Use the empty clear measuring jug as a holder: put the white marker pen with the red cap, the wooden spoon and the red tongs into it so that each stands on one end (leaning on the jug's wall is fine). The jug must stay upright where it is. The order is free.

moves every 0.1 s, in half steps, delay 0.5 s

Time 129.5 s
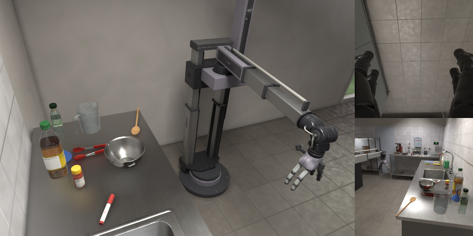C533 R645697443500600500592500540126t518426647i518574647m482574647r482426647e639636468

hold
R493500484495500497500t500506500i500494500m500494500r500506500
R479500461487502493500t500512500i500489500m500489500r500511500
R460498435479506492500t500511500i500489500m500489500r500511500
R444494415474508489500t500509499i500489499m500489499r500510499
R431490407472508488500t500506500i500489500m500489500r500511500
R419486406469508490500t500505500i500489500m500489500r500511500
R411484415473508493500t500505500i500488500m500488500r500512500
R403484425477510493500t500507500i500489500m500489500r500511500
R395486436480510496500t500508500i500489500m500489500r500511500
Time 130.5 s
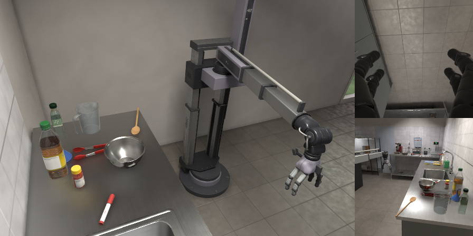C533 R639697433505599489593500537108t518438647i518562647m482562647r482438647e633636465

R387488445484510499500t500508500i500488500m500488500r500512500
R386490457488508500500t500509500i500488500m500488500r500512500
R383494464492508498500t500509500i500488500m500488500r500512500
R381496472494510499500t500509500i500489500m500489500r500512500
R378496477496510501500t500510500i500495500m500495500r500505500
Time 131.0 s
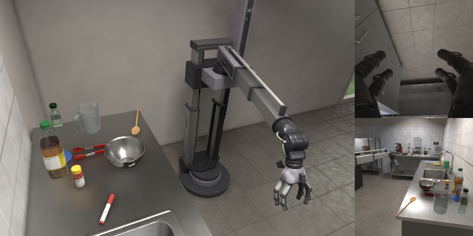C533 R616693409511593465595500530082t518448647i518545647m482545647r482454647e610636456

R377498483498508502500t500512500i500495500m500495500r500505500
R376498487500508502500t500512500
R377500494500508502500t500509497i500483495m500483495r500517495
R376500497500508502500t500502500i500499500m500499500r500501500
R375500501500508502500t500501500
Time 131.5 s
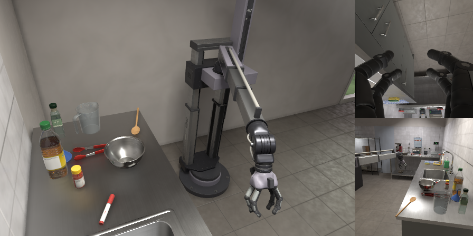C533 R584691398509590457598501521051t518461647i518529647m482529647r482472647e582636450

R375500503500508502500
R374500507500510500500
R376502510502510500500
R377502514502508500500
R376502518502508500500
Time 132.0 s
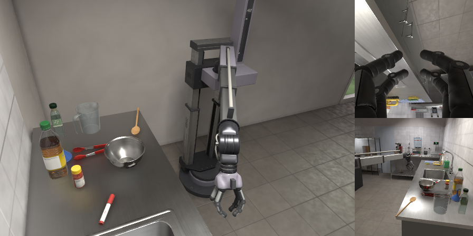C533 R550691396504589455599502514030t518474646i518520645m482520645r482480645e554636448

R377500522500508500500
R377500524500508500500
R380502527502508500500
R378502530502508500500
R383500532500508500500
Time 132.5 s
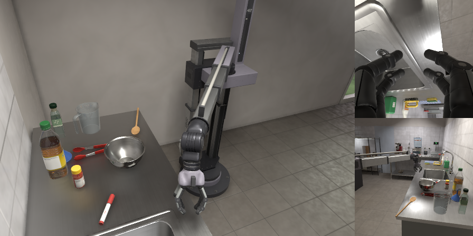C533 R513691399501590456600502506034t518475646i518525647m482525647r482475647e520636450

R383500536500508500500
R382502539502508498500
R381502543502508498500
R394500540500506500500
R407500538500506500500
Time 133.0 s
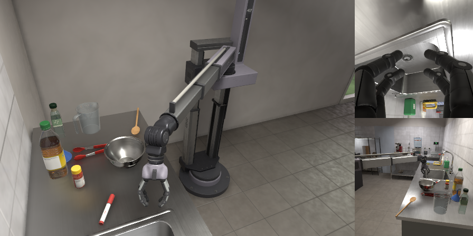C533 R482691406498590457600502499034t518475646i518525647m482525647r482475647e497636454

R424500532500506498500
R444500523
R471500514500502500500
R489500506
hold
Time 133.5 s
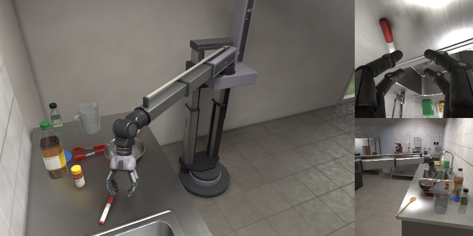C533 R450691417496591458600501492034t518475646i518525647m482525647r482475647e465636464

hold
hold
R500506500
R500520500e500520500
R500536500e500534500
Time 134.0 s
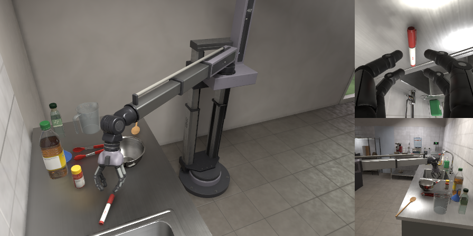C533 R442692421496591458599500490034t518475646i518525647m482525647r482475647e458636467

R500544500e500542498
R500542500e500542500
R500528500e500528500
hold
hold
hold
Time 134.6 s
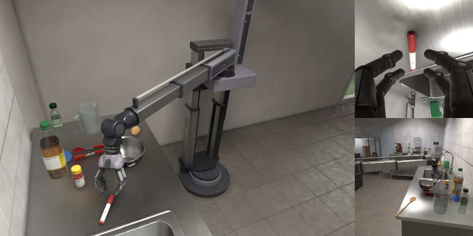C533 R442697421496591458599500490034t518475646i518525647m482525647r482475647e458640467

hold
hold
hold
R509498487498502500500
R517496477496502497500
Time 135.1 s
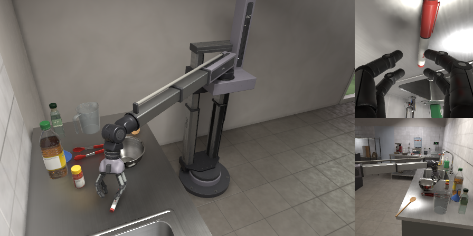C533 R442702421496591458599500490034t518475646i518525647m482525647r482475647e458646467

R523498468498502500500
R521500466502504500500
R518502469504504501500
R513502478
R506502491502502502500
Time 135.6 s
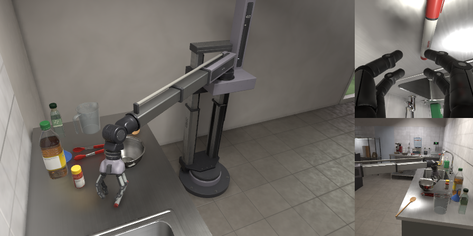C533 R443701418496590457599499489034t518475646i518525647m482525647r482475647e459646466

hold
hold
hold
hold
hold
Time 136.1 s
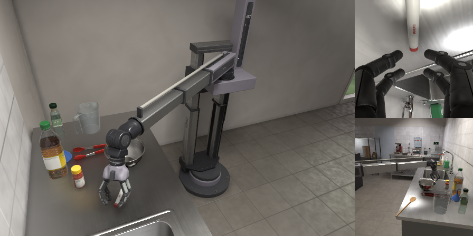C533 R447701412495591458599500487034t518475646i518525647m482525647r482475647e463646459

R500502500
R500504500
R500506500
R500506500
R500506500
R500508500
R500508500
R500510500
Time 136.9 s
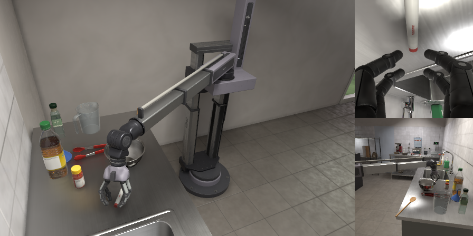C533 R447702412494591459599501486034t518475646i518525647m482525647r482475647e464646459

R500510500
R500510500
R500510500
R500510500
R500510500
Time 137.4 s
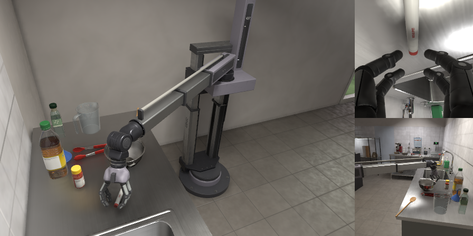C533 R447704412494591459599501486034t518475646i518525647m482525647r482475647e464648459

R500510500
R500510500
R498500500e500498500
R498498500t500501501i500501501
hold
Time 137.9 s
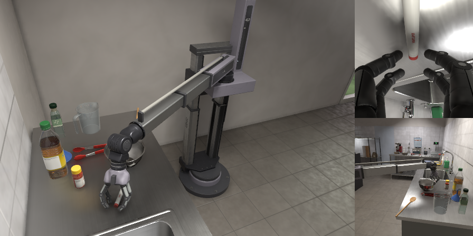C533 R447707412494591459599501486034t518475646i518525647m482525647r482475647e464651459

hold
Ri500500501
Rm500499500r500501500
R500498500498500502500
R500496500496500501500t500506500i500496500m500495500r500505500
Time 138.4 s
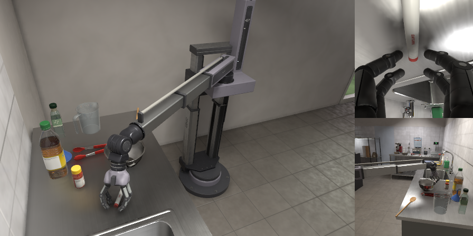C533 R447707412494591459599500486033t518475647i518524646m482525647r482475647e464651459

Ri500494500m500495500r500505500
Rt500506500m500495500r500505500
Rt500506500i500494500m500495500r500506500
Rt500506500i500494500m500495500r500505500
Rt500506500i500494500m500495500r500506500
Rt500506500i500494500m500494500r500506500
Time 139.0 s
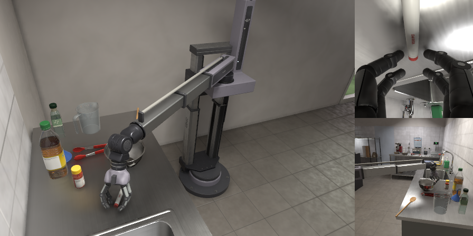C533 R447707412493590457599501486028t518479647i518523647m482522647r482478647e464652460

Rt500501499i500499499m500494500r500506500
Rm500494500r500506500
Rm500494500r500506500
Rm500494500r500506500
Rt500502499i500497499m500498499r500502499
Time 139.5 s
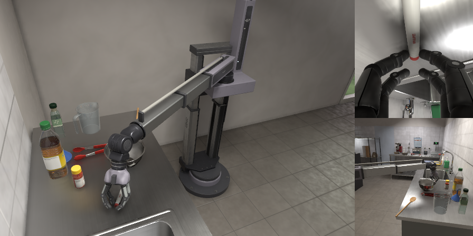C533 R447707412493590457599501486013t518487648i518516648m482514647r482486647e464652460

Rt500503499i500495499m500498498r500502498
Rt500504499m500497498r500503498
hold
hold
Ri500495498
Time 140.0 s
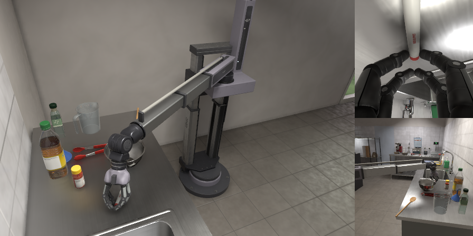C533 R447707412493590457599501486014t518486647i518516647m482507647r482493647e464652460

R500498500
R500488500e498488500
R500472500e500472500
R500456500e500460502
R500446500e501456506
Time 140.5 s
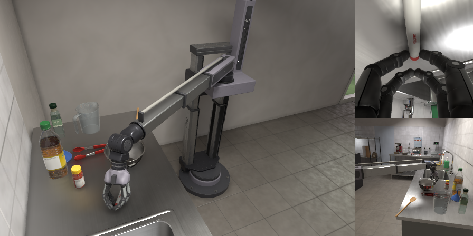C533 R447707412493590457599501486013t518487647i518516647m482507646r482494646e464652460

R500442500e500454508
R500444500e501456506
R500446500e500456502
R500448500e500456502
R500446500e500456502
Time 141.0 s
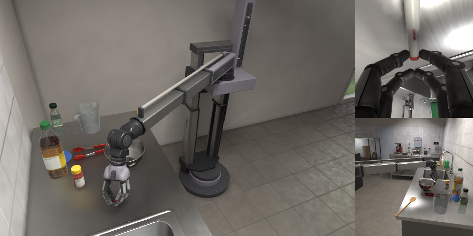C533 R447699412493590456599501486013t518487647i518515647m482507646r482494646e464644460

R500448500e500456500
R500458500e497456493
R500474500e497470493
hold
hold
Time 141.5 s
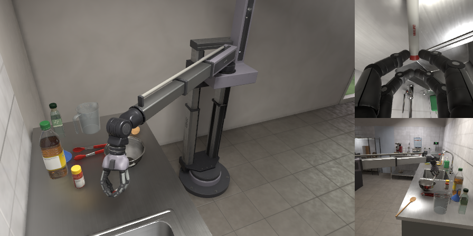C533 R447687412493589455599501486012t518487647i518515647m482507646r482494646e464634461

hold
R500500500t500501500i500501501m500499500r500501500
Rt500503500i500498501m500497500r500502500
Rt500503501
Rt500503501i500496501m500497500r500503500
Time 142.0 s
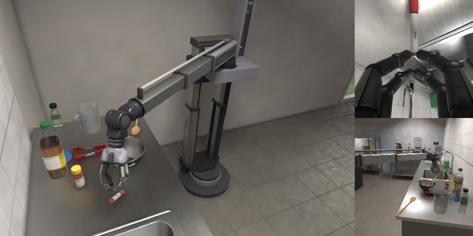C533 R447680412493590457599501486006t518490646i518512645m482507646r482494646e464625460

Rt500504501i500496501
Rt500499500i500499500m500502499r500499499
R497502514504502501500t500492499i500505499m500507499r500493499
R493506533507504504500t500487499i500511499m500512499r500487499
R496508548512506502500t500483500i500516500m500516500r500483500
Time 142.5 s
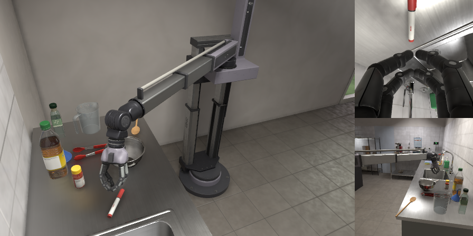C533 R447680412493590457599501486001t518493647i518510646m482507647r482493647e464625460

R503510556513508498500m500513500
R511510549511508494500
R513508535509504494500
R508504520507502495500
R503502507
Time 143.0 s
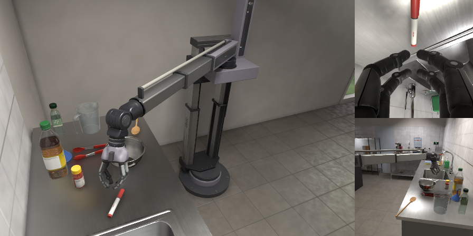C533 R447681417491591460599503484015t518484646i518515646m482515646r482485646e465625462

hold
hold
R500502500
R500512500e500512502
R500526500e500526502
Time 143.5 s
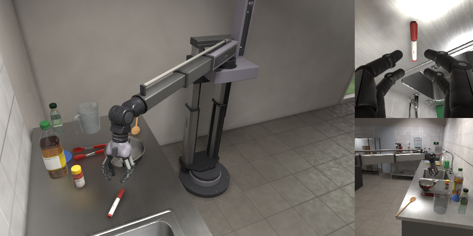C533 R449683426493595468598500480034t518475647i518525647m482525646r482475647e466625467

R500542500e500538500
R500552500e499544496
R500558500e499546494
R500556500e499544496
R500556500e500544498
R500554500e500544500
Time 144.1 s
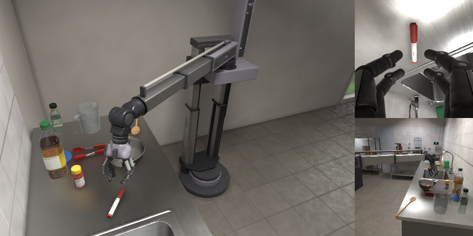C533 R449686426493595469598500480034t518475647i518525647m482525646r482475647e466627467

R500554500e500544500
R500548500e501544504
R500532500e501534506
hold
hold
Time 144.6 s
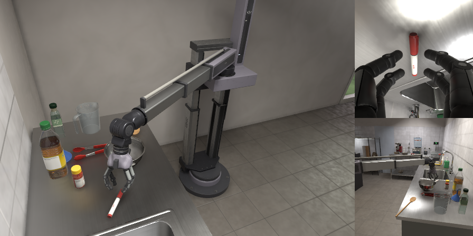C533 R449698426494595470598500480034t518475647i518525647m482525646r482475647e466640466

hold
hold
Rt500501500i500499500m500499500r500501500
Rt500505500i500495500m500496500r500505500
hold
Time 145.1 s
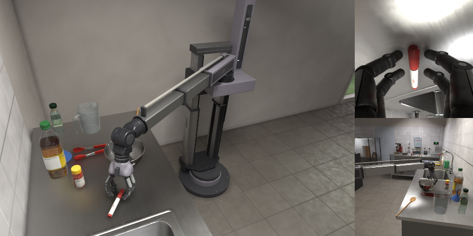C533 R449708426493595468598500480034t518475647i518525646m482525646r482475647e466650467

Rt500505500i500495500m500496500r500505500
Rt500505500i500495500m500496500r500505500
Rt500505500i500495500m500496500r500505500
Rt500505500i500495500m500496500r500505500
Rt500505500i500495500m500496500r500505500
Rt500501500i500499500m500496500r500505500
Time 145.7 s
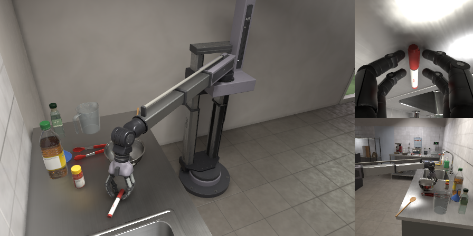C533 R449707426493595469598500480026t518479647i518521647m482522646r482479647e466649467

Rt500499499m500496500r500505500
Ri500500499m500496500r500505500
Rm500496500r500505500
Rm500495500r500505500
Rm500495500r500505500
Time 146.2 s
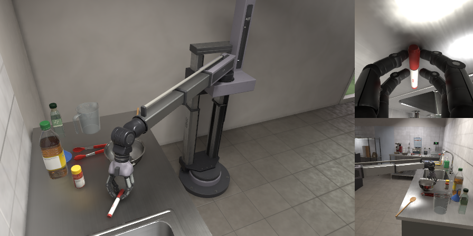C533 R449707426493595469598500480015t518485647i518516647m482516646r482486647e466649467

Rt500499500m500495500
Rt500501500i500498499m500498499r500503498
Rt500504499i500493498m500493497r500508496
Rt500506498i500491497m500492496r500510495
Rt500506498i500491497m500490496r500511495
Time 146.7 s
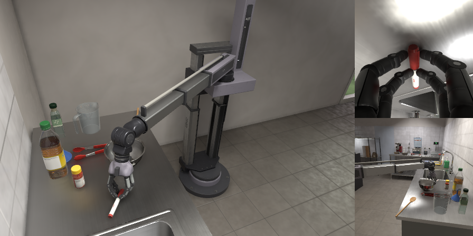C533 R449707426493595468598500480017t518484646i518517646m482510647r482493647e466649467

Rt500506498i500490497m500489495r500513494
Rt500507497i500489496m500488494r500514493
Ri500488496m500487494r500515493
Rt500507497
hold
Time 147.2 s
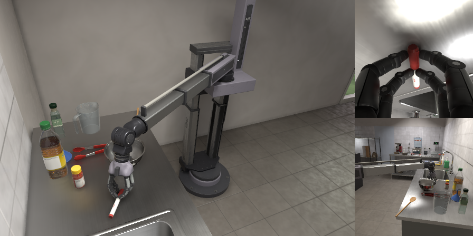C533 R449707426493595468598500480014t518485646i518515646m482510647r482493647e466649467

R500494500i500489495
R500482500e500482500
R500466500t500506498i500490496m500492496r500511494e500466500
R500450500t500507498i500490496m500490496r500512494e502456502
R500442500e501454506
R500442500e500456508
R500444500t500508497i500489496m500489495r500513494e501456504
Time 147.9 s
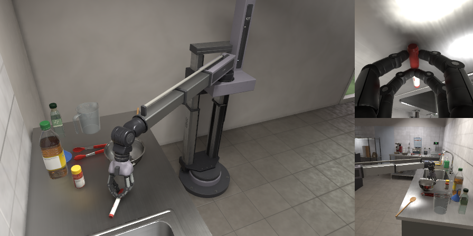C533 R449706426493595468598500480012t518486646i518513646m482506645r482495646e466649467

R500448500e500456500
R500456500e499456496
R500472500e499472496
Re500492500
R500502500
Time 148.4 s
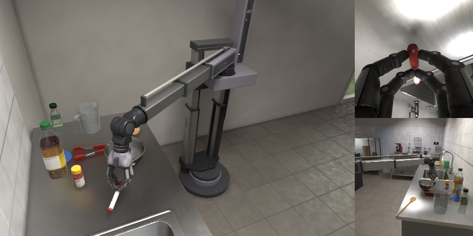C533 R449693426493594467598500480012t518485646i518513646m482507645r482496646e466635468

hold
hold
R500500502498502500500
R492498509493510493500
R484494517489518485500
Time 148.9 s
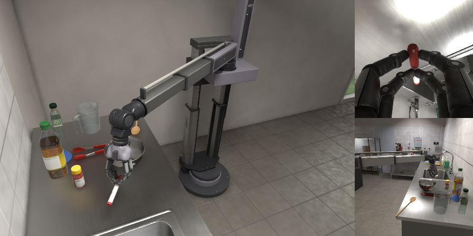C533 R449687426493595469598500480012t518486646i518513646m482507645r482496646e466629467

R474488527484528480500
R471484535478534475500
R465480540477538471500
R465478542478540469500
R463476542478540467500
R463472543478538467500
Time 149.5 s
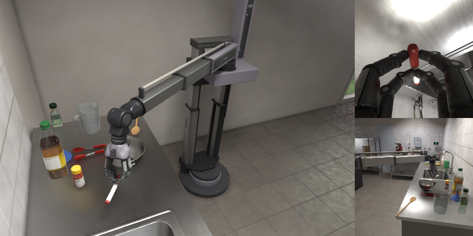C533 R447687428496594465596494473012t518486646i518513646m482507645r482496646e463629471

R460470547478538467500
R461470549480538465500
R463472550482538466500
R460470555483538464500
R460470559483536464500
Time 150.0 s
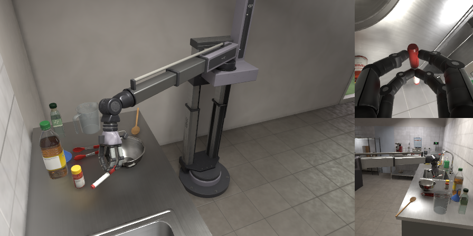C533 R437680439505583445573459445012t518486646i518513646m482507645r482496646e449629495

R461472563485536462500
R462474566486534460500
R460474569486534458500
R461474570488534459500
R461474574488534459500
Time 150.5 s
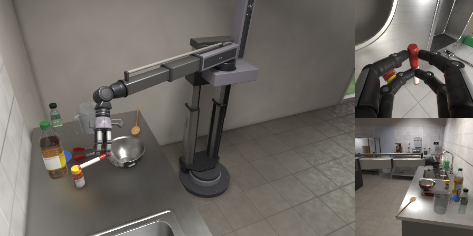C533 R427672453508570429532431435012t518486646i518513646m482507645r482496646e439629516

R458474575488532459500
R458474575488532459500
R460474578488532457500
R459474580486530456500
R459474582486530456500
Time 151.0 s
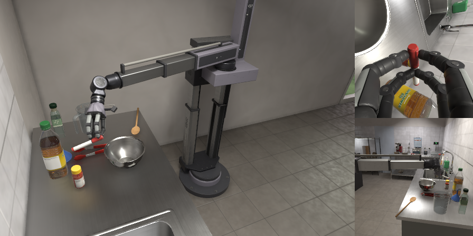C533 R417665469507559420487421441012t518486646i518513646m482507645r482496646e432629534

R461474582486530456500
R463474582486528456500t500509496i500490496
R462472586484528456500
R461474590484528456500
R465474593484528456500
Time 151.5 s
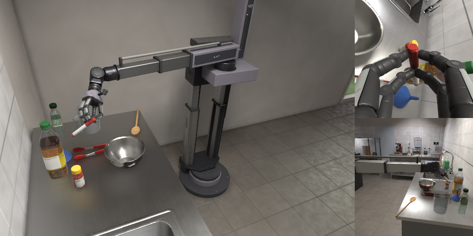C533 R405657492503546411437432463012t518486646i518513646m482507645r482496646e423629562

R467476595485526454500
R468478596484524456500
R471484592488522459500
R479490584491520465500
R486494560493514474500
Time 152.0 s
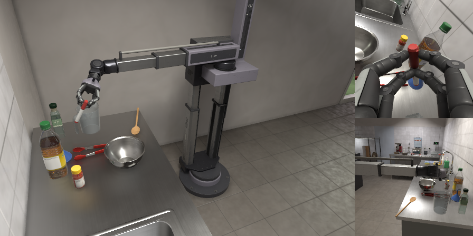C533 R394650515495534406408462492012t518486646i518514646m482507645r482496646e420629586

R491496543495510483500
R496500522498506491500
hold
hold
hold
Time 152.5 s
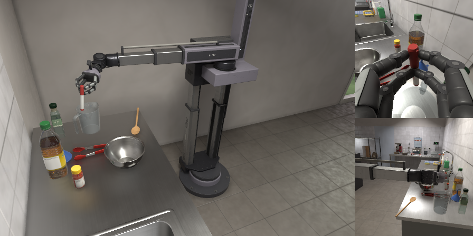C533 R387646537487527405401496512012t518486646i518514646m482507645r482496646e418629604

R500500500
R500502500502500500500
R500516500508500500500
R500532498516498499500
R501544494523498498500
R499552494527500497500
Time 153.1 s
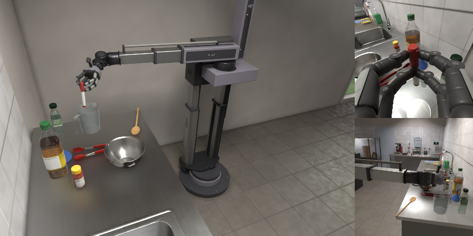C533 R386645543484526405402505517012t518486646i518514646m482507645r482496646e419629610

R501552496529500496500
R501552496529500496500
R499548494527500495500
R499546494527500495500
R499544494526500495500
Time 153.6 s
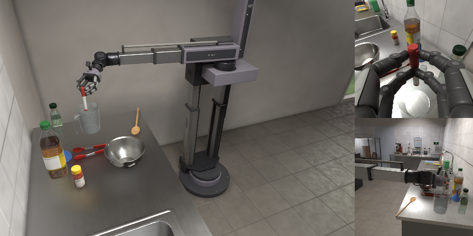C533 R386653543485538409402503517012t518486646i518514646m482507645r482496646e418629607

R499540494525500497500
R497534493523500497500
R497530493521500496500
R499528494519500496500
R500524492517500497500
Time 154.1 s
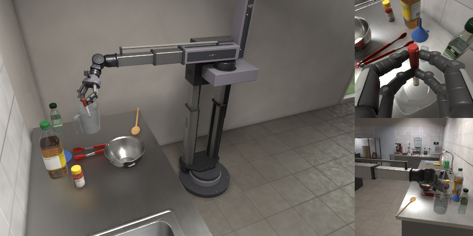C533 R386667542487561422402502518012t518486646i518514646m482507645r482496646e417629600

R500520492515500497500
R499518494515500499500
R499516494513500498500
R499514494511500498500
R497512493511500498500
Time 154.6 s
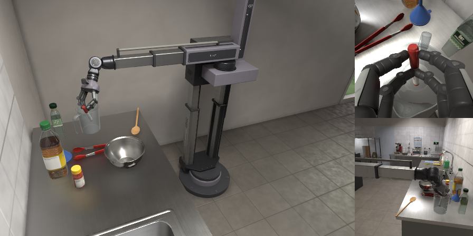C533 R385676540490576436402502518012t518486646i518514646m482507645r482496646e414629589

R499510494508500500500
R501504496504500499500
hold
hold
hold
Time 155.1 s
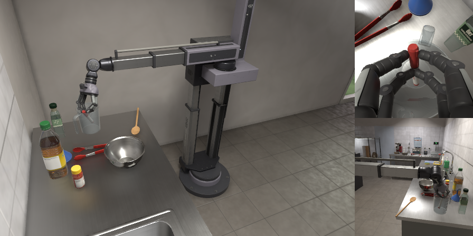C533 R385680539491583445402501519012t518486646i518514646m482507645r482496646e413629583

hold
Rt500506498i500493498m500492497r500510496
Rt500504498i500495499m500494498r500507497
Rt500503499i500497500m500496499r500506498
Rt500502499i500497499m500497499r500504498
Rt500501500i500497499m500498499
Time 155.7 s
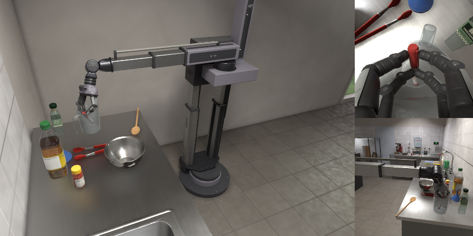C533 R385681538491584447402502519012t518486646i518514646m482507645r482496646e413629582

Ri500498499r500503498
Rt500501500m500498500r500503499
Rt500501500m500499500r500502499
hold
hold
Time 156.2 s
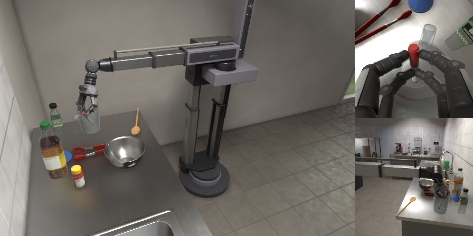C533 R385681538491584447402502519013t518486646i518515647m482508646r482495647e413629582

Rt500501500i500499500m500499500r500501500
Rt500500499i500501500m500499500r500500501
Rt500499500m500501500r500499500
Rt500498500i500502500m500502500r500498500
Rt500496500i500503500m500508500r500493499
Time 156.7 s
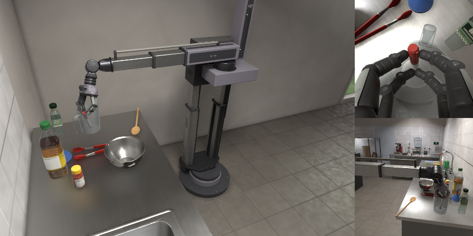C533 R385681538491584447402502519014t518485646i518515647m482509646r482495647e413629582

Rt500498500i500502500r500489500
Rt500500501i500501500r500491500
Ri500499500
R500496500498500502500t500501500
R500490500491500502500
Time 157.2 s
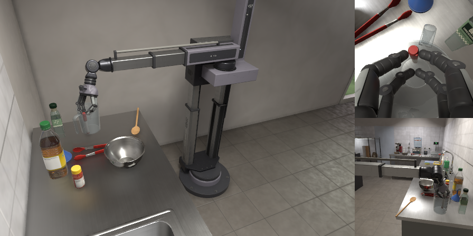C533 R385681538491584447402502519016t518484646i518516647m482509647r482494647e413629582

R500482502485500503500
R500476502481500502500
R500470502477500503500
R502466502475500503500
R501462504474500505500
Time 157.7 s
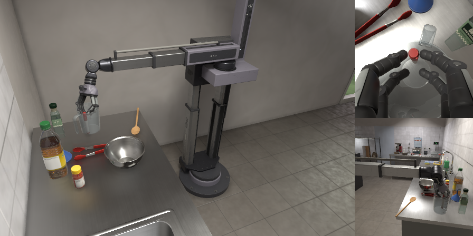C533 R385681538491584446402501519018t518483647i518517647m482517647r482484647e413629582

R500460502473500505500
R500458500474500505500
R500462502477500503500
R500468502481500502500
R500474500485500503500
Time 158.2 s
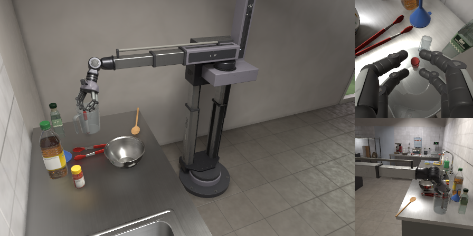C533 R385674538489572432402502518017t518483646i518517647m482517647r482483647e415629590

R500484500491500502500
hold
R500498500
hold
hold
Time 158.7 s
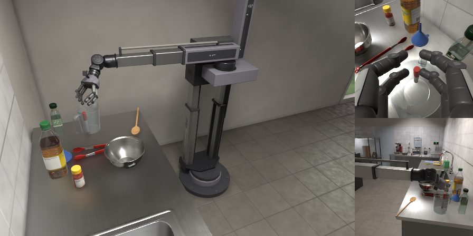C533 R385663538486554417402502518017t518483646i518517647m482517647r482483647e417629599

hold
hold
hold
hold
hold
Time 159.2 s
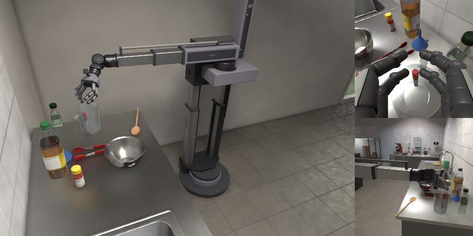C533 R385661538486552416402502518017t518483646i518517647m482517647r482483647e417629599

hold
hold
R502500472501504496500t500496500i500504500m500504500r500496500
R504502440500508492500t500490500i500510500m500510500r500490500
R512508411502512488500t500486500i500515500m500515500r500485500
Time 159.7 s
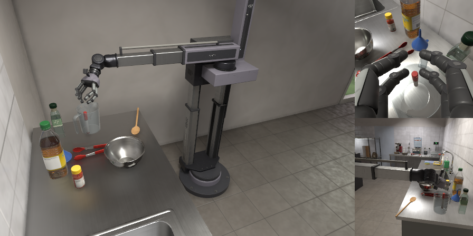C533 R385661538486552416402502518017t518483646i518517647m482517647r482483647e417629599

R519514396505516485500t500483500i500517500m500517500r500483500
R530526394512520482500t500483500i500518500m500518500r500482500
R535538399518524481500t500485500i500516500m500516500r500484500
R535546415524528482500
R531546437528532483500
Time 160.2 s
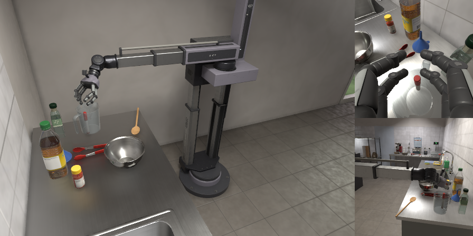C533 R385661532485552416402505521025t518479646i518520647m482520647r482480647e418629593

R525542456527534487500
R523536468526536491500
R517528477521540496500
R512518480518542500500
R510508480513542505500
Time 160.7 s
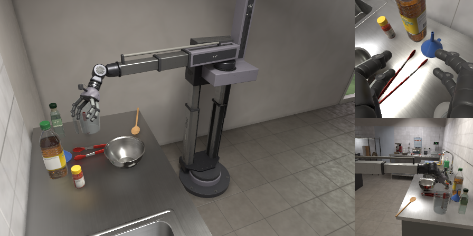C533 R393670506479566428410516541072t518455647i518544647m482544647r482456647e427629564

R508500479509540508500
R506492481504536511500
R506488481502532513500
R505488485500524510500
R502490488500516508500
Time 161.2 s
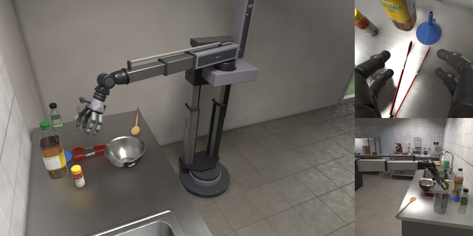C533 R398678498463580454431509572076t518454647i518546647m482546647r482454647e440629542

hold
R500498498500502502500
hold
hold
hold
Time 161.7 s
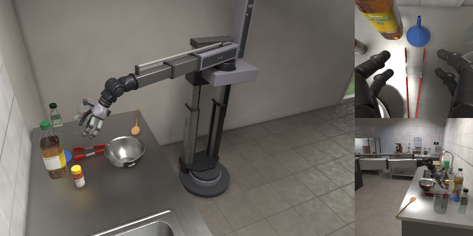C533 R399677493444577471456501590076t518454647i518546647m482546647r482454647e451629529

hold
hold
hold
hold
hold
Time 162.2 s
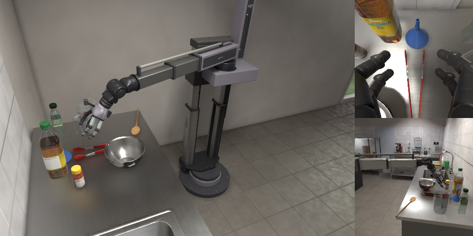C533 R399676492441576473459500591076t518454647i518546647m482546647r482454647e453629527

hold
hold
hold
R500502500
R500512500e498512500
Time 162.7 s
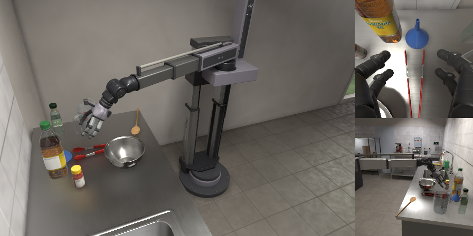C533 R399676492441576473459500591076t518454647i518546647m482546647r482454647e453629527

R500528500e498528500
R500546500e496540499
R498556500e493546496
R498558500e493544496
R500552500e496544499
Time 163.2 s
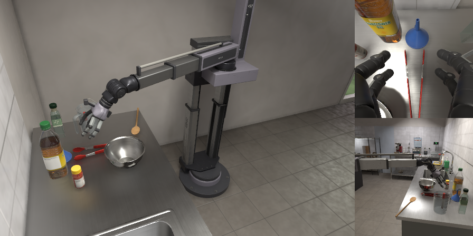C533 R399676492441576473459500591076t518454647i518546647m482546647r482454647e453629527

R502552500e500544500
R502550500e500544500
R500542500e504544503
R500526500e504530503
hold
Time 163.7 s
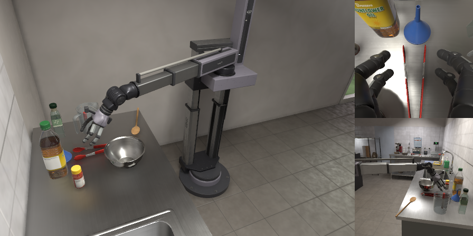C533 R399687492442577474459500591076t518454647i518546647m482546647r482454647e452639526

hold
hold
hold
hold
R498506500503500495500t500501500i500498500m500499500r500501500
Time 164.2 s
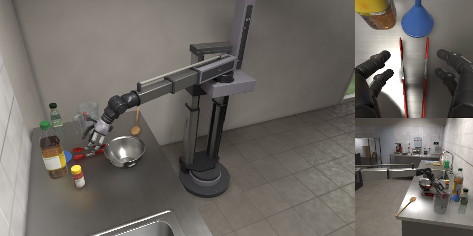C533 R399698492441576473459500591076t518454647i518546647m482546647r482454647e453651527

R496514497504500491500i500499500
R493520494505500487500t500505500i500494500m500494500r500506500
R493522494507502483500t500502500i500499500m500499500r500501500
R495522497510502482500t500504500i500494500m500495500r500505500
R495520497508500481500t500499500i500501500m500501500r500499500
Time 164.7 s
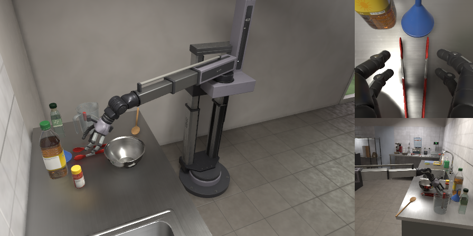C533 R399698492441576473459500591076t518454647i518546647m482546647r482454647e453651527

R496518497507500483500
R496516497507500485500
R498512498504500489500
R498508500504500491500i500501500
hold
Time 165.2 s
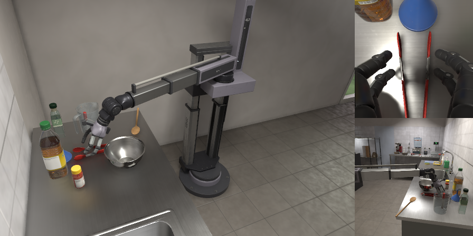C533 R398703492451585479460500592069t518458647i518542647m482543647r482457647e446651523

hold
R500500500
hold
hold
hold
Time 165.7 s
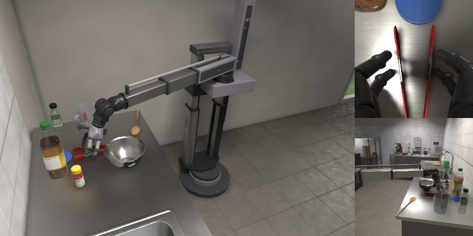C533 R398707491462591483460500592070t518457647i518543647m482543647r482457647e439651519

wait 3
Rt500505500i500495500m500495500r500505500
hold
Rt500505500i500495500
Rt500505500i500499500m500495500r500505500
Rt500505500m500495500r500505500
Rt500501500i500501500m500495500r500505500
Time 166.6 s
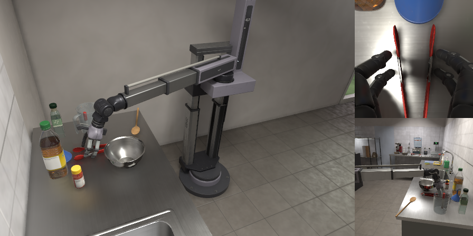C533 R397707491462591484460500592069t518458647i518543647m482543647r482457647e438651519

Rt500499500m500499500r500506500
Rr500506500
Rt500501500i500499500m500498500r500502500
Rt500514497i500480496m500479495r500519494
Rt500528492i500461488m500461486r500537485
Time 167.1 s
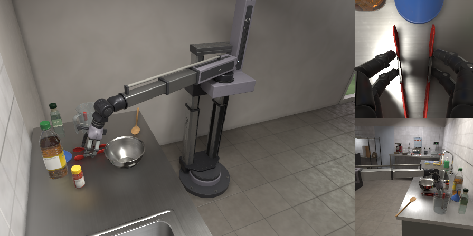C533 R397707491462591484460500592061t518464647i518540647m482536647r482465647e438651519

Rt500534487i500452480m500452477r500546476
Rt500522491i500468486m500466483r500533483
Rt500519493i500477489m500470485r500531484
Rt500513497i500485496m500477491r500525490
Rt500509498i500489497m500481493r500521492
Ri500487494m500480490r500521490
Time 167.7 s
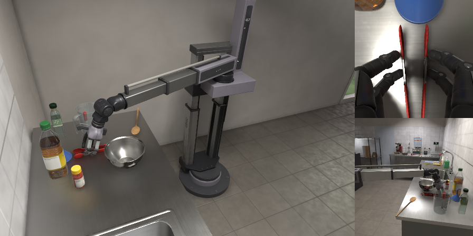C533 R397707491462591484460500592016t518483642i518515641m482514641r482488641e438651519

Rt500509495i500486492m500479489r500522489
hold
R500490500e502490500
R500472500e502474500
R500456500e504460503
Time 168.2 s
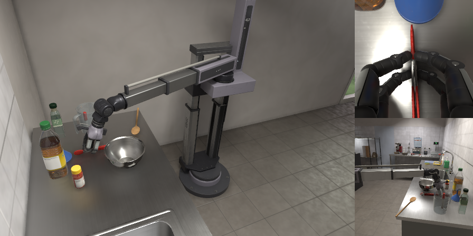C533 R397707491463591484460500592003t518490642i518508641m482510642r482491642e438651519

R502450500r500522488e504456503
R502450500e504454503
R500460500t500512493i500483490m500475485r500526484e500462500
R500476500t500515492i500479488m500471482r500529481e498476500
Rt500517490i500475484m500468478r500533477
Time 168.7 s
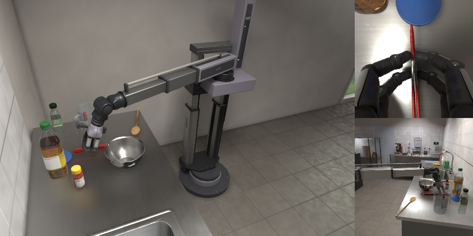C533 R397702491462591484460500592002t518490642i518508641m482511642r482491643e438646519

R500502500i500476485
Rm500468479
hold
hold
R502502500495496495500
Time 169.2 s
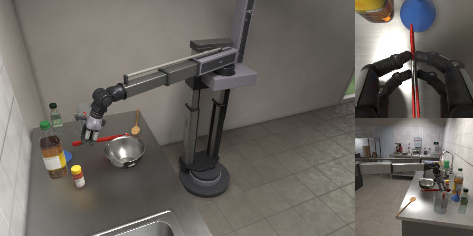C533 R398694491462591483460500592002t518490642i518508640m482510642r482491642e439637519

R506502501488488489500
R509500504479480483500
R513492505471474482500
R513480505463470482500
R509468506458472485500
R503454507455474491500
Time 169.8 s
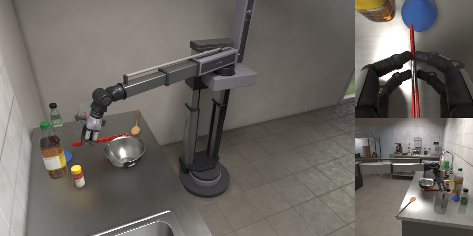C533 R398694491466592478456505590001t518490642i518508640m482510642r482491642e437638522

R500442510452474494500
R493432517449478500500
R485422522448484504500
R482414529447488508500
R476406536447492512500
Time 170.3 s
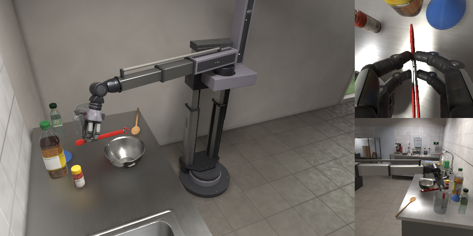C533 R401689491486583446440537571001t518490642i518508640m482510642r482491642e430638538

R471402545448496514500
R467402551450500514500
R466404558452504517500
R465408562456508518500
R464412566458510516500
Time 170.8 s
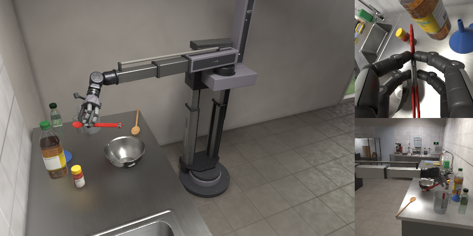C533 R398668496496549413429560537001t518490642i518508640m482510642r482491642e423638560

R463416570460512514500
R462420578462516515500
R463424580464518515500
R463428582466520516500t500516492m500467478r500533477
R463434584469520514500
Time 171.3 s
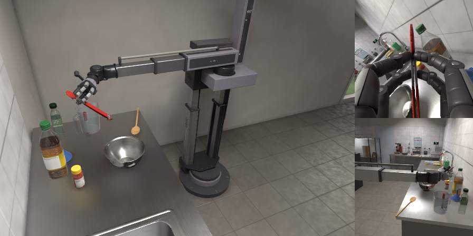C533 R389642511489507401420559513001t518490642i518508640m482510642r482491642e418638581

R467442581473520513500
R473450574476518509500
R480462557482514507500
R483474542487512505500
R491484527493508503500
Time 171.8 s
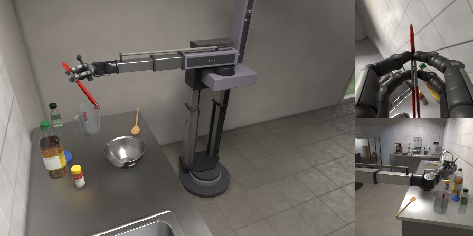C533 R378621532475473407414550509001t518490642i518508640m482510642r482491642e417638597

hold
R500498502498500500500
hold
hold
R500502498
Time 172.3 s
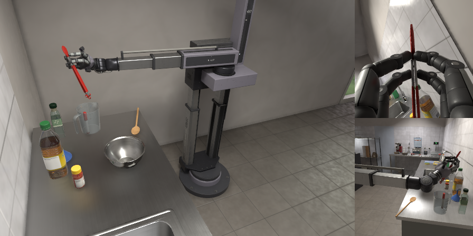C533 R372610549465456417412545513001t518490642i518508640m482510642r482491642e417638608

R500510498e500512498
R500522500e500522500
R500532500e500534500
R500542500e500540502
R500550500e502544502
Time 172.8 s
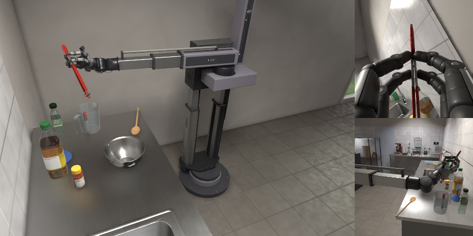C533 R371610550465455418412545513001t518490642i518508640m482510642r482491642e417638608

R500556500e501544504
R500554500e502544502
R500552500498500502500e502544502
R500550500e500544500
R502548500e500544500
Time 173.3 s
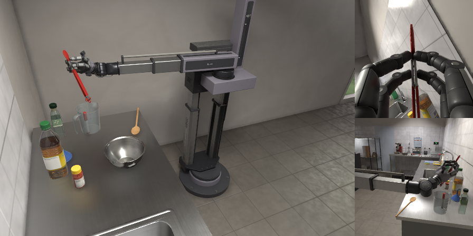C533 R371618549465455418412545513001t518490642i518508640m482510642r482491642e417644608

R502550500e502544500
R500550500e500544500
R498550500e500544500
R500550500e500544500
R502548500e502544500
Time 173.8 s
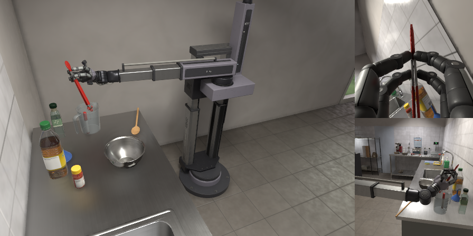C533 R372633549465456417412545513001t518490642i518508640m482510642r482491642e417659608

R500548500e500544500
R500548500e500544500
R500548500i500477486r500533476e500544500
R500550500e500544500
R500548500e500544500
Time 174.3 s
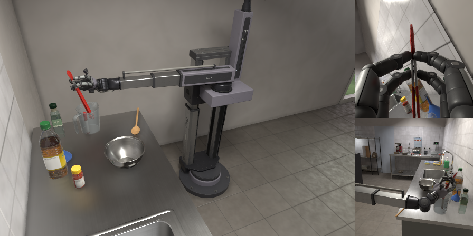C533 R372644549465457417412545513001t518490642i518508640m482510642r482491642e417669608

R500542500e500544498
R500532500e499540496
R500520498e498524498
Re500508500
R500500500
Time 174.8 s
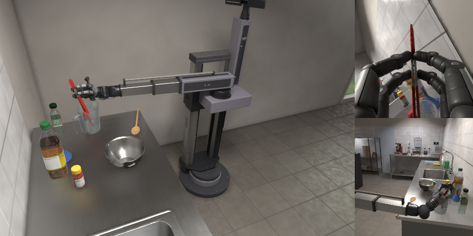C533 R372656549465456417412545513001t518490642i518508640m482510642r482491642e417682608

hold
hold
hold
Rt500508496i500488494m500482490r500519490
Rt500501500i500499500m500499500r500501500
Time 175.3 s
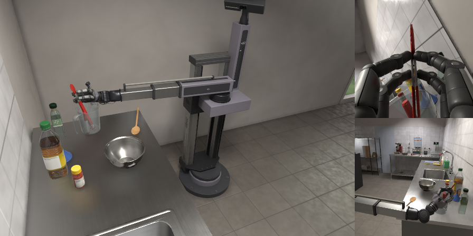C533 R372662549466455418411545513001t518490642i518508640m482510642r482491642e417690608

Rt500499500i500501500m500501500r500499500
Rt500499500i500501500m500501500r500499500
Rt500498500i500501500r500498500
Rt500498500i500501500m500501500r500498500
Rt500488502i500512502m500510501r500487502
Rt500478503i500523504m500520503r500476503
Rt500469502i500532503m500529502r500468502
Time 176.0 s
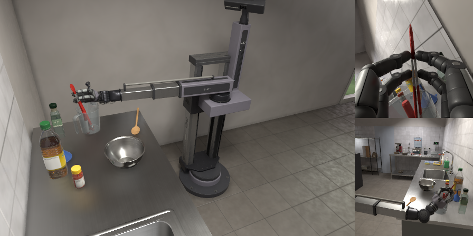C533 R372662549465455418412545513006t518488643i518510642m482513643r482489643e416690608

Rt500470499i500532500m500530500r500467499
Rt501477498i500525498m500519499r500484500
Rt500497500i500506500m500503500r500499500
R504502509t500508502i500494501m500494501r500506501
R509502524t500512502i500489502r500506501
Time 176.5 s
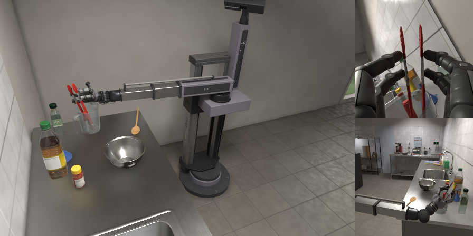C533 R372662549465455418412545513054t518464646i518534646m482533646r482467646e416690608

R515500536i500492501
R518500540
R518500540
R514500533
R508502520
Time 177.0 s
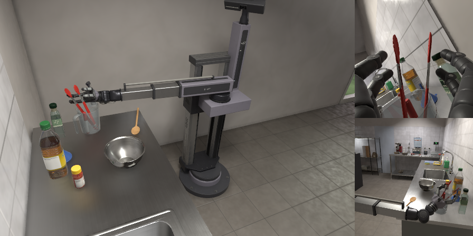C533 R372662552465455418412545513078t518454646i518547646m482545646r482455646e418690610

hold
hold
R500500500
hold
R500496500
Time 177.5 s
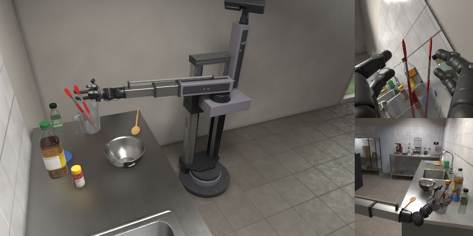C533 R376662561465455418412545513071t519457647i518544647m482544647r482457647e421690618

R500488500e500488500
R500474500e500474500
R500460500e500462500
R500448500e498456498
R500442500e499454496
R500444500e498456498
R500450500e498456498
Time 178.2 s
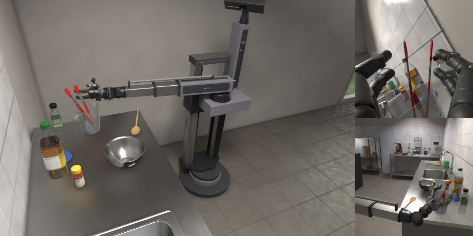C533 R376661561465455418412545513071t519457647i518544647m482544647r482457647e422689618

R500450500e500456500
R500452500e500456500
R500452500e500456500
R500450500e500456498
R500448500e500456498
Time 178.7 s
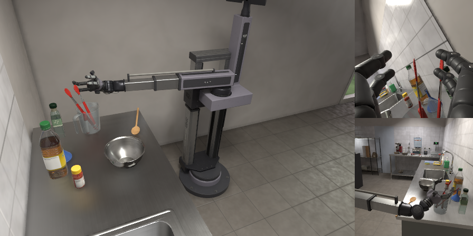C533 R376647561466453418411545512071t519457647i518544647m482544647r482457647e422677618

R500452500e500456500
R500460500e502456502
R500472500e502466502
R500488500e500486500
hold
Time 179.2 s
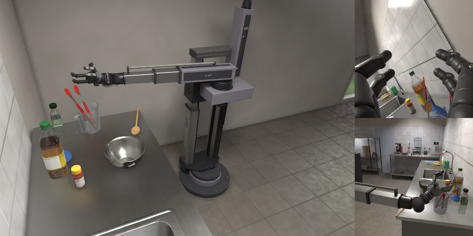C533 R376635561466454418411545512071t519457647i518544647m482544647r482457647e422665618

hold
hold
hold
Rt500499500i500501500m500501500r500499500
Rt500491502i500509502m500509502r500491502
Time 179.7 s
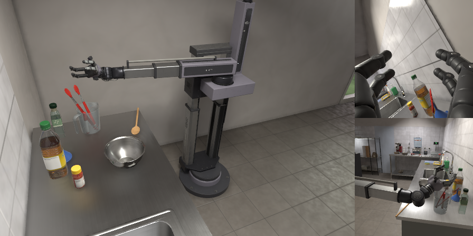C533 R376628561465455418412545513071t519457647i518544647m482544647r482457647e422656618

Rt500480502i500520502m500520502r500480502
Rt500475500i500526500m500526500r500474500
Rt500478498i500521498m500521498r500478498
Ri500512498
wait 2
Rt500501500
R506504499505502505500t500508500i500495500m500495500r500505500
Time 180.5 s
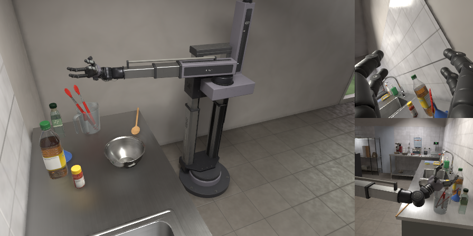C533 R376628561465455418412545513116t519434648i518566648m482566648r482434648e422656618

R515512497514506513500t500513500i500489500m500489500r500511500
R526520495522510523500t500511500i500489500m500489500r500511500
R534528495528512532500t500509499i500490499m500490499r500511499
R540532494533514537500t500506500i500490500m500490500r500511500
R542534492535514540500t500505500i500489500m500489500r500511500
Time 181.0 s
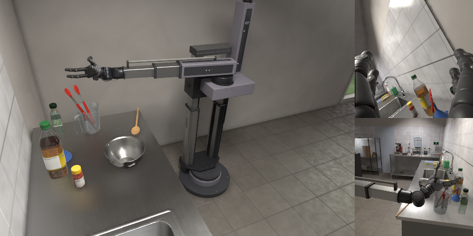C533 R376628561465455418412545513126t519425647i518574647m482573647r482426647e422656618

R543536490536512542500t500505500i500488500m500488500r500512500
R539538489534508542500t500506500i500489499m500489499r500511498
R537538487534506542500t500507500i500489495m500489494r500512494
R537538487534506542500t500508500i500488489m500488488r500513488
R535540487534504542500t500509498i500487485m500488485r500512486
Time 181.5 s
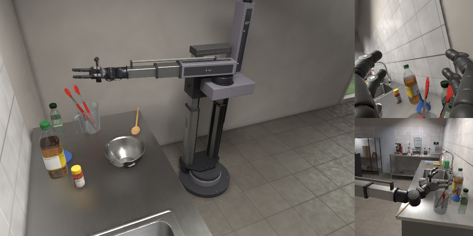C533 R384634560467465413406519528101t519441647i518558647m482558647r482442647e428656620

R533540486534500542500t500509495i500489489m500489490r500511490
R532542484534498544500t500509491i500490494m500489495r500510495
R532540484534498544500t500510488i500490498m500490498r500509498
R531540486534496544500t500511489i500494499m500494499r500506499
R529540487532494543500t500509493i500495500m500496500r500504500
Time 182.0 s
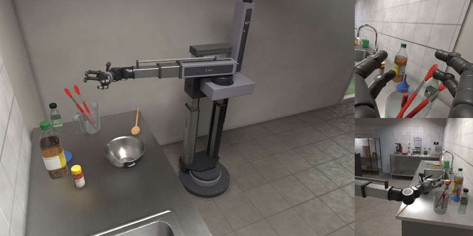C533 R395644556470481407411471535073t519451647i518539642m482539641r482462641e437656621

R529542487532492545500t500508497m500498500
R531540488532492543500t500508499
R531540490532490545500t500504499i500498499m500498499r500502499
R529540489530488545500t500506497i500491496m500491496r500509496
R528540491530484545500t500499500i500499500m500499500r500501500
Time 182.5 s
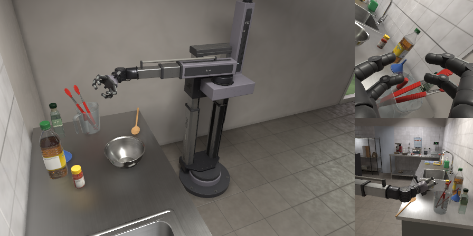C533 R404655552474500403432429518040t519468634i518524631m482523631r482477631e443656620

R528540493530484543500t500501501i500502501m500502501r500498501
R528538493528484542500
R530536494528480544500
R527534495526478542500
R527536497526478542500
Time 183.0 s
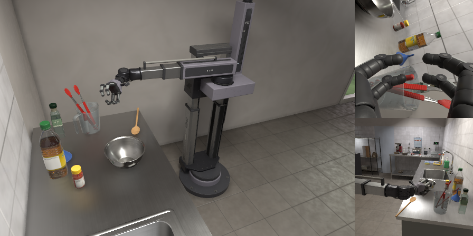C533 R412666549479518404468406490025t518478630i518519630m482519630r482481630e448656617

R529534498526476542500
R531534498526474542500
R529532500524472542500
R529532500524470542500
R530532502523470539500
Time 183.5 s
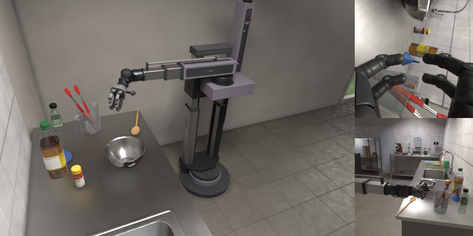C533 R420677548485534407511408464026t518479631i518521631m482521630r482479630e453656614

R532532504523468539500
R531532506523466537500
R531532506522464535500
R531530506522464535500
R533530511522464533500
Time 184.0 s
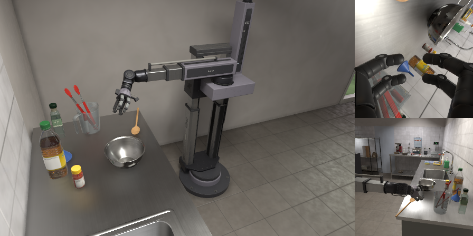C533 R428686548490550414555430454026t518479631i518521631m482521630r482479630e457656610

R534532513522460533500
R536532515522458531500
R533530517521460527500
R529526516518464522500
R522520515515470517500
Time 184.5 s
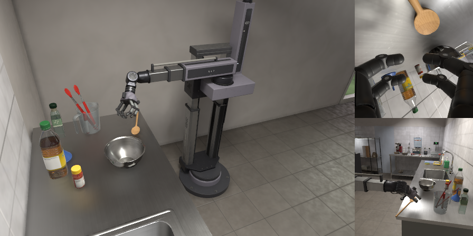C533 R436695550496564423587464466026t518479631i518521631m482521630r482479630e462656607

R516514511512480513500
R509508506507488507500
R504504503504494503500
R500500500
hold
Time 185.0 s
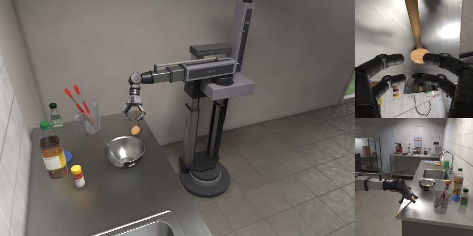C533 R446703554503577436600494497026t518479631i518521631m482521630r482479630e466656605

hold
R500502498502500500500t500501500m500499500
R502506498506500501500
R503508496508500502500t500502499i500498499m500498499r500502499
R500510498510500500500t500504498i500495498m500495498r500505498
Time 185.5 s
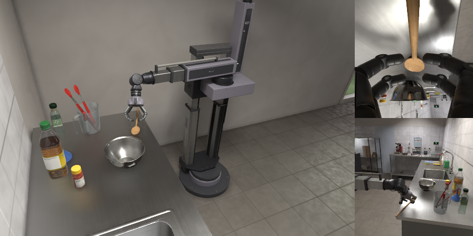C533 R448705556505581441600500508026t518479631i518521631m482521630r482479630e467656604

R500510498510500500500t500501499i500498499m500498499r500502499
R500510498510500500500t500504499i500494498m500494498r500506498
R500510498510500500500t500500501i500499500m500499500r500501500
R500510498512500500500t500499501i500501501m500502501r500499501
R500510498512500502500i500503502m500503502r500497502
R500510498510500502500
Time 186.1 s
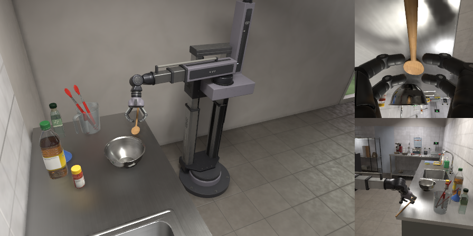C533 R448707556504584445600500508022t518481630i518519630m482519630r482481630e468656601

R500510500508500500500m500501501
R500508500508500500500
R500506498508500502500
R500500500500500500500
Rt500500501i500501501
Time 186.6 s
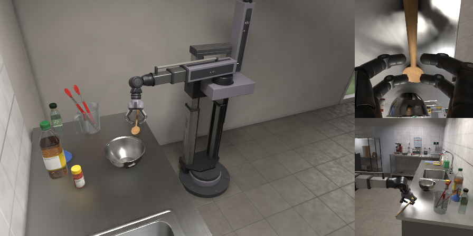C533 R448710555503589454600500508020t518482630i518517630m482518630r482482630e468655596

R500500500498500500500
R500500500i500501501
hold
hold
Rt500499501
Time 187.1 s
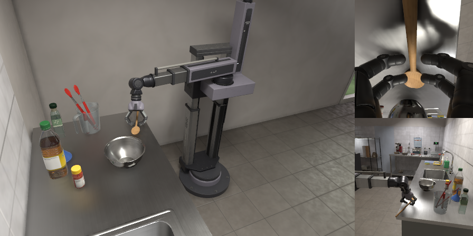C533 R448712555503591459600500508021t518481630i518518630m482518631r482481630e468655593

Ri500502502
Rt500499502
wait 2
Rt500504501i500496501m500495500r500505500
Rt500504500
Rt500504500i500495500m500495500r500505500
Rt500503500i500495500m500495500r500505500
Ri500496501m500495500r500505500
R500500498t500502501i500496501m500495500r500505500
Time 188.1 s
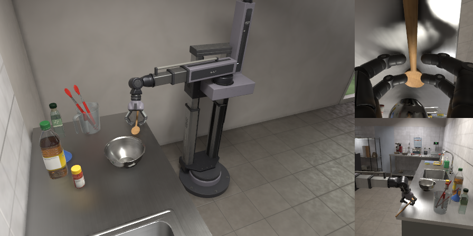C533 R448711555503591459600500508021t518482630i518518630m482518631r482482630e468656594

Rt500498501i500501501m500495500r500505500
Rm500495500r500505500
Rt500499500i500499500m500499499r500501499
Rt500507497i500489495m500490493r500510493
Rt500514492i500479487m500481485r500519485
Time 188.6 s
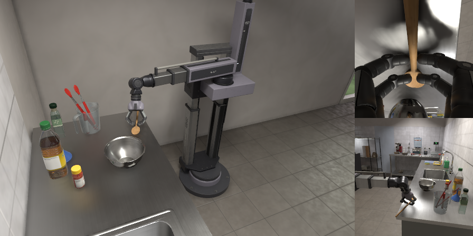C533 R448712556503591459600500508009t518487630i518512630m482510631r482489631e468656594

Rt500519488i500474480m500475479r500525479
Rt500514490i500479485m500480484r500520484
Rt500511494i500482490m500484490r500516490
Rt500508497i500487494m500488494r500511494
Ri500487493
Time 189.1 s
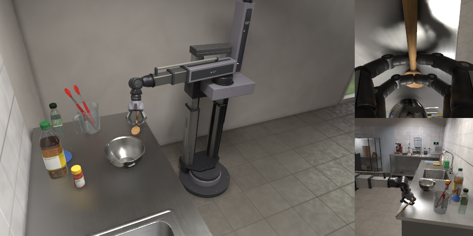C533 R448712555503591459600500508005t518488629i518509629m482506629r482494629e468656593

Rt500508496i500486492m500488493
R500496500
R500482500e500482500
R500464500e500466500
R500452500e500456502
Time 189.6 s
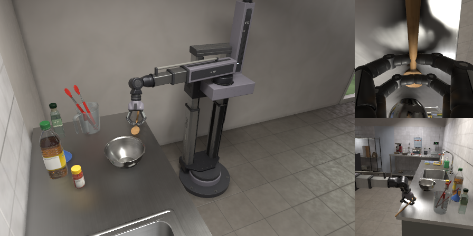C533 R448711555503591459600500508005t519489630i518510630m482505629r482495629e468656594

R500448500e500454502
R500452500e500456500
R500462500e499460496
R500480500e499478496
hold
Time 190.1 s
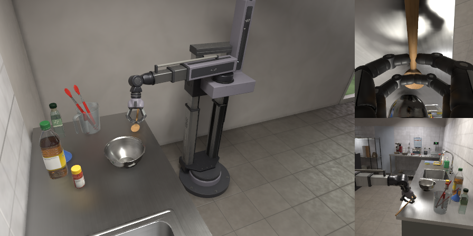C533 R448706555503591458600500508005t519489630i518510630m482505630r482495629e468652594

hold
hold
hold
R483502505503512505500
R465502511504526509500
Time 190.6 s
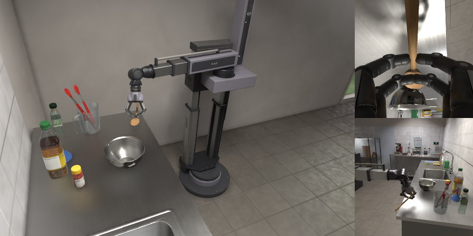C533 R448697555503591459600500508005t519489630i518510630m482505630r482495629e468641594

R451502519505538513500
R440500527507546516500
R434498536508552520500t500509494i500485491m500487491r500513492
R434496544510554522500t500511493i500482489m500484489r500516490
R439492549510554522500t500513491i500480486m500482486r500518487
R438486555507554524500t500515490i500477484m500479484r500520485
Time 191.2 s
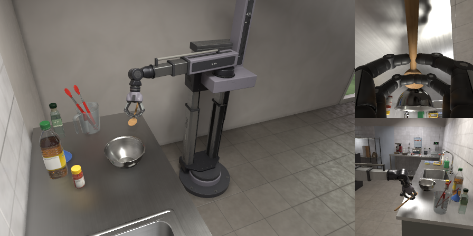C533 R444698556496592460600503499005t519489630i518510630m482505630r482495629e468642594

R440478557507550528500t500516489i500475481m500477482r500523482
R440472557506550532500t500518487i500473478m500475479r500525479
R442464554503548533500
R441456549501546537500r500524480
R442446545496542540500t499517488
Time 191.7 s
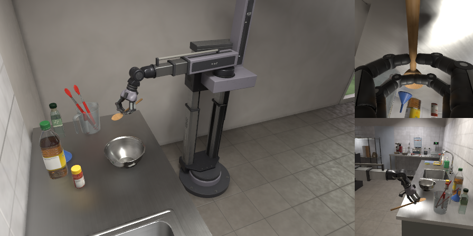C533 R426697567465590476586522455005t519489630i518510630m482505629r482495629e470641595

R443438538494538542500
R447430530491534545500
R449422522488530549500
R452414515485524552500
R458412506483518552500
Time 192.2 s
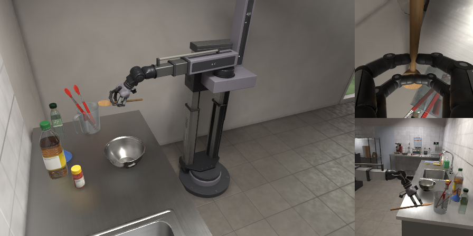C533 R407687584432573504544545422004t519490629i518510630m482505629r482495629e470642594

R462408496481512553500
R468408485480504551500
R476410475478498549500
R482412468478492547500
R488414457478486547500
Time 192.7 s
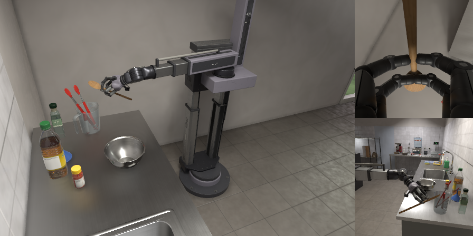C533 R394669590412544519504546411004t518490629i518510630m482505629r482495629e469642592

R494422450479480543500
R500430441480474537500
R503438433479470533500
R508448428480466527500
R511458427482464521500
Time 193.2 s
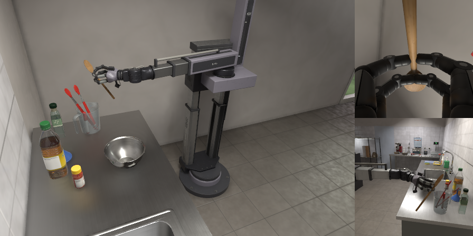C533 R385642585401501515485521403004t518490629i518510630m482505629r482495629e467641588

R510472429483464513500
R509482435486468507500
R508490451491476504500
R507496467494482501500t501514491i499477483m500479484r500521484
R504500482t501512493i499480486m500482487r500518488
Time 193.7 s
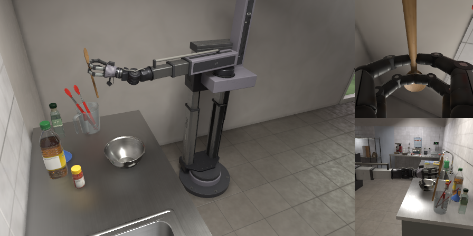C533 R386625567404473492508501400004t518490629i518510630m482505629r482495629e466641585

Ri499480486
Rt500508495i499484490m500486491r500513491
Rt500507496i499486491m500488492r500511493
Ri499486491
R500506500i499486492e500508500
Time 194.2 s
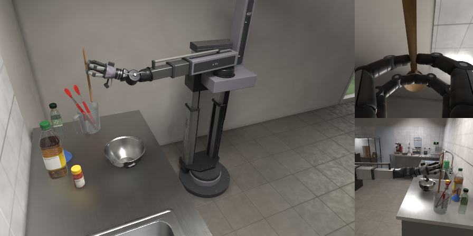C533 R389621552409468473531492405004t518490629i518510630m482505629r482495629e465641583

R500518500e500520500
R500532500e500534500
R500544500e500540500
R500554500e502544500
R500554500e502544500
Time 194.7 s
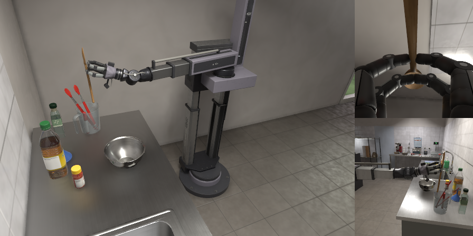C533 R389621552409468473531492405005t518489630i518509630m482505629r482495629e465641583

R500552500e502544500
R500552500e502544500
R500548500e500544500
R500550500e500544500
R500550500e500544500
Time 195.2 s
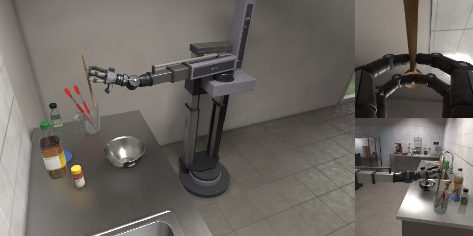C533 R389631552409468473531492405005t518489630i518510630m482505629r482495629e465650583

R500550500e500544500
R500548500e500544500
R500546500e500544500
R500548500e500544500
R500542500e498544500
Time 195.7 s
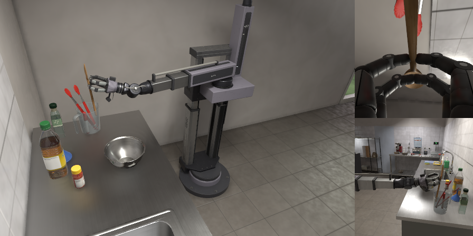C533 R389643552409469473531492405005t518489630i518510630m482505629r482495629e465663583

R500530500e498536500
R500514500e498518500
Re500504500
hold
R500500500
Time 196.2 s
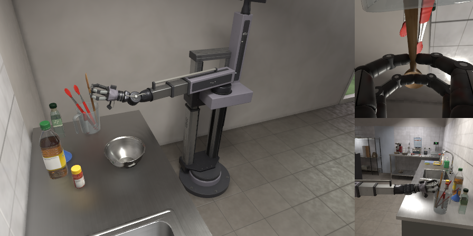C533 R389657552409469473531492405005t518489630i518510630m482505629r482495629e465677583

hold
Ri499487492m500489493r500511494
Rt500503498i500494496m500495497r500505497
Rt500499500i500499500m500499500r500501500
Rt500499500i500501500m500501500r500499500
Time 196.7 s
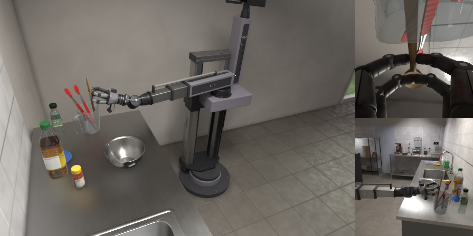C533 R389660552409467473531492405005t518489630i518510630m482505629r482495629e465680583

Rt500499500i500502500m500501500r500499500
Rt500498499m500502499r500498499
Rt500496499i500503499m500503499r500497499
Rt500493500i500507500m500510500r500490500
Rt500496501i500506500
Rt500499501m500508501r500492501
hold
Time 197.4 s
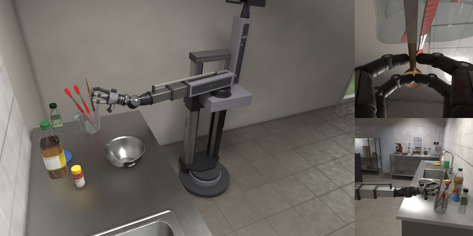C533 R389660552409468473531492405009t518487630i518511631m482507630r482493630e465680583

hold
hold
R511498504500500502500
R525496507i500501500m500501500
R540494512499500504500t500494500i500506500m500506500r500494500
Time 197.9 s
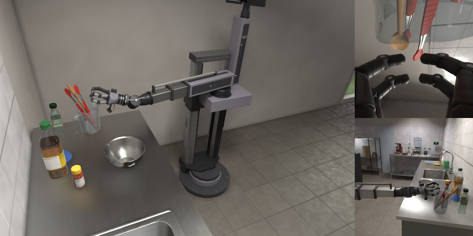C533 R389660552409468473531492405021t518481631i518518630m482516630r482483630e465680583

R548490514499500506500t500488500i500512500m500512500r500488500
R554486515496500507500t500485503i500516505m500516505r500484505
R558482516496500509500t500486509i500517512m500517512r500482513
R558480518498500512500t500485515i500515514m500515514r500485514
R550480516498500512500t500481512i500518511m500518511r500482511
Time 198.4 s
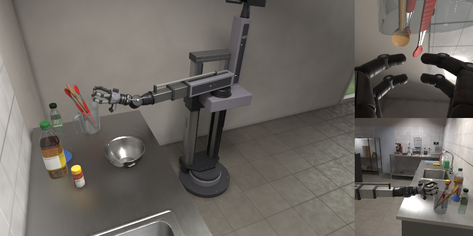C533 R392659553410467473531492405021t518481631i518519631m482519631r482482630e467680583

R540484512496500509500t500480506i500518505m500518505r500482505
R529488508497500505500t500481502i500519502m500519502r500481502
R516492503499500504500t500482500i500519500m500519500r500482500
R506498501t500484500i500518500m500518500r500483500
Rt500489499
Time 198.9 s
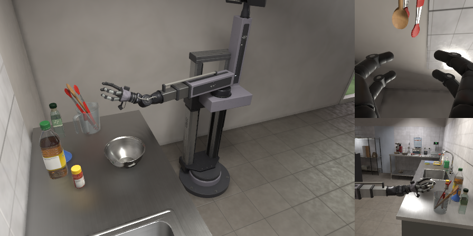C533 R407654558412459474532492405067t519459643i518542643m482542643r482458643e480680588

Rm500505500
Rt500499500r500499500
hold
Ri500499500
hold
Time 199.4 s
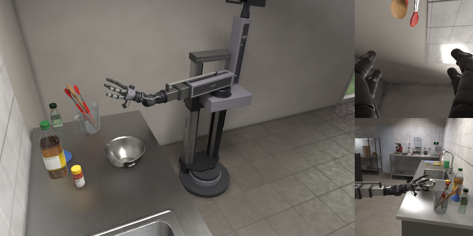C533 R413652559414456475532492406126t519428647i518572647m482572647r482429647e486680590

hold
hold
hold
hold
hold
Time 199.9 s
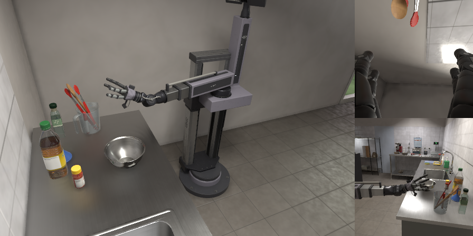C533 R413652559414456475532492406126t519426647i518574647m482574647r482426647e486680590

hold
hold
hold
hold
hold
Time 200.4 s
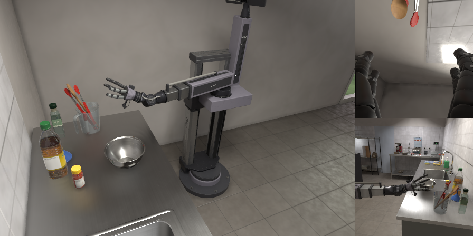C533 R413652559414456475532492406126t519426647i518574647m482574647r482426647e486680590

done
